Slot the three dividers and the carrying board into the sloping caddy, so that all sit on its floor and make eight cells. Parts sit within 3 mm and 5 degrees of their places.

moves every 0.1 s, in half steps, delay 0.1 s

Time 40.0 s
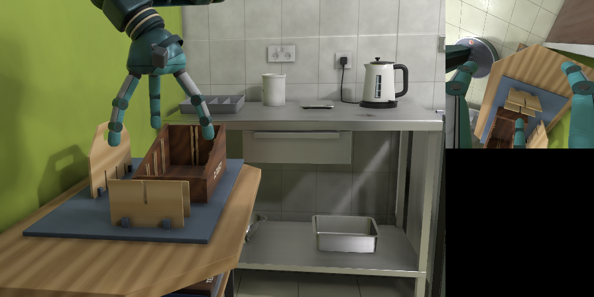C513 R475532438500600500404500530148t500416653i573542653m427542653e516463472

hold
R498508501499498503500t500506500i495497500m505497500
R492520501499494507500t500512500i490494500m510494500e501502497
R487534501499488513500t500511500i490494500m510494500e503510497
R485540500499484518500t500509500i491495500m509495500e511534495
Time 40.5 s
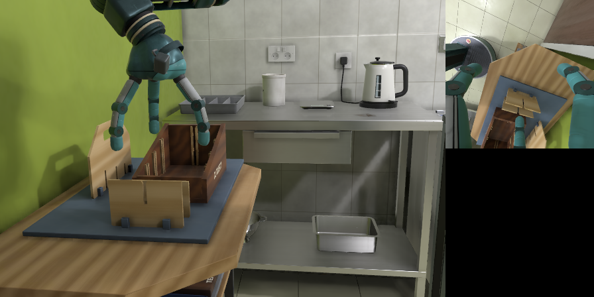C513 R473535438495600500403495526130t500427653i563537653m437537653e516463472

R485548504502478519500t500506500i491495500m509495500e518552501
R481548512502472519500t500505500i491495500m509495500
R480540519503466516500t500505500i491495500m509495500
R482530525504464514500t500507500i491495500m509495500
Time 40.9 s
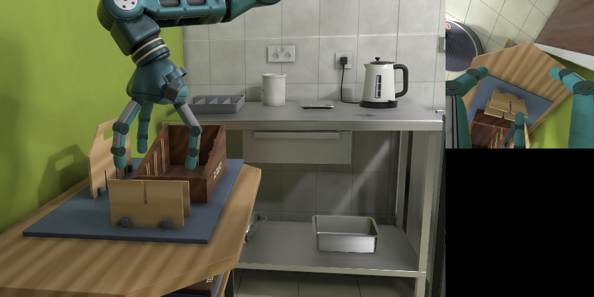C513 R469545440483599498402483507109t500434653i553531653m447531653e519472472

R484522529505462511500t500508500i491495500m509495500
R484518533507462510500t500508500i490494500m510494500
R484512533508462508500t500508500i490494500m510494500
R486510534509462505500t500508500i490494500m510494500
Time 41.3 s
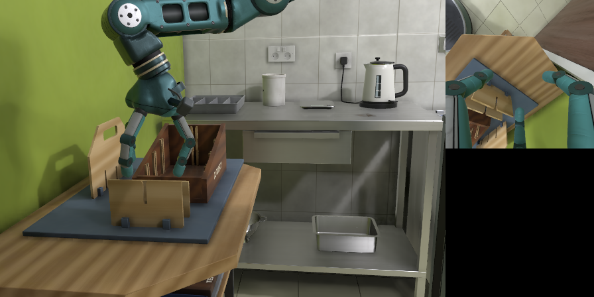C513 R466549446477597497405477480085t500444653i542524653m458524653e520476474

R486506534510462502500t500508500i489494500m511494500
R485504537512462502500t500509500i489494500m511494500
R485500535512462502500t500512500i489494500m511494500
R485500535512462502500t500512500i489493500m511493500
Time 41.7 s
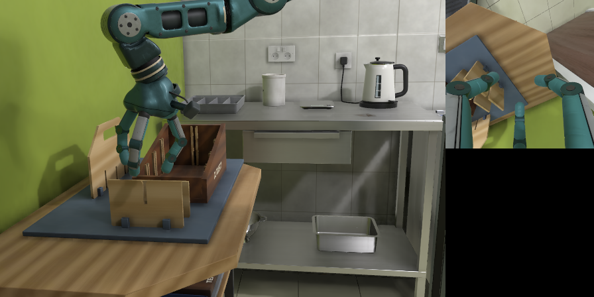C513 R462550453476597497415478453058t500456653i529517653m471517653e519475475

R487498536511462500500t500513499i490494499m510494499
R487496536511462500500t500513499i494497499m506497499
R486496534511462500500t500513500i497498500m503498500
R486494534513462499500t500503499i495497498m505497498
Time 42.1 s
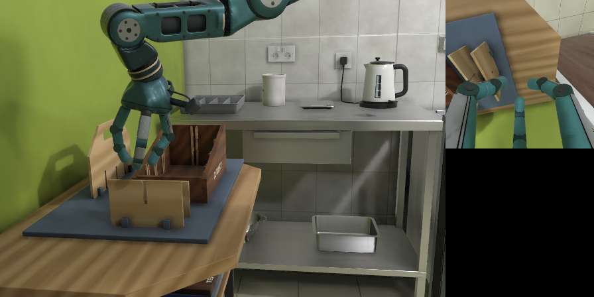C513 R460549461477597498431482430033t500472652i520512652m480512652e519478477

R486494534513462499500t500511495i482490491m518490491
R489494535512462497500t500504500i500500501m500500501
R491490534514462496500t500508498i494497497m506497497
R493486534514462498500t500513495i488493492m512493492
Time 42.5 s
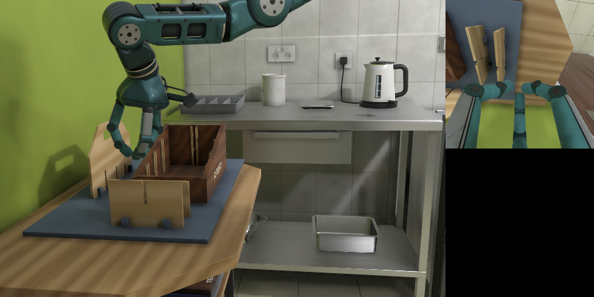C513 R457547468480598501452490413017t500480651i513508650m487508650e520481479

R496486532514464498500t500498501i504502501m496502501
R500484530512466497500t500494504i511506505m489506505
R505480526511470495500i512507506m488507506
R508480525509476496500
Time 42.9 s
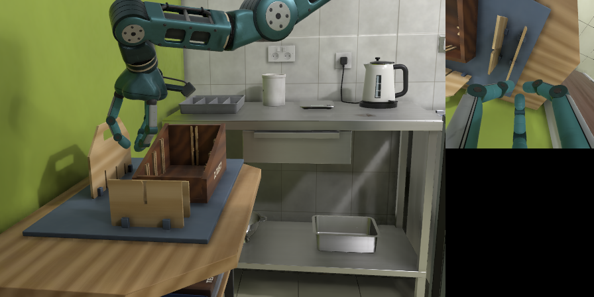C513 R457544474481598504474499403023t500479652i517510651m483510651e524488481

R510484518508482499500
R509488511506488499500
R507492506
hold
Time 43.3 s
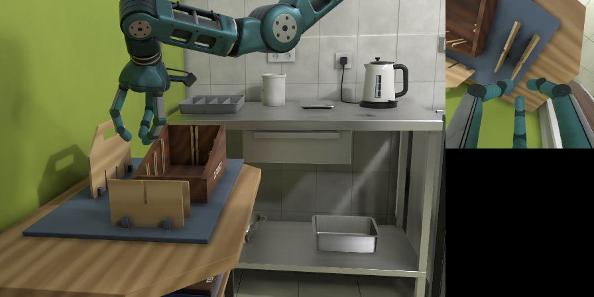C513 R459541477482598507483504401027t500478653i519511652m481511652e526493482

hold
hold
R500506500
R500518500e500518500
R500534500e500536500
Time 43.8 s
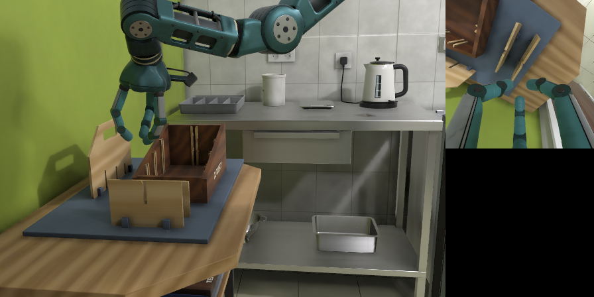C513 R459543477482598507483504401027t500478653i519511652m481511652e527494482

R500540500e500544500
R498530501e500534500
R500516500
hold
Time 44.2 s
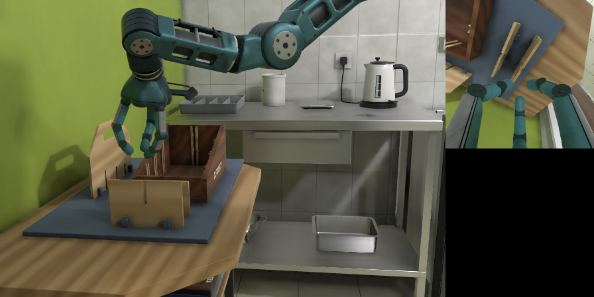C513 R459549477482598507483504401027t500478653i519511652m481511652e527501482

hold
R494514501500498500500
R490528502500496500500
R497536503
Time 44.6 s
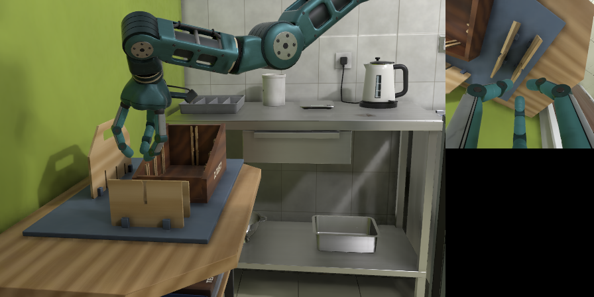C513 R458552477482598507485504401027t500478653i519511652m481511652e526500482

R509538501500500500500
R511534500
R506524499
R503512501
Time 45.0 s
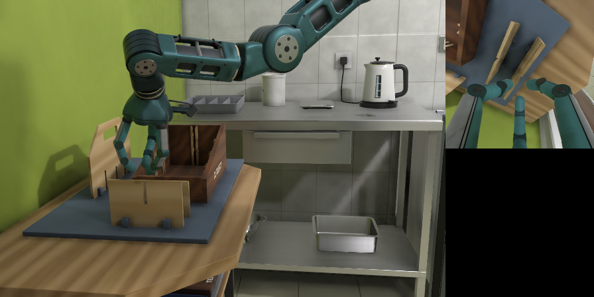C513 R459558477482598507485504401027t500478653i519511652m481511652e527502483

hold
hold
hold
R500520500499502498500
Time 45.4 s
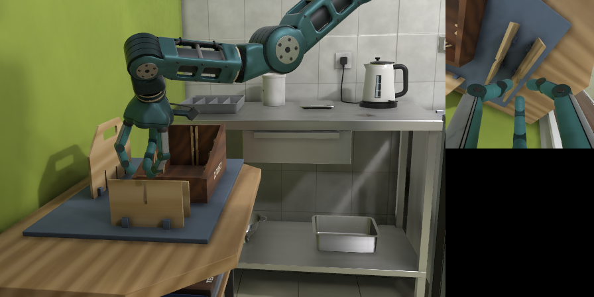C513 R459559477482598507485504401027t500478653i519511652m481511652e528502483

R498538501t500503499i498499500m502499500
R498546501502502499500t500506499i496498500m504498500
R497542499t500505500
R499532498t500504500i496498500m504498500
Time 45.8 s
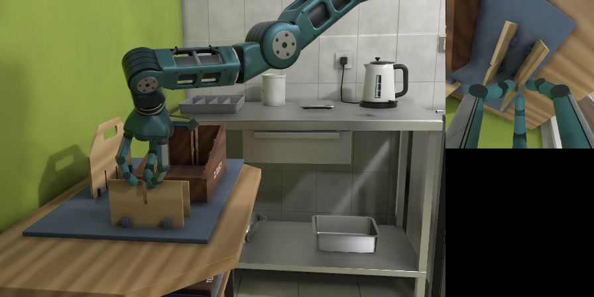C513 R459566478483598507483505402021t500482652i517510652m483510652e526500482

R500516500t500504500i496498500m504498500
R500506500t500504500i496498500m504498500
Rt500504500i496498500m504498500
Rt500504500i496498500m504498500
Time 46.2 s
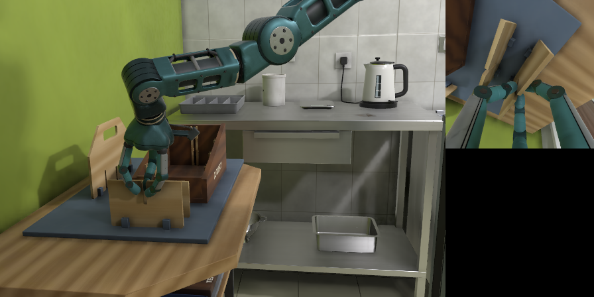C513 R459570477483598507483505402011t500487652i512507652m488507653e525498481

Rt500499500i496497500m504497500
Ri500500499m505497500
Ri501501499m505497499
Ri502501500m506497500
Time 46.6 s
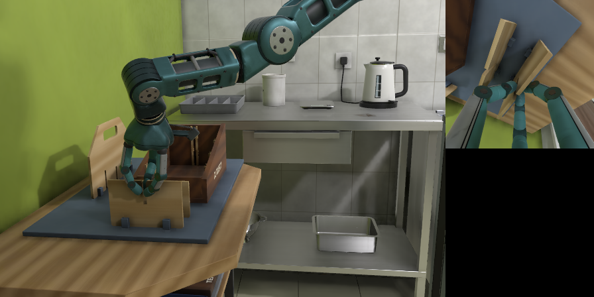C513 R459570477482598507483504402008t500485653i510506652m491505653e525498481

Rt500508497i492495496m508495495
Rt500520489i477487485m521488483
Rt500529481i467481472m531482470
Rt500530479i468482470m532481467
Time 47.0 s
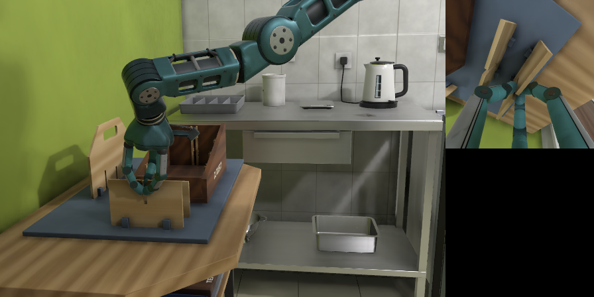C513 R459570477483598507483505402000t500487652i506503650m495503651e525498481

Rt500529480i469482471m533481467
R500496500
R501488502
R501478502
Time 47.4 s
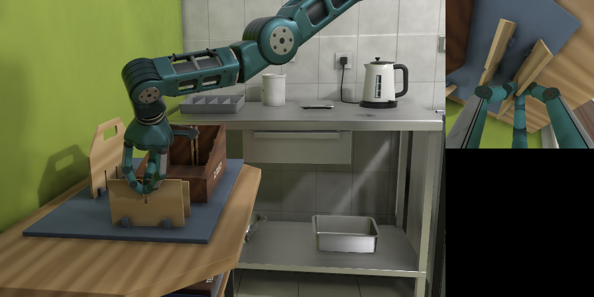C513 R459569477482598507483504401000t500488651i505503649m495503651e525498482

R499462503
R497446503
R490428513497498499500
R482416525497494499500
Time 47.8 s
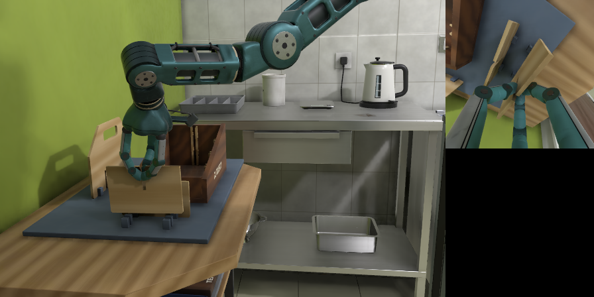C513 R458559478483598507484504401000t500488651i505503649m495503651e526500483

R477412543497494499500
R476416556499494498500
R482430575500496500500
R490446589501496502500
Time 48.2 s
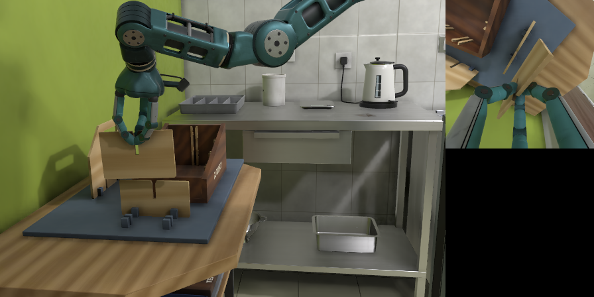C513 R454543487483598505488503401000t500488651i505503649m495503651e524499487

R503464599501496502500
R512472604
R520478607503500503500
R527480608
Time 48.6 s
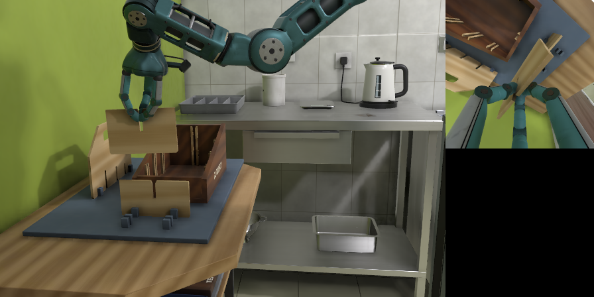C513 R456535510481598505490503401000t500488651i505503649m495503651e525504499

R532482606
R536482604501502502500
R540484603502502504500
R542486602502502504500
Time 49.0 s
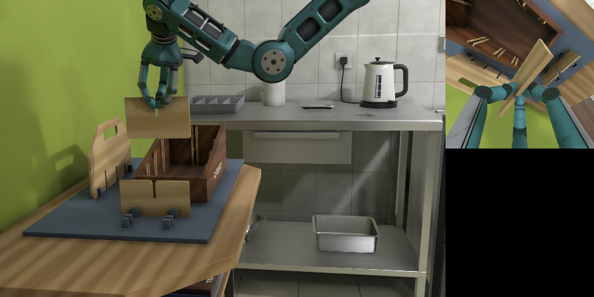C513 R463532532480598506489503401000t500488651i505503649m495503651e529510510

R543488601502502504500
R543490601502502504500
R543494595502502506500
R539500586502504506500
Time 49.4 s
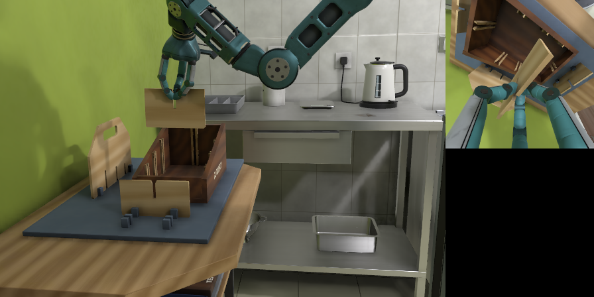C513 R471530552476597507487504401000t500488651i505503649m495503651e534514521

R534510568502504506500
R527518552502502506500
R514524529502502506500
R504524509
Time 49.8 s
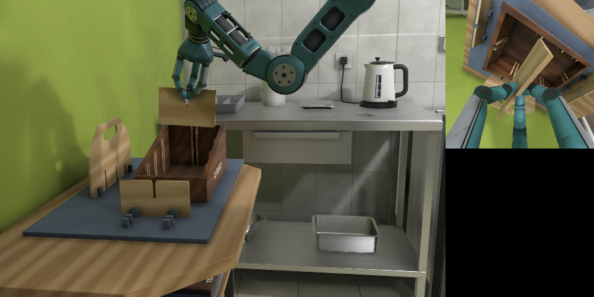C513 R477533564473596508485504401000t500488651i505503649m495503651e540518525

R500516500
hold
hold
hold
R502508499497502503500
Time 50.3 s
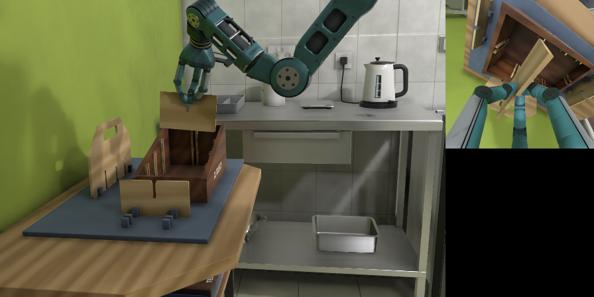C513 R477535564472596509485505401000t500488651i505503649m495503651e541519525

R502518499493502505500
R502522499495502504500
R500520500
R500518500499500494500
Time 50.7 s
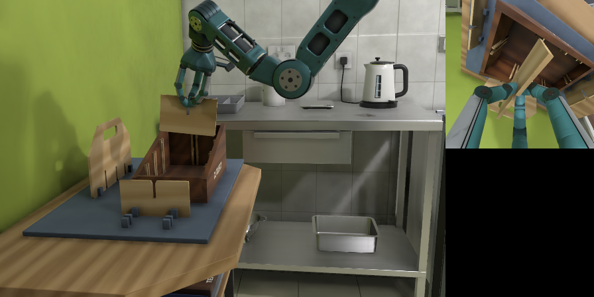C513 R477538563470595506484501401000t500488651i505503649m495503651e544520525

R498514501500500489500
R497514499498500490500
R496518500499500494500
R494526501499500494500
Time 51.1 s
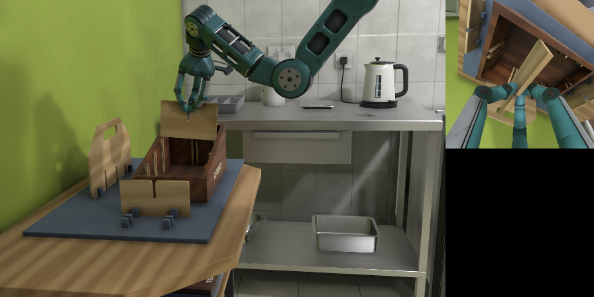C513 R477542563476597505484501401000t500488651i505503649m495503651e542519525

R492532501499500494500
R494546501498500494500
R496560500
R498568501
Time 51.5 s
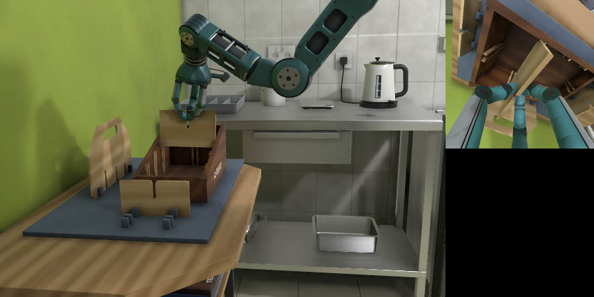C513 R475550564480598505484501401000t500488651i505503649m495503651e543520525

R500568500
R502558499
R502546499
R500528500
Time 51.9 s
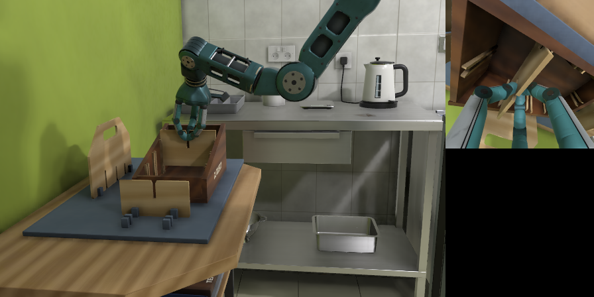C513 R475563564480598505484501401000t500488651i505503649m495503651e545522524

R500518500
R500508500
hold
hold
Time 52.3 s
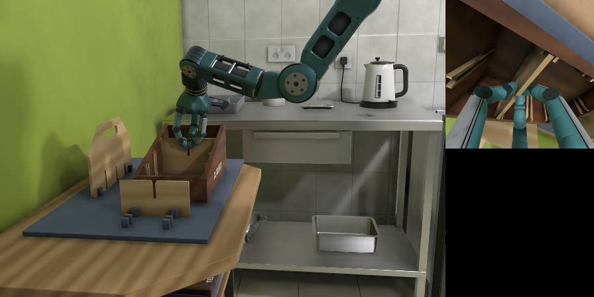C513 R475566564480598505484501401000t500488651i505503649m495503651e546522524

Rt500515492i483490488m519489486
Rt500499500i499500500m501500500
Ri501500500m499500500
Rt500499500i501501500m499501500
Rt500499499i501501499m499501499
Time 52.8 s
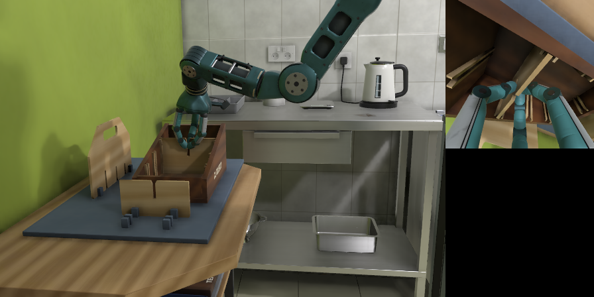C513 R475566564480598505484502401005t500485652i507504650m493504652e546522524

Rt500499499i501501499m499501499
Rt500492500i510506501m488507500
Rt500490500i511506502m487507500
Rt500493501m490506501
Rt500499501m496502501
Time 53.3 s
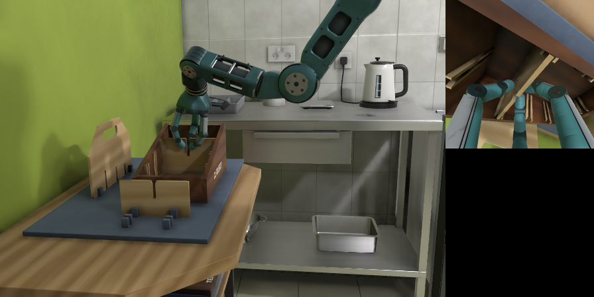C513 R475566564480598505484501401025t500476652i516509651m483510652e546522524

Rt500502501i502501501
Rt500502500
hold
hold
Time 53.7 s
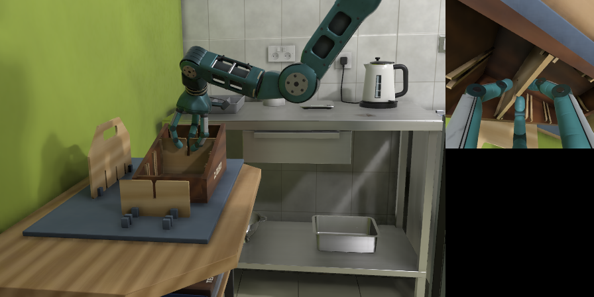C513 R475566564480598505484501401028t500477652i519511652m481511653e546522524

R500486500
R500470500
R499454503
R499446507501500497500
R500442526
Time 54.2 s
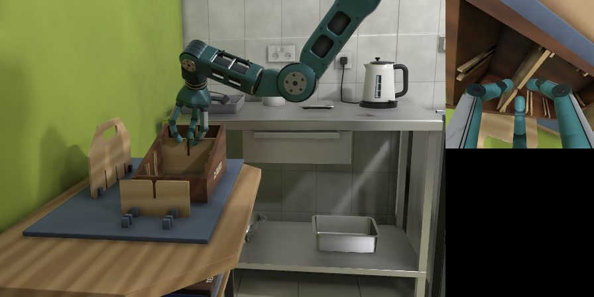C513 R475560564480598505484502401028t500478652i519511652m481511653e544521525

R502444549
R505450576501500497500
R506454595
R508468605
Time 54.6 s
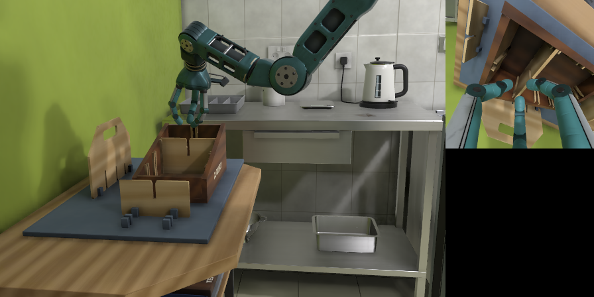C513 R476548575482598506484503401028t500478652i519511652m481511653e540516532

R511484606502500499500
R511508597
R510532585502500499500
R510560568
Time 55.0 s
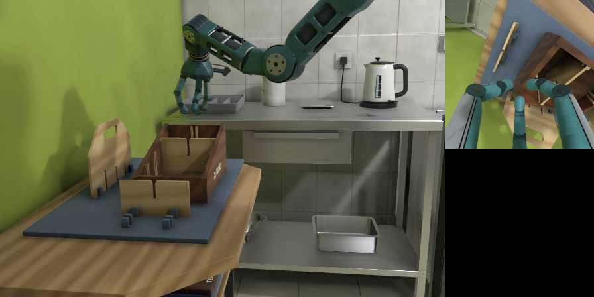C513 R478546594482598506484503401028t500478652i519511652m481511653e539511541

R507576556
R507578541
R504568529
R502552514
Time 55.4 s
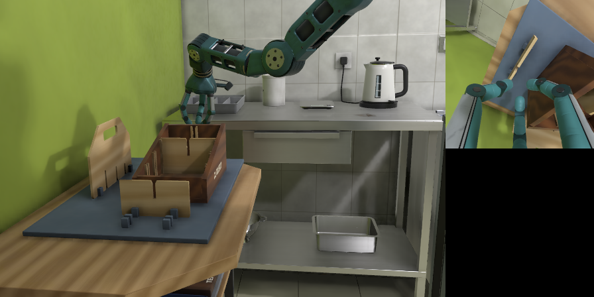C513 R480561607483598506484503401028t500478652i519511652m481511653e540508547

R502536504503500501500
R501518497
hold
hold
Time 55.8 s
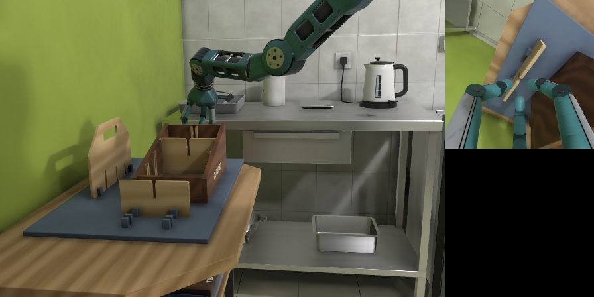C513 R480568608482598507484504401028t500478652i519511652m481511653e540509547

R500500500
R500504500
R500520500500502500500
R501536502t500503500i498499500m503498500
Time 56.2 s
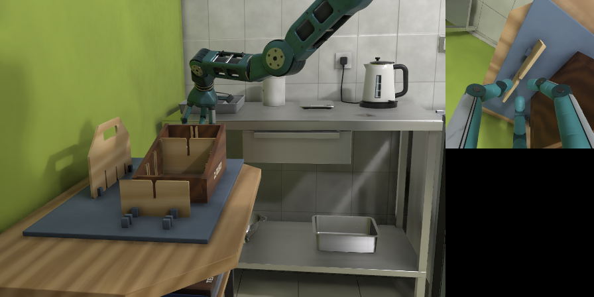C513 R480569608482598507484504401028t500478652i519511652m481511653e540508547

R499544503t500505500i496498500m505497500
R500542500t500505500i496498500
R500530500t500505500i496498500m505497500
R500518500t500505500i496498500m505497500
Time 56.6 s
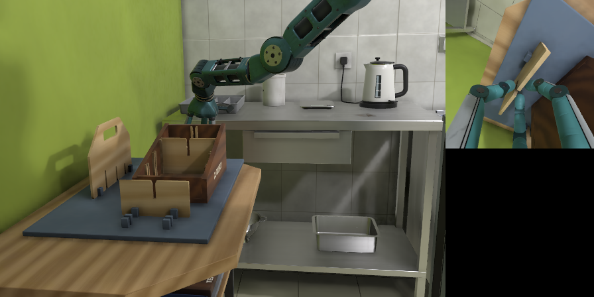C513 R480578608483598507483504401017t500483652i515509652m485508653e539507548

Rt500505500i496497500m505497500
Rt500505500i496497500m505497500
R500500500t500501500i495497500m505497500
Rm501500499
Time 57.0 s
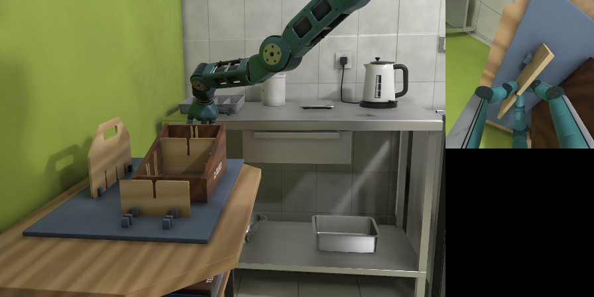C513 R480578608482598507483504401008t500487653i511506653m490506654e538506549

Rt500500499i495497500
Ri495497499
Rt500503499i498499499m502499499
Rt500514493i485491489m516491490
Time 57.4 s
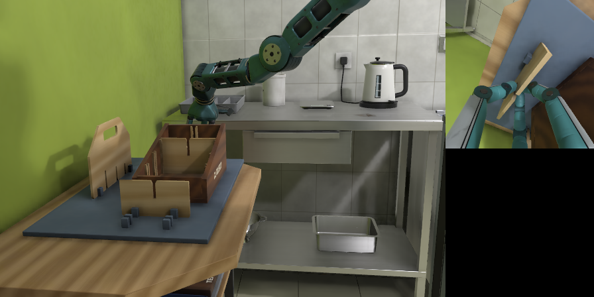C513 R480579608482598507483504401006t500485653i508504653m490506652e538506549

Rt500525485i473484476m529483478
Rt500532478i466480467m533481469
R500498500t500531479m532481469
R500490500t500530480
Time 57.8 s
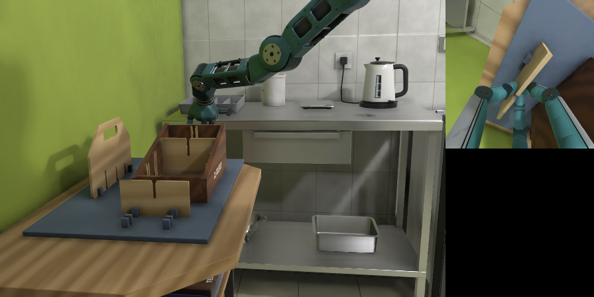C513 R480578608482598507483504401000t500488652i505503651m494503650e538506549

R500478500m532482470
R499462498
R498446496
R497426488503502501500
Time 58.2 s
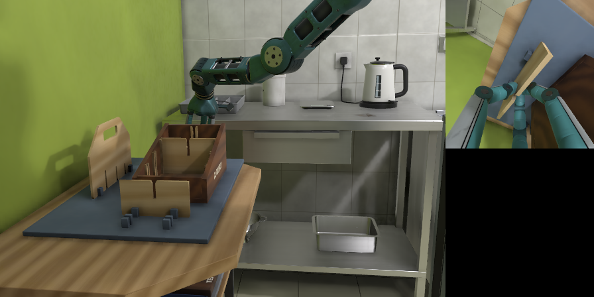C513 R480573608482598507483504401000t500488652i505503651m495503650e539507548

R496414480
R494404470503502501500
R490400463503502501500
R490402452503502501500
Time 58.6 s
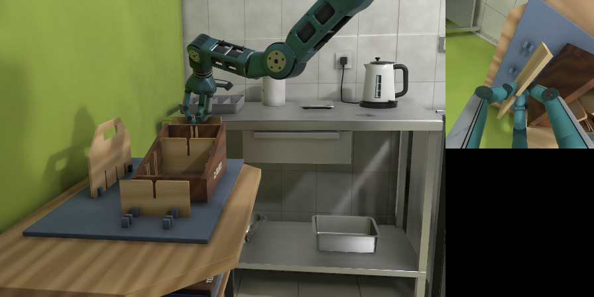C513 R478552603481598510482506402000t500488652i505503651m495503650e540510544

R492406445503502501500
R490422432501502502500
R488442422501502502500
R486466408
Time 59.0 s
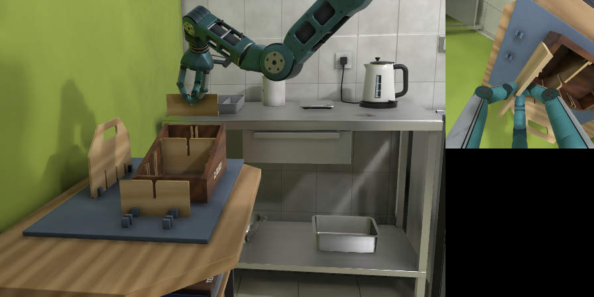C513 R476536590480597512480508402000t500488652i505503651m494503650e537511538

R486486397
R488502390498498501500
R488512390
R488518392499500503500
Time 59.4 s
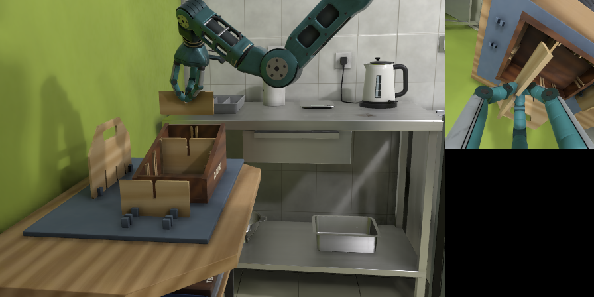C513 R474535568479597512480507402000t500488652i505503651m494503650e537515527

R491524393499500503500
R491528393
R491532397499498503500
R492536401498498505500
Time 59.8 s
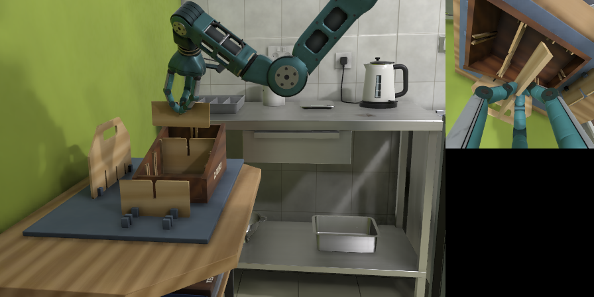C513 R472541546477597511481507402000t500488652i505503651m494503650e539519516

R494538411498498505500
R495540428498498505500
R497540447500500504500
R499536472500500504500
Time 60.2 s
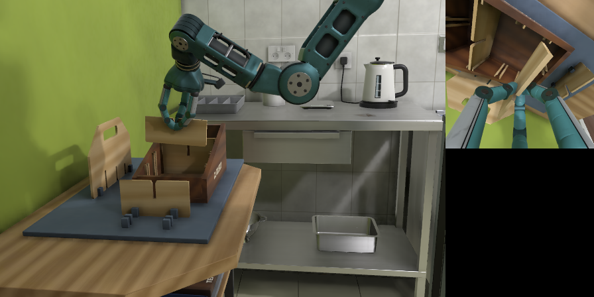C513 R471548532474596511481506402000t500488652i505503651m494503650e542521510

R500528489
R500516500
R500506500
hold
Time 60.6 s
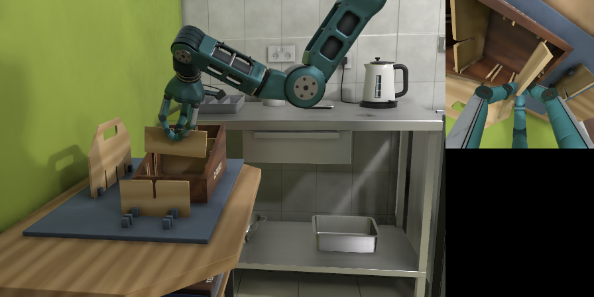C513 R471553529472595511481505402000t500488652i505503651m494503650e545523508

hold
R501506502496498502500
R501516502495496504500
R501522502495498504500
R501522502498500501500
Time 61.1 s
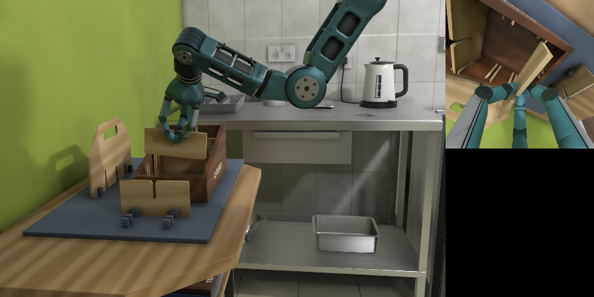C513 R471555529470595508483503402000t500488652i505503651m494503650e547524509

R503518501499500494500
R502514499498500490500
R500512500498500490500
R498518501
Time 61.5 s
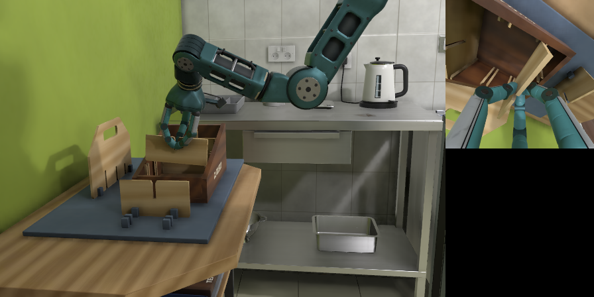C513 R471559529474596507483502402000t500488652i505503651m494503650e545523509

R498526501499500494500
R496532502499500494500
R496540502499500494500
R496548500
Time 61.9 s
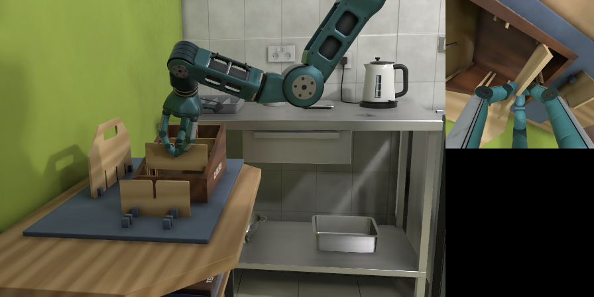C513 R470564530479598506483503402000t500488652i505503651m495503650e544522509

R497548499499500498500
R500540500
R500528500
R500518500
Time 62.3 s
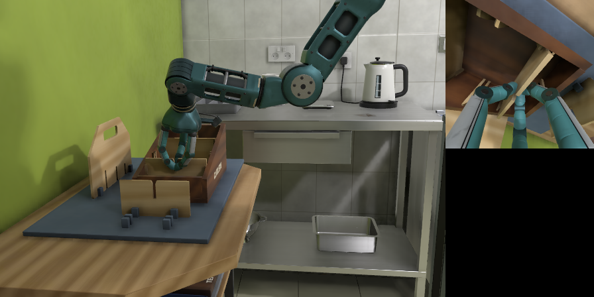C513 R470573530480598506483503402000t500488652i505503651m495503650e544522509

hold
hold
R500500500
hold
Rt500523486i474485478m525485479
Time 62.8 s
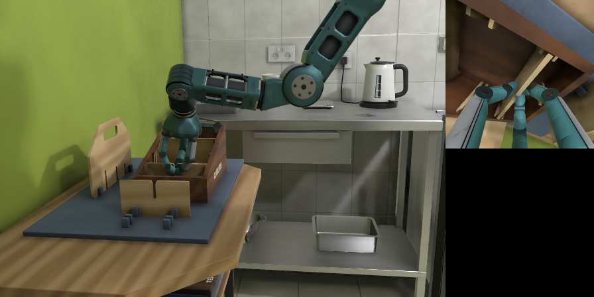C513 R470575530480598506483503402000t500488652i505503651m495503650e544522509

Rt500508496i490494494m510495494
Rt500499500i501500500m499500500
Rt500499500
Rt500499499i501501499m499501499
Rt500499499i501501499m499501499
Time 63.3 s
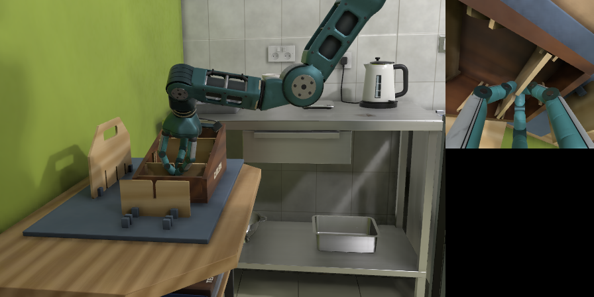C513 R470575530480598506483503402005t500485653i507504651m492504651e544522509

Rt500496499i506503500m495503500
Rt500491500i512507501m490506502
hold
Rt500497500i507504501m493504501
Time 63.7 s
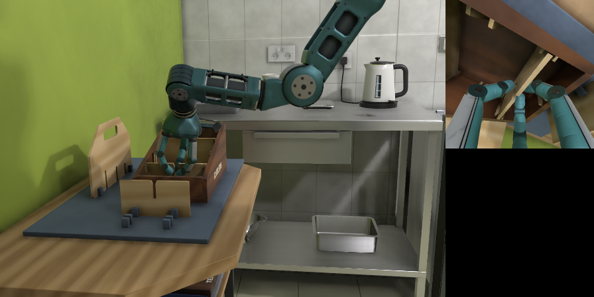C513 R470575530480598506483503402019t500478652i515508651m486508651e544522509

hold
Rm498501500
Rm499501501
Rt500501501
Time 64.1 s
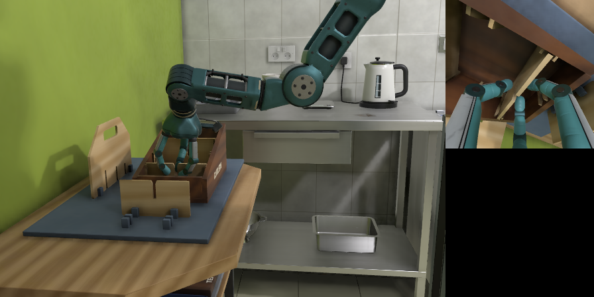C513 R470575530480598506483503402027t500477652i519511652m481511652e544522509

hold
hold
R500488500
R500474500
R500458500
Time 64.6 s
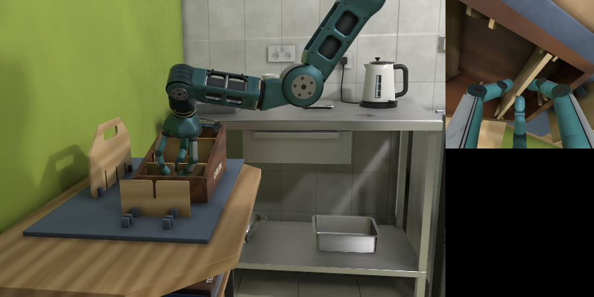C513 R470574530480598506483503402027t500478653i519511652m481511653e544522509

R501452497
R497456482
R491464465
R485472441501500497500
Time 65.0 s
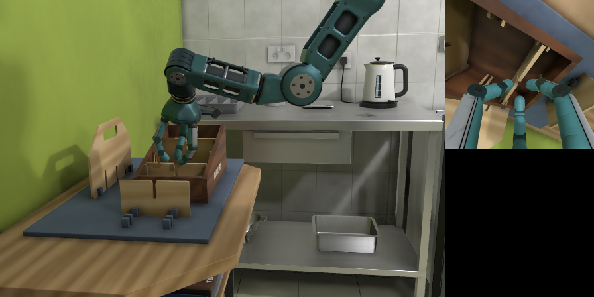C513 R469565527480598506483502402027t500478653i519511652m481511653e542521508

R480476424
R478482407501498497500
R477484401
R478490403
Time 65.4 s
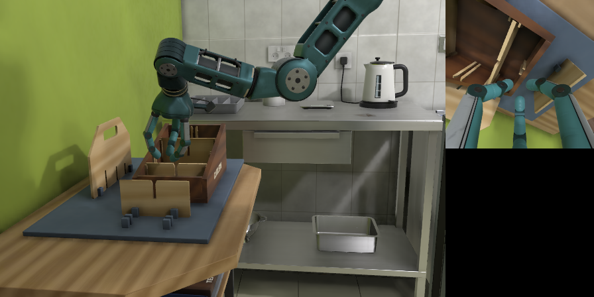C513 R466561514481598507483503401027t500478653i519511652m481511653e538518502

R483496414
R485506430
R489514448499500498500
R494522472
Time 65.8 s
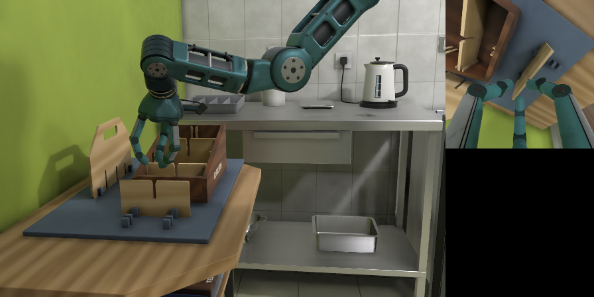C513 R462560495481598507484504401027t500478653i519511652m481511653e532510492

R498522490
R500516500
R501506502
hold
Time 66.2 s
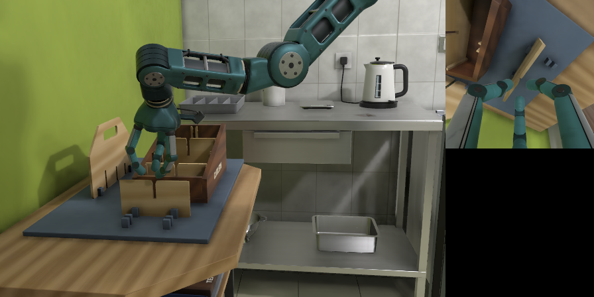C513 R461564492482598507484504401027t500478653i519511652m481511653e532510491

hold
R500520500
R501538502t500504500i498499501m503498500
R501546502t500506500i497498501m505497500
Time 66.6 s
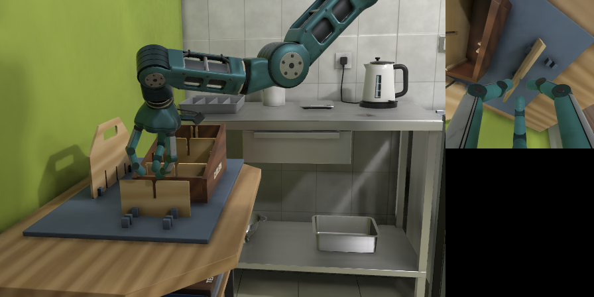C513 R461566492482598507484504401027t500478653i519511652m481511653e532510491

R500540500t500506500i496498500
R500530500t500506500i495497500m505497500
R500518500t500506500i495497500m505497500
R500506500501500502500t500506500i495497500m505497500
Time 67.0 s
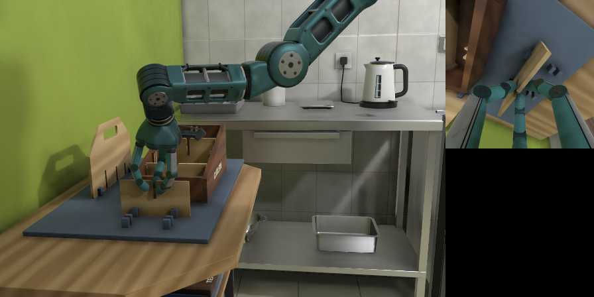C513 R462574492482598507484504401014t500486653i514508653m486508653e531509491

Ri495497499m505497499
Rt500501499i494497499m501499499
Rt500509495i491495495m509495495
Rt500521488i479488485m523487484
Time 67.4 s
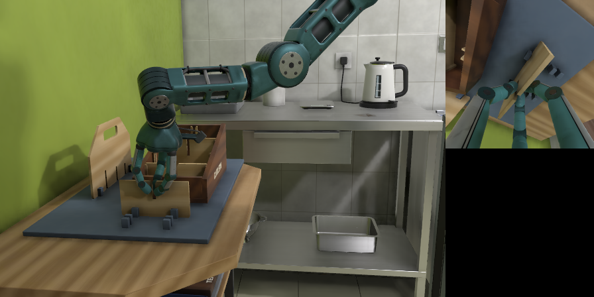C513 R462574492482598507484504401008t500487654i510506653m489506653e532510491

Rt500531479i469482471m533481471
Rt500533477i468482470m532481470
hold
Ri470483472
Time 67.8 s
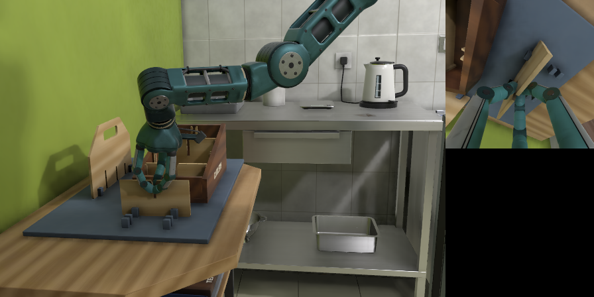C513 R462574492482598507484504401000t500488653i505503650m495503650e532510491

hold
R500498500
R500490500
R500476500
R500460504
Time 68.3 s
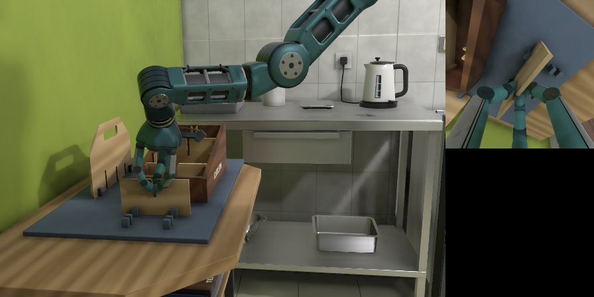C513 R462573492482598507484504401000t500488653i505503650m495503650e532510491

R502446510
R504436529
R508430549
R511430571498500501500
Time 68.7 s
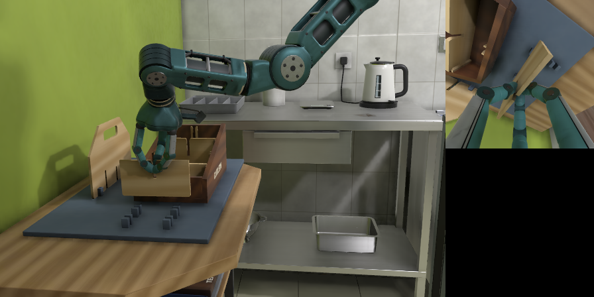C513 R462560498481598507484504401000t500488653i505503650m495503650e533512494

R516432587
R520440598499500503500
R523450603502500504500
R525460604502500504500
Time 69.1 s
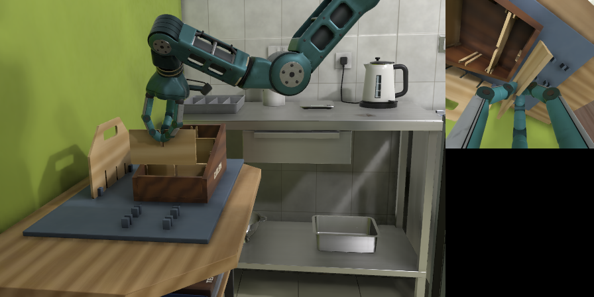C513 R466547517480598506484502401000t500488653i505503650m495503650e536516503

R526464606502500504500
R526472600502500506500
R524480592503500507500
R519490575502500510500
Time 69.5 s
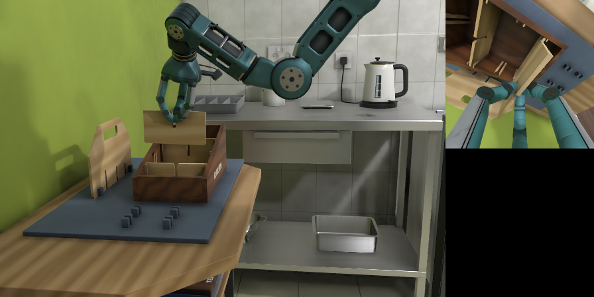C513 R471542535477597506484503401000t500488653i505503649m495503650e538518511

R516502556502500510500
R509514531
R505522511
R501516502
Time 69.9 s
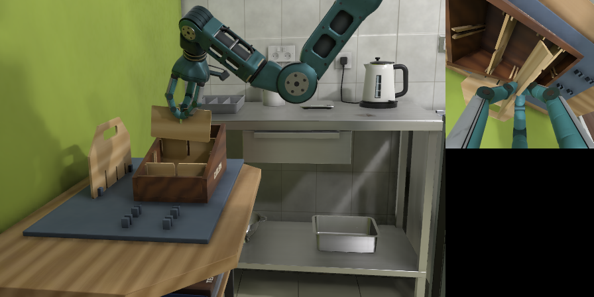C513 R473543545472596507484503401000t500488653i505503649m495503650e544522516

hold
hold
R500500500
R500502500501500502500
R502510499499500503500
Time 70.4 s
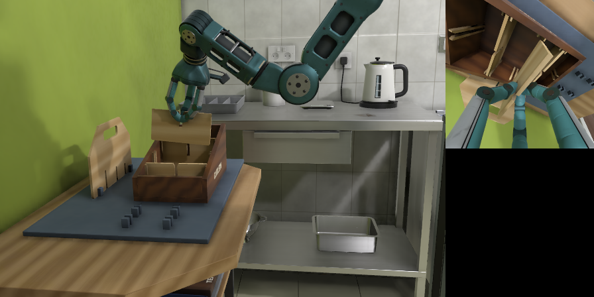C513 R473544545471595508484503401000t500488653i505503649m495503650e544522516

R504518500499502503500
R503522501
R500520500
R500516500498500494500
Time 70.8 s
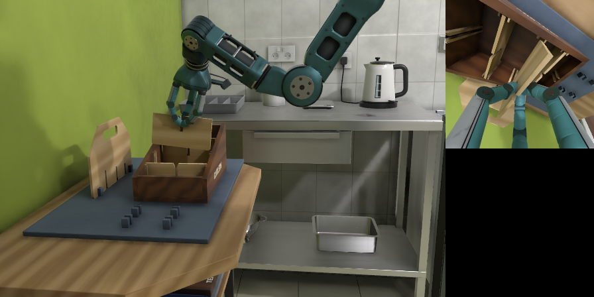C513 R474548545470595507483502402000t500488653i505503649m495503650e546523516

R500514500498498490500
R500514500498500490500
R498518501499500494500
R496522500500500496500
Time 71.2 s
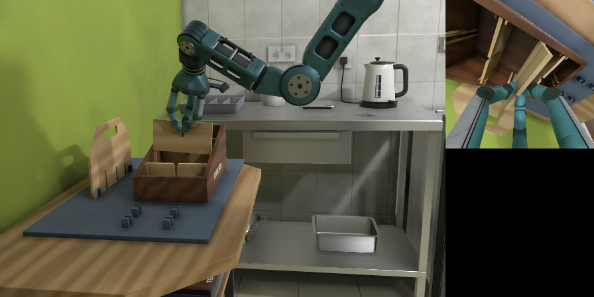C513 R474552545476597506483502401000t500488653i505503649m495503650e545522516

R494528501499500494500
R494538501
R494548502498500496500
R498554501
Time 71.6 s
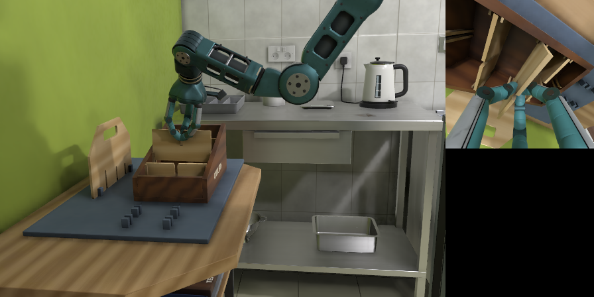C513 R473560545479598506483502401000t500488653i505503649m495503650e544522516

R498552501
R500546500500500500500
R500536500
R500524500
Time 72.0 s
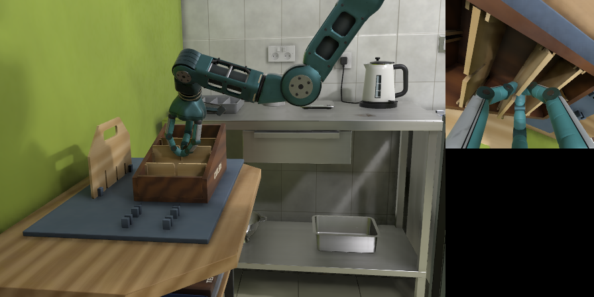C513 R472569546480598505483502401000t500488653i505503649m495503650e546523516

R500514500
hold
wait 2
Rt500518491i483490488m517490488
Rt500499500i499500500m501500500
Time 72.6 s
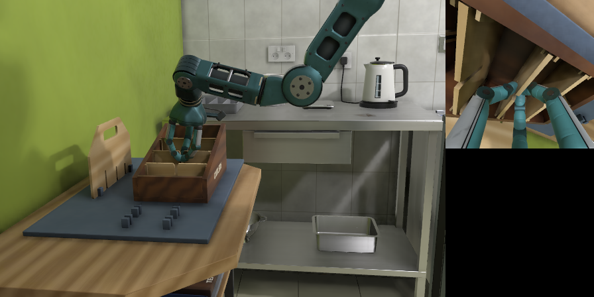C513 R472571546480598505483502401000t500488653i505503649m495503650e546523516

Ri501500500m499500500
Rt500499499i501501499m499501499
R500502500t500499499i501501499m499501499
Rt500499499i502501499m498501499
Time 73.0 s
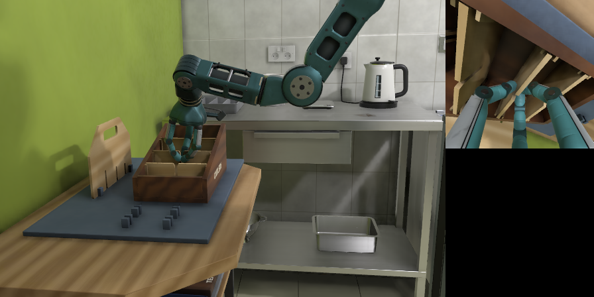C513 R472571546480598505483502401005t500485654i507504650m492504650e546523516

Rt500493499i509505501m491505501
Rt500491499i513507502m487507502
Rt500494499i509505502m490505502
Rt500498500i505503502
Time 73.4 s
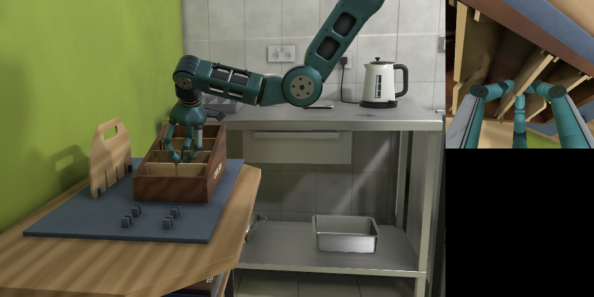C513 R472571546480598505483502401024t500477652i517510651m483510651e546523516

Rt500501500
Rm500500501
hold
hold
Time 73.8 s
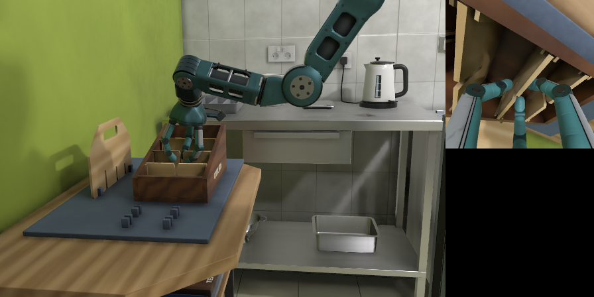C513 R472571546480598505483502401028t500477652i520511652m481511652e546523516

hold
hold
hold
R500486500
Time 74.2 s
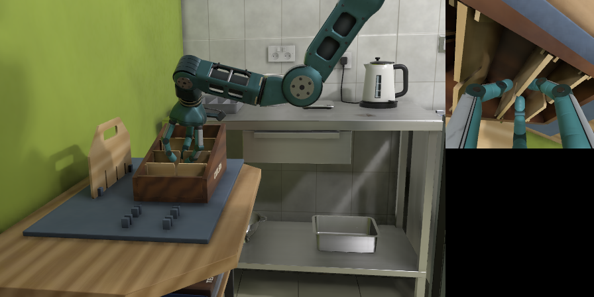C513 R472571546480598505483502401028t500477652i520511652m481511653e546523516

R500470500
R498456501
R497450499499496498500
R490454498499488494500
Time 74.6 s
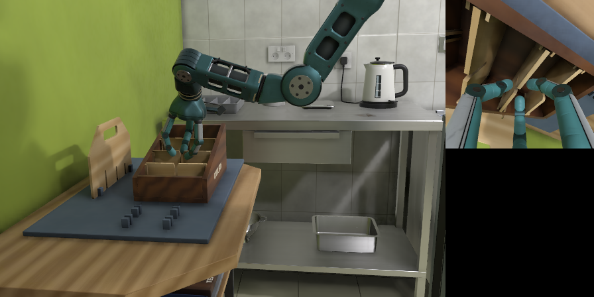C513 R472565546480598505484502401028t500477652i520511652m481511653e545522516

R482460495501480491500
R469462489501472487500
R459456485500466485500
R453450483500464485500
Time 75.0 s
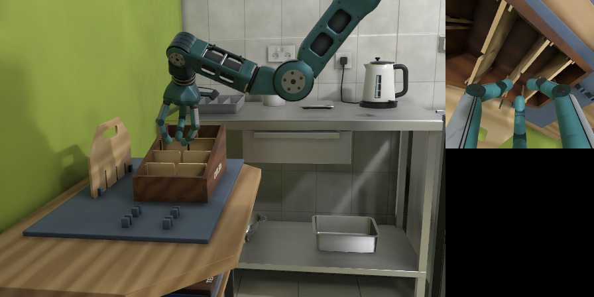C513 R468556544486599503499503400028t500477652i520511652m481511653e537517517

R453450481500464485500
R453450481498464486500
R453450483498466486500
R461458484500470489500
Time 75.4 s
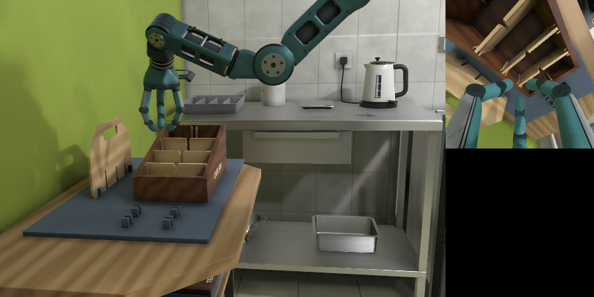C513 R460547540496600500522501402028t500477652i520511652m481511653e529509517

R468464487501474491500
R478476490499482494500
R484482494500488496500
R492492497499494498500
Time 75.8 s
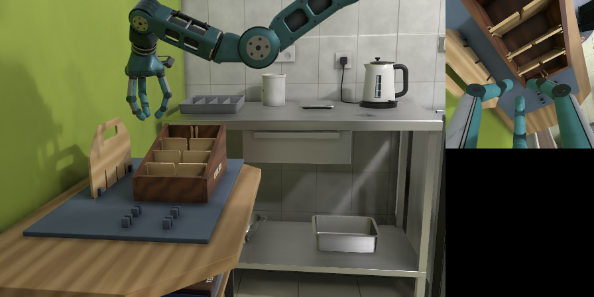C513 R453540538503600500539499408028t500477652i520511652m481511653e521501516

R497496499
hold
hold
B501500500
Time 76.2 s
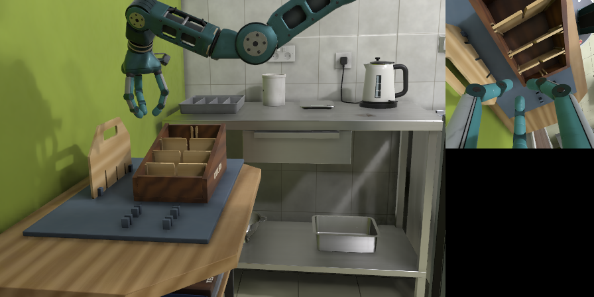C513 R452538537504600500542498409028t500477652i520511652m481511653e520499516

B509500498
B523500494
B540500489
B552499486
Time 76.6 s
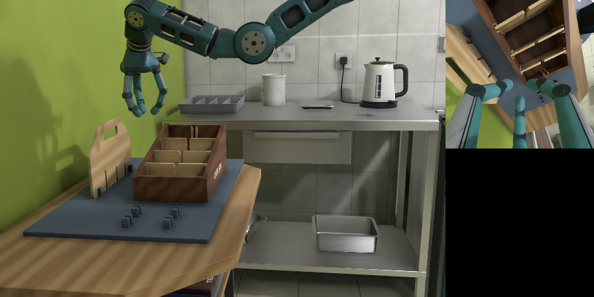C513 R449537540503600500541499409028t500477652i520511652m481511653e513499520

B558499484
B557499485
B549499488
B537500491
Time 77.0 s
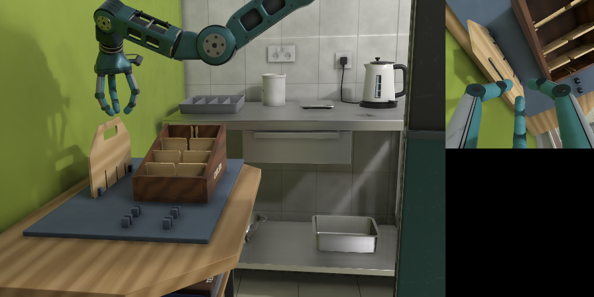C513 R426539555505600499537498407028t500477652i520511652m481511653e492499531

B520500495
hold
hold
hold
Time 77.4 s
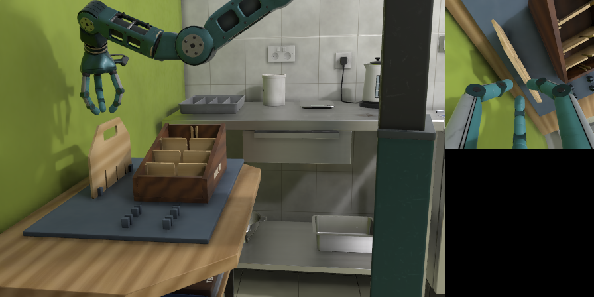C513 R420539560504600499536498407028t500477652i520511652m481511653e487499534

hold
hold
hold
R498504501
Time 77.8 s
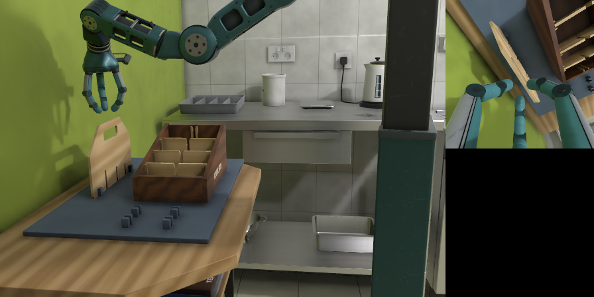C513 R421538560504600499536498407028t500477652i520511652m481511653e487499534

R502506499
R502508499
R500510500
R498510501
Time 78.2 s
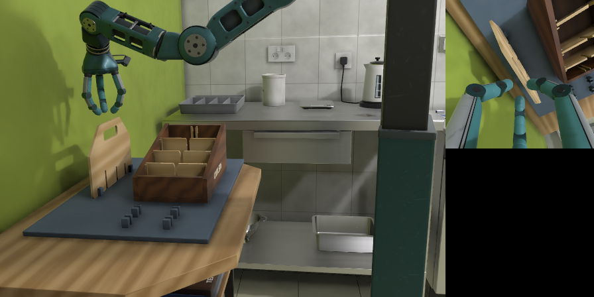C513 R421540559504600500536498407028t500477652i520511652m481511653e487499534

R499510503
hold
R500502500
hold
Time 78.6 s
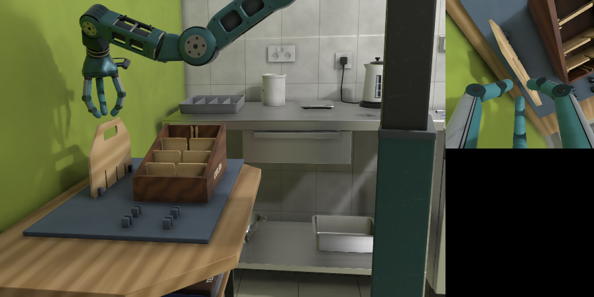C513 R420541560504600499536498407028t500477652i520511652m481511653e488500534

hold
R502520499
R504542498t500502500i498499500m503498500
R506566498t500504500i496497500m505497500
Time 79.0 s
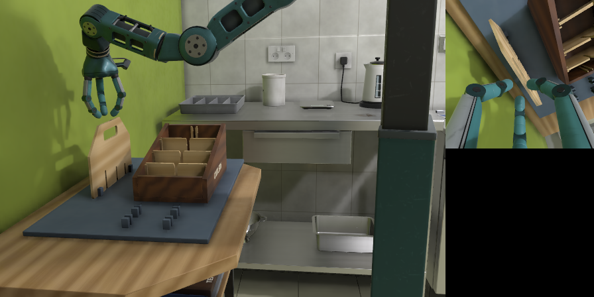C513 R421544560504600499536498407028t500478652i520511652m481511653e489501534

R502572499t500504500
R502570499t500504500i495497500m505497500
R500556500t500504500i495497500m505497500
R500536500t500504501i495497500m505497500
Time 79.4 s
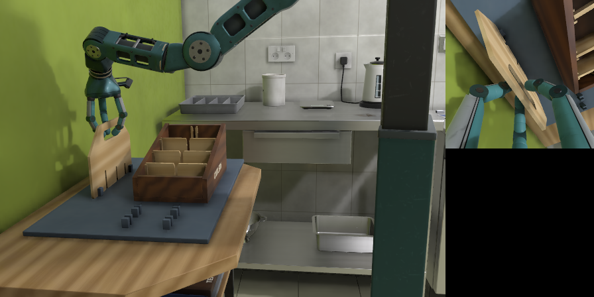C513 R421558559504600499536498407017t500483652i515509653m486508653e490503533

R500518500t500504501i495497500m505497500
Rt500505500i499499500m505497500
R500502500t500506499m501499499
Rt500506500
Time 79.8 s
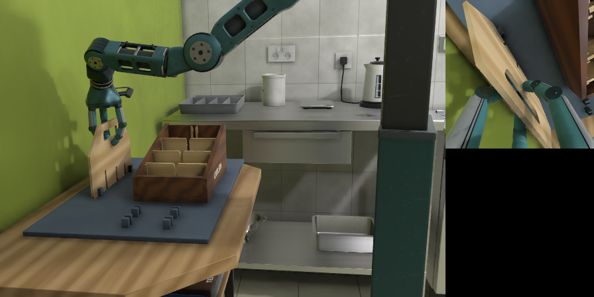C513 R421561559504600499536498407008t500488653i513507654m491505654e490504533

Rt500505500
Ri497498499m501499500
Rt500511493i482490490m515491491
Rt500521485i469482477m528484478
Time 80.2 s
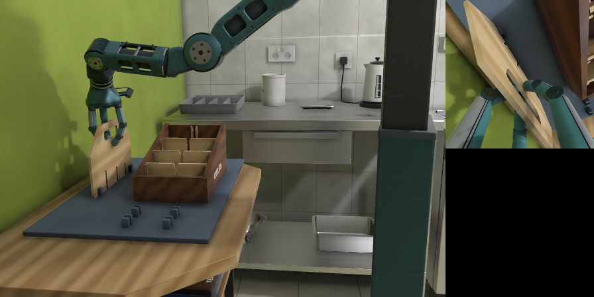C513 R421561559504600500536498407005t500492653i513508654m491505653e490504533

Rt500528478i462478465m535480467
Rm533481468
hold
hold
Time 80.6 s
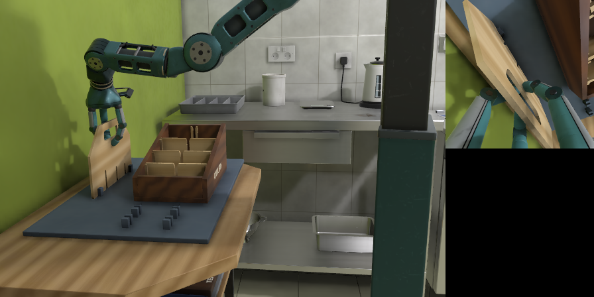C513 R421562559504600499536498407000t500495651i512507653m494503651e490504533

hold
hold
R501496502
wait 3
R502488499
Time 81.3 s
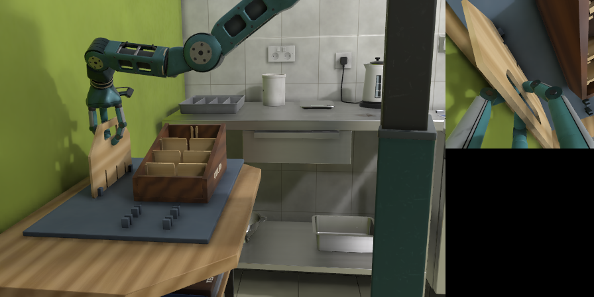C513 R421561560504600499536498407000t500495651i512507653m494503651e490504533

R501476497
R499458494500502500500
R499444487501504497500
R496434465499510494500
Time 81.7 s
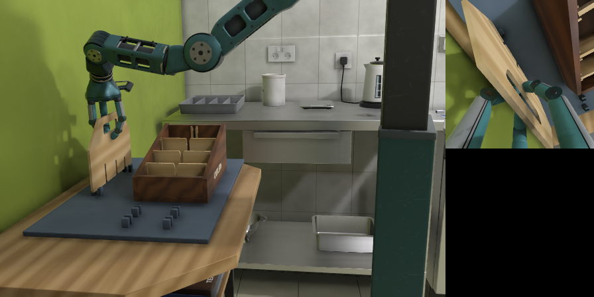C513 R421554558504600500534498406000t500495651i512507653m495503651e490503533

R494432440498516490500
R494440415497518488500
R495448398495518489500
R497460388495518489500
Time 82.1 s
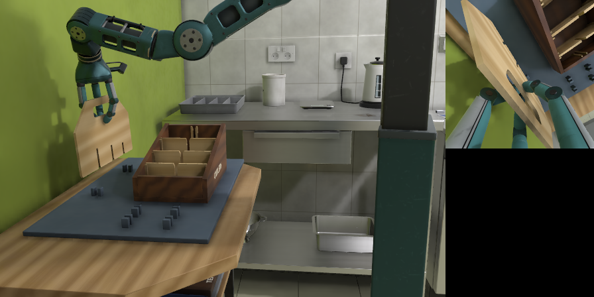C513 R420542543511599497523494403000t500495651i512507653m495503651e483494525

R499466385496518491500
R503476385495516493500
R507482384493514494500
R511490384493514494500
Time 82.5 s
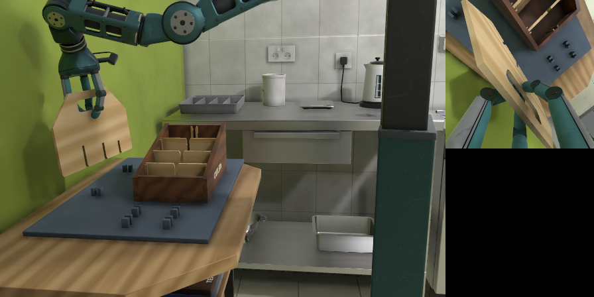C513 R421537519515598492511490401000t500495651i512507653m494503651e479485514

R515496383493514494500
R519502383494516496500
R523508386492516497500
R526516389490516498500
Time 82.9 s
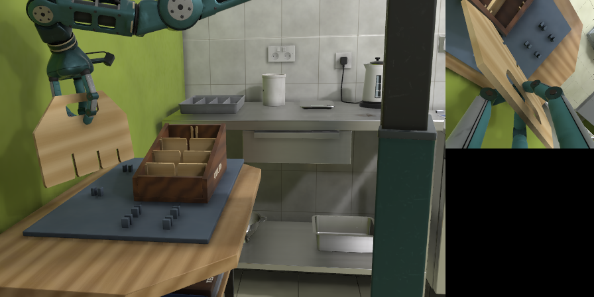C513 R424537494517598486500486401000t500495651i512507653m495503651e478479502

R529522390491516499500
R534524392491516499500
R538526392491516499500
R541528393491516499500
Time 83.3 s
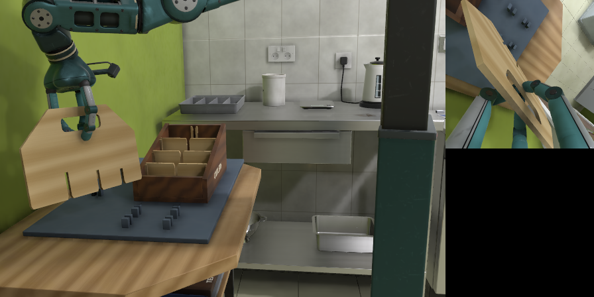C513 R431542472515596478489480403000t500495651i512507653m494503651e481476492

R544530394491518499500
R547526397492520501500
R550526398492522501500
R554522398492524501500
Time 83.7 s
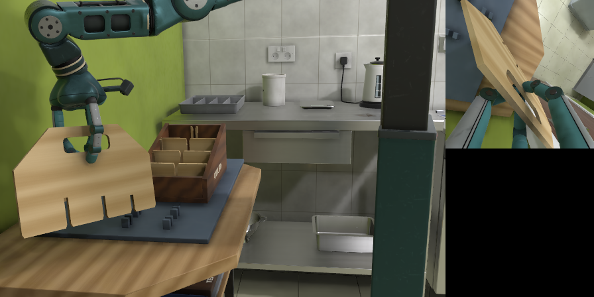C513 R440548450511595472476475406000t500495651i512507653m494503651e486478482

R554516398492526501500
R559514399494528501500
R561508398496530500500
R566504400497534499500
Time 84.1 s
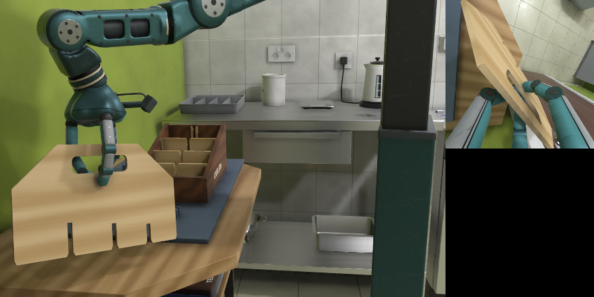C513 R452551429504594466458471414000t500495651i512507653m495503651e493480473

R569498403499536498500
R577496410503538497500
R579490416504540498500
R581488424506542498500
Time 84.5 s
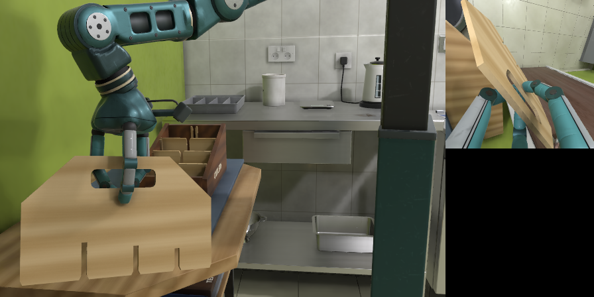C513 R467551410496595468437473428000t500495651i512507653m495503651e502479463

R583488430507542495500
R583482436506540493500
R586480441506540493500
R587478449508540494500
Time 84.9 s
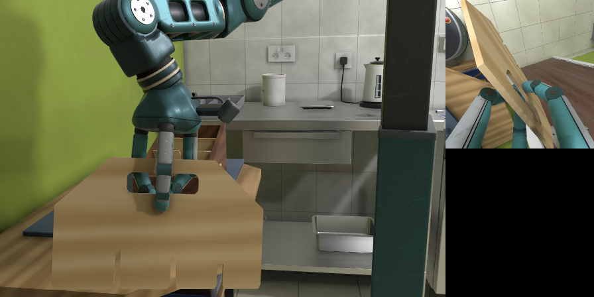C513 R484548396491596475418478448000t500495651i512507653m494503651e511479456

R587474454508540494500
R589472459508540492500
R591470463508540492500
R593466469508540492500
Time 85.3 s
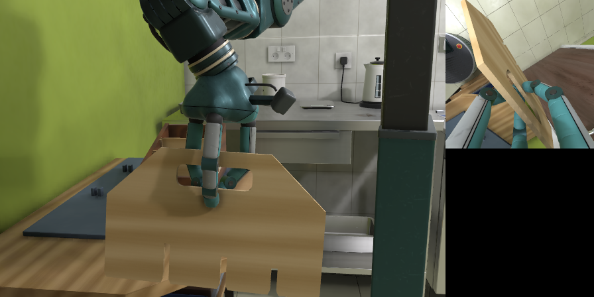C513 R502543388489598483405485472000t500495651i512507653m495503651e521482452

R596462474506540493500
R598460480506542493500
R598458484506542493500
R598456486507540491500
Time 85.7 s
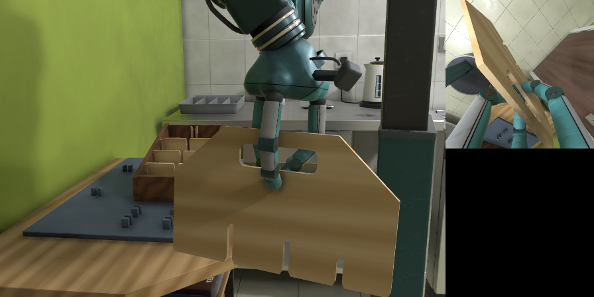C513 R522535383490599491401490500000t500495651i512507653m495503651e531487450

R598456490507540491500
R591458494506536493500
R581462496504532494500
R565468498502528495500
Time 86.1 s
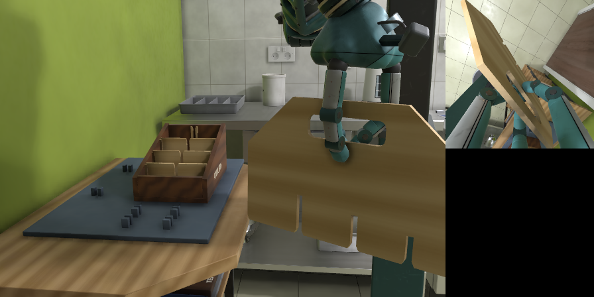C513 R541526381493600497403494524000t500495651i512507653m495503651e541489448

R549476498502522495500
R530484500503514497500
R519490498502508499500
R506494499
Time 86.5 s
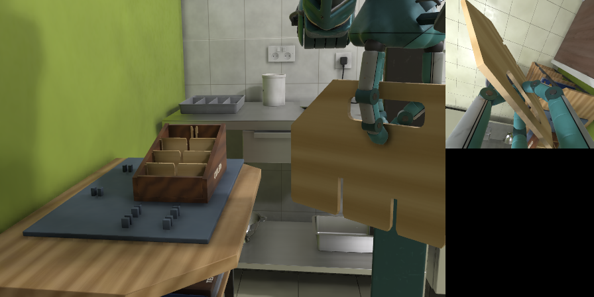C513 R549523381495600499407496536000t500495651i512507653m495503651e544490448

R503496501
hold
hold
hold
hold
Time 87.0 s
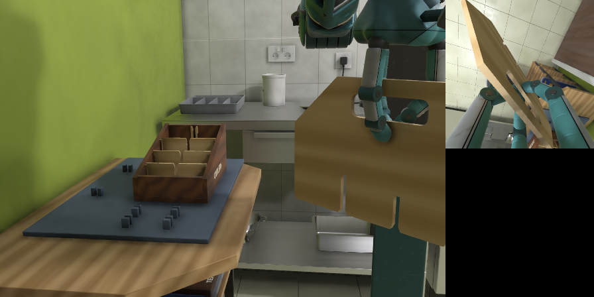C513 R549522381495600499407496536000t500495651i512507653m495503651e545490448

R500500500
R500502500
hold
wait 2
B498500497
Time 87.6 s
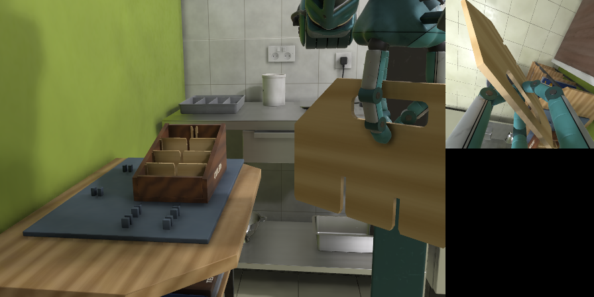C513 R549523381495600499407496536000t500495651i512507653m495503651e545490448

B493500488
B486500475
R501498502 B478501461
B471501449
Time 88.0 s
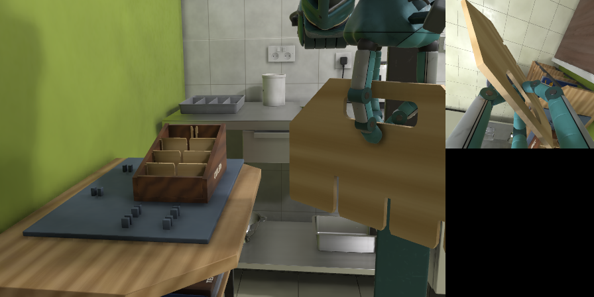C513 R545523381495600499409496542000t500495651i512507653m495503651e545490448

B466502439
B462502432
R499500498 B458503425
R497500499 B456503422
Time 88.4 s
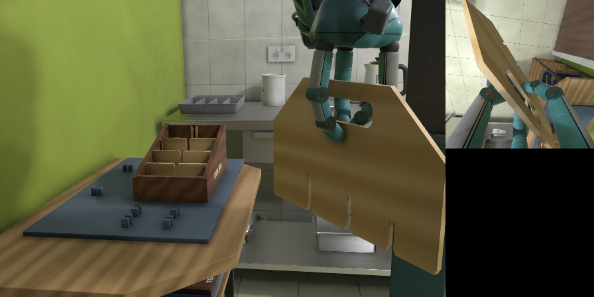C513 R534523383495600500419496558000t500495651i512507653m495503651e546490448

B455503419
R500498500 B456503421
B457503423
B461503429
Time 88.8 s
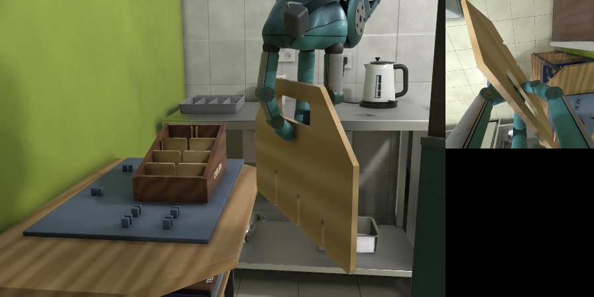C513 R521523387495600502434496575000t500495651i512507653m495503651e548490448

B466502439
B472502450
R498500501 B478501462
B486501474
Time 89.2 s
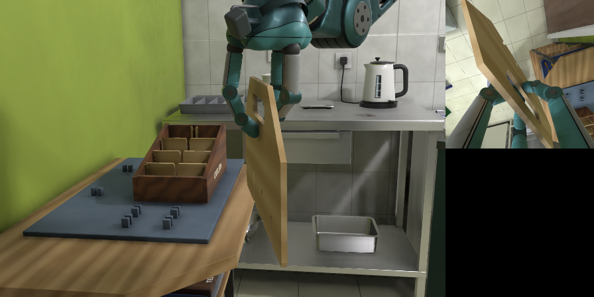C513 R513523391496600502446496584000t500495651i512507653m495503651e549490448

R503498501 B494501488
B503501491
B513501485
B524500471
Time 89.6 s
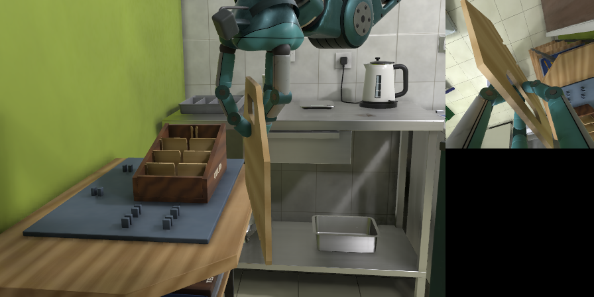C513 R512523393496600503448496586000t500495651i512507653m495503651e549490448

R494498507 B535499455
B545498443
R494496511 B554497434
B561496427
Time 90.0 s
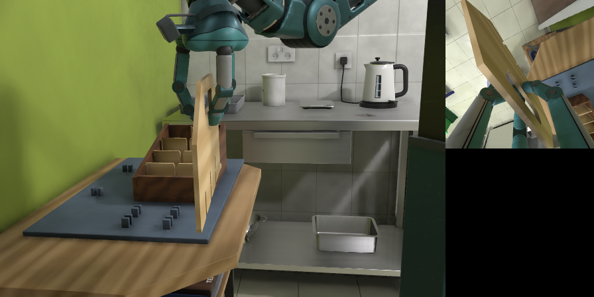C513 R491523425496600503461495592000t500495651i512507653m495503651e536490475

B566495421
B569494417
B571494416
R503498503 B571494417
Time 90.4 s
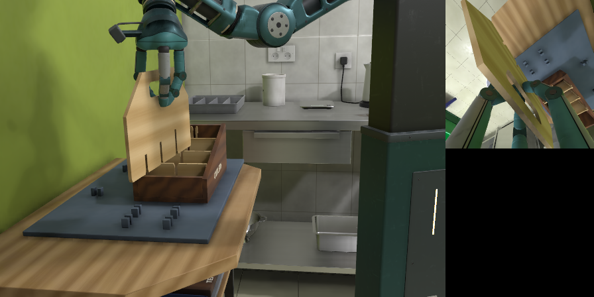C513 R471523473497600504480496598000t500495651i512507653m495503651e526490507

B568494421
B564495425
B559495434
B552496443
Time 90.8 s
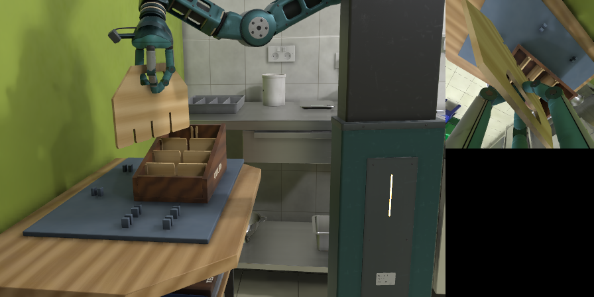C513 R460523537498600504505496600000t500495651i512507653m495503651e523490561

R503498492 B543497453
B533498466
R501498491 B522498478
B510499490
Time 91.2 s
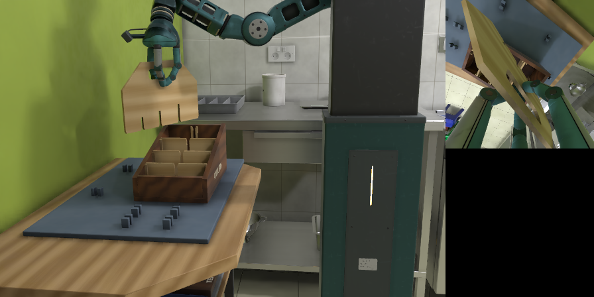C513 R461523567498600504516496599000t500495651i512507653m495503651e526490584

R500498489 B506499504
B511499517
B523499533
R502498506 B534500549
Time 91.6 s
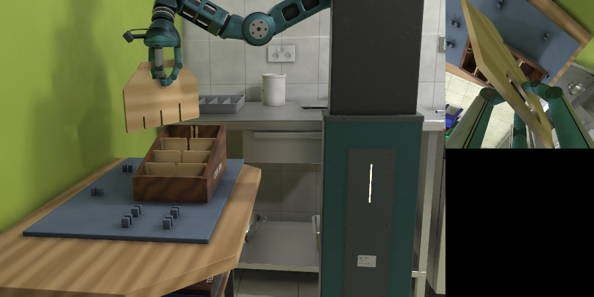C513 R462523564498600505513495599000t500495651i512507653m495503651e526490586

R503498512 B543501565
B549503576
B553504582
R499500494 B555504584
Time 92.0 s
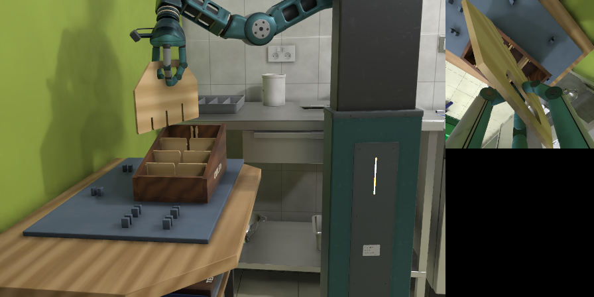C513 R467522560497600504494496600000t500495651i512507653m495503651e525490591

B554504581
B551504578
B546504571
B539503559
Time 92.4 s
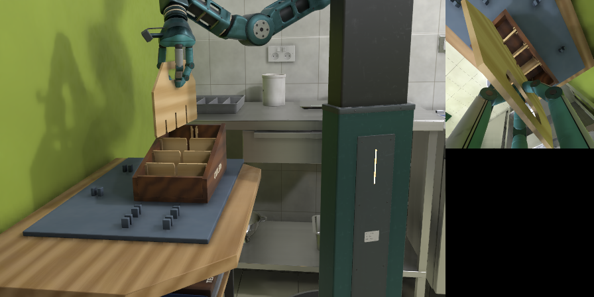C513 R473523553497600503474496596000t500495651i512507653m495503651e524490596

R499500498 B530502544
B519502528
B509501513
R501498497
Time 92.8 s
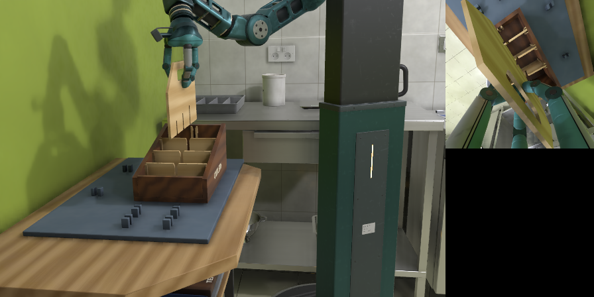C513 R476523551496600503464496593000t500495651i512507653m495503651e523490598

hold
hold
hold
hold
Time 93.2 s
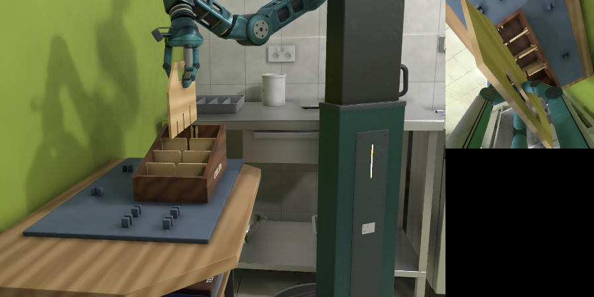C513 R476523551496600503465496594000t500495651i512507653m495503651e523490599

hold
hold
hold
B500500500
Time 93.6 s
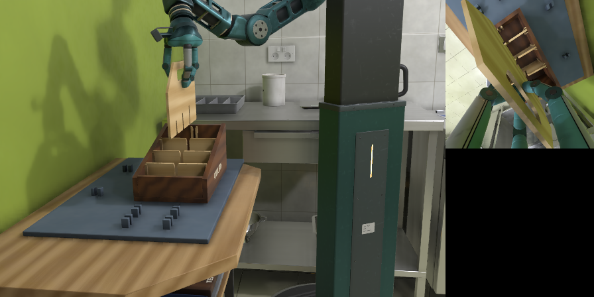C513 R476523551496600503465496594000t500495651i512507653m495503651e523490599

R498498501
R498500501
R497500499499500503500
R497500499
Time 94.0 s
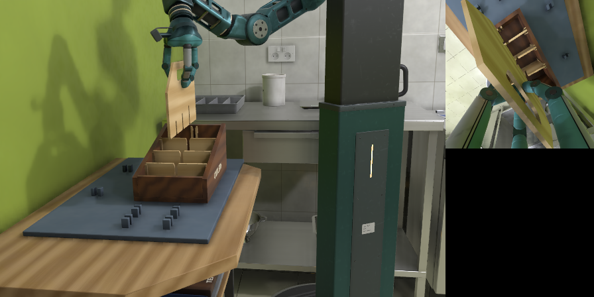C513 R475523551496600503465496594000t500495651i512507653m495503651e523490599

hold
hold
R500498500
hold
hold
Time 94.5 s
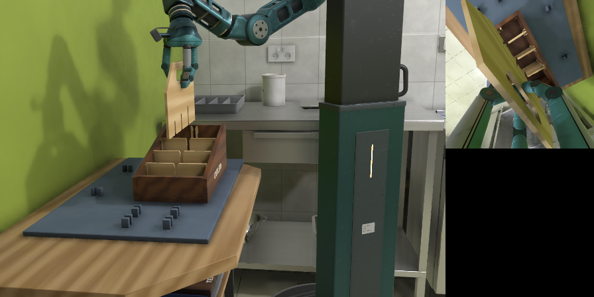C513 R475523551495600503465496594000t500495651i512507653m495503651e523490599

R500484500500498500500
R500472500
R500484500
R501506502
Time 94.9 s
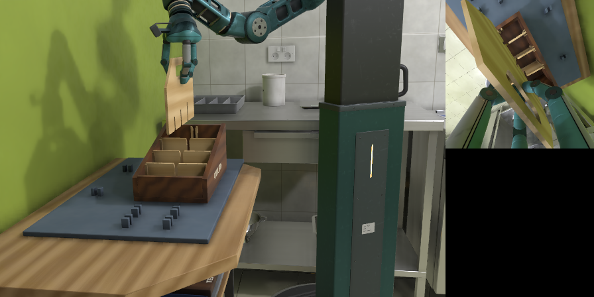C513 R475520551495600503464496593000t500495651i512507653m495503651e522488598

R501512502
R500504500
hold
hold
R503512501
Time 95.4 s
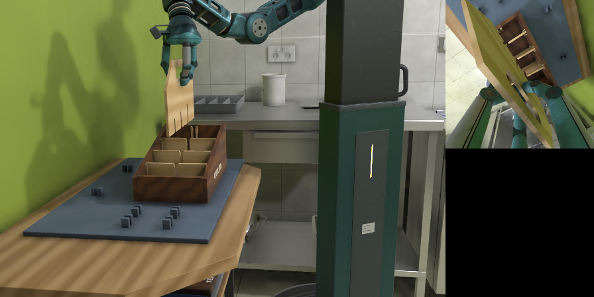C513 R475521551495600503464496593000t500495651i512507653m495503651e522489598

R503526501498502501500
R503532501
R500528500
R501526502
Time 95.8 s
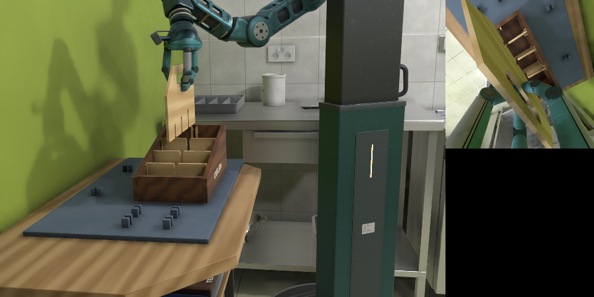C513 R475526551495600502465496594000t500495651i512507653m495503651e523492599

R501528502
R502532504
R502540504
R500542504
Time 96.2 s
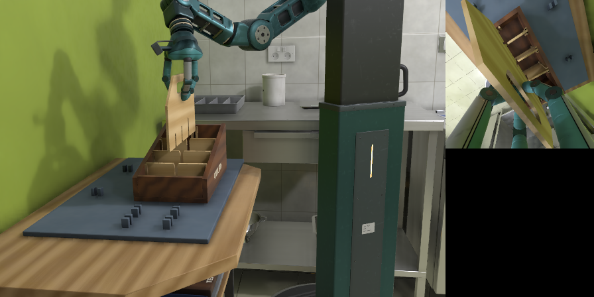C513 R475533551495600502465496594000t500495651i511507653m495503651e525495601

R500542504
R502542504
R501544502
R500544500
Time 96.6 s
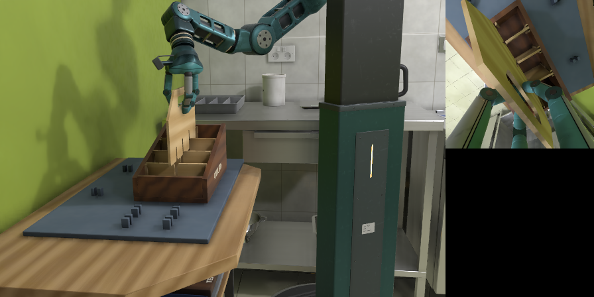C513 R475542552495600502465496594000t500495651i512507653m495503651e526498602

R500544500
R501546497
R501546497
R501540497
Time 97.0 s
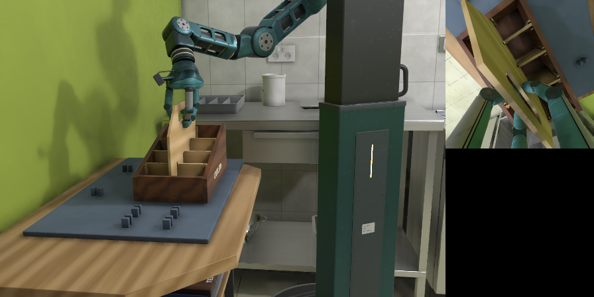C513 R475550551495600502465496594000t500495651i511507653m495503651e527499602

R500532500
R500520500
R500508500
hold
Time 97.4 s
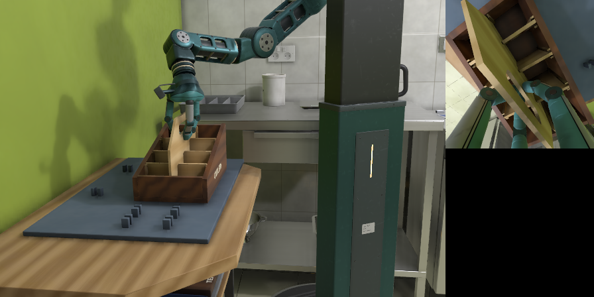C513 R475558551495600502465496594000t500495651i512507653m495503651e527499602

R500498500
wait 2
R500500500t500523483i466480471m530483473
Rt500508493i480489486m514492488
Rt500490500i500500497m494503499
Rt500484502i508504500m486508502
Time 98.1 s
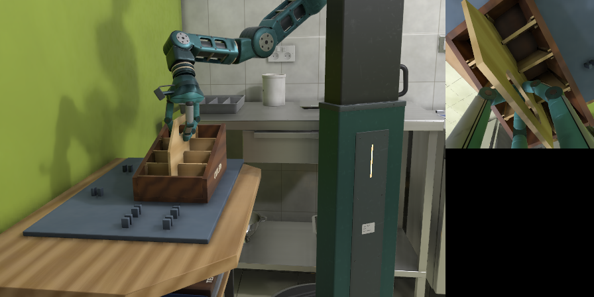C513 R475558551495600502465496594003t500492650i512507652m494504650e527499602

Rt500485503i508505500m486508503
Rt500490502i508505501m488507503
Rt500497500i503502500m496503501
hold
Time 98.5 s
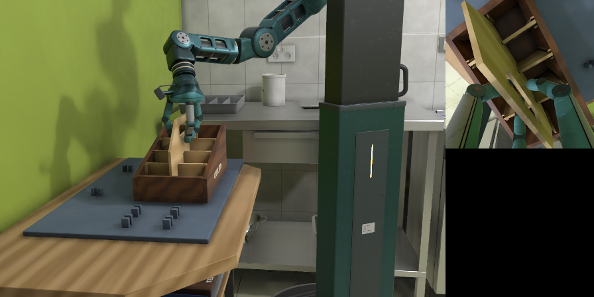C513 R475558551495600502465496594029t500477652i520511652m480512653e527499602

Ri499499500
Rm501499500
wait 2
R502488499t500494500i505503500m495503500
R500472500t500488500i510506500m490506500
R500454500t500486500i513508500m487508500
R500440500t500490500
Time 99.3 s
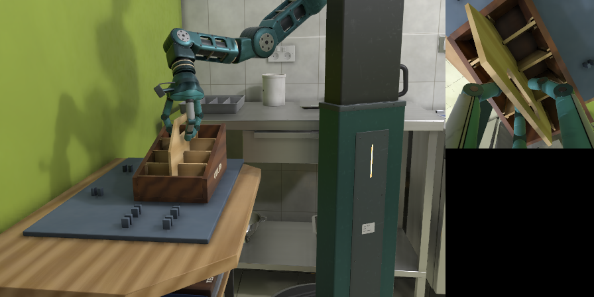C513 R475554551495600502465496594043t500469652i526515652m474515653e527499602

R500430500
R503426501
R511434506498502501500
R523444514494504502500
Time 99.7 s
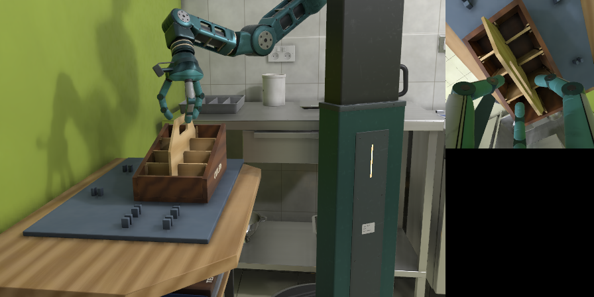C513 R475540551495600502465497594060t500462652i533519652m467519653e526498601

R541448524492504501500
R553446532490504502500
R554450534491506504500
R548458531493506503500
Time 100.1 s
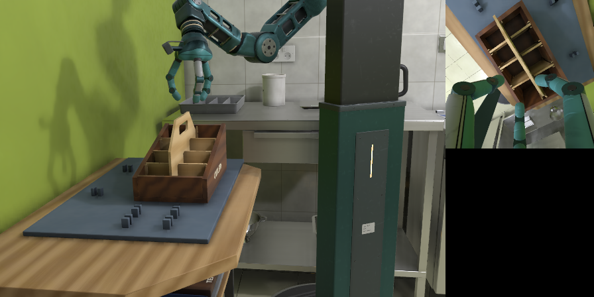C513 R483529556492600495468502595060t500462652i533519652m467519653e532506606

R537468521494504501500
R525478513496502500500
R514490507
R503496503500500500500
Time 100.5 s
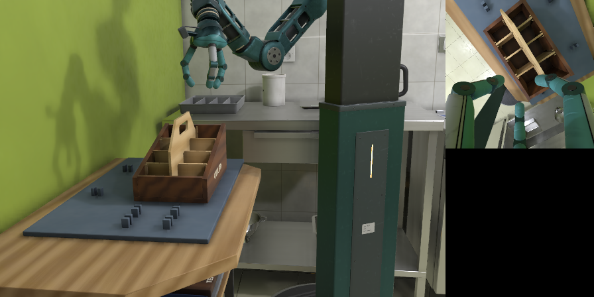C513 R490523560490599491471506595060t500462652i533519652m467519653e534510608

R500500500
hold
hold
hold
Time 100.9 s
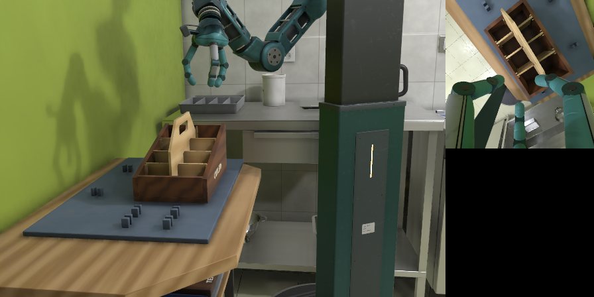C513 R491523560490599491471505595060t500462652i533519652m467519653e534510608

hold
hold
hold
hold
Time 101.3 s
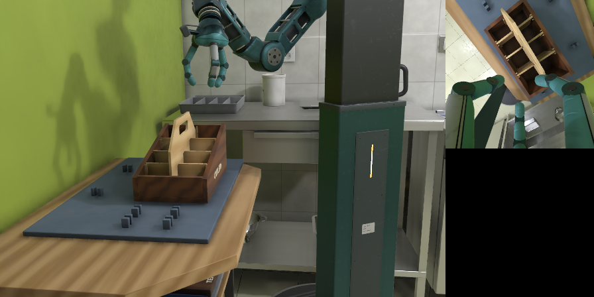C513 R491523560490599491471505595060t500462652i533519652m467519653e534510608

done
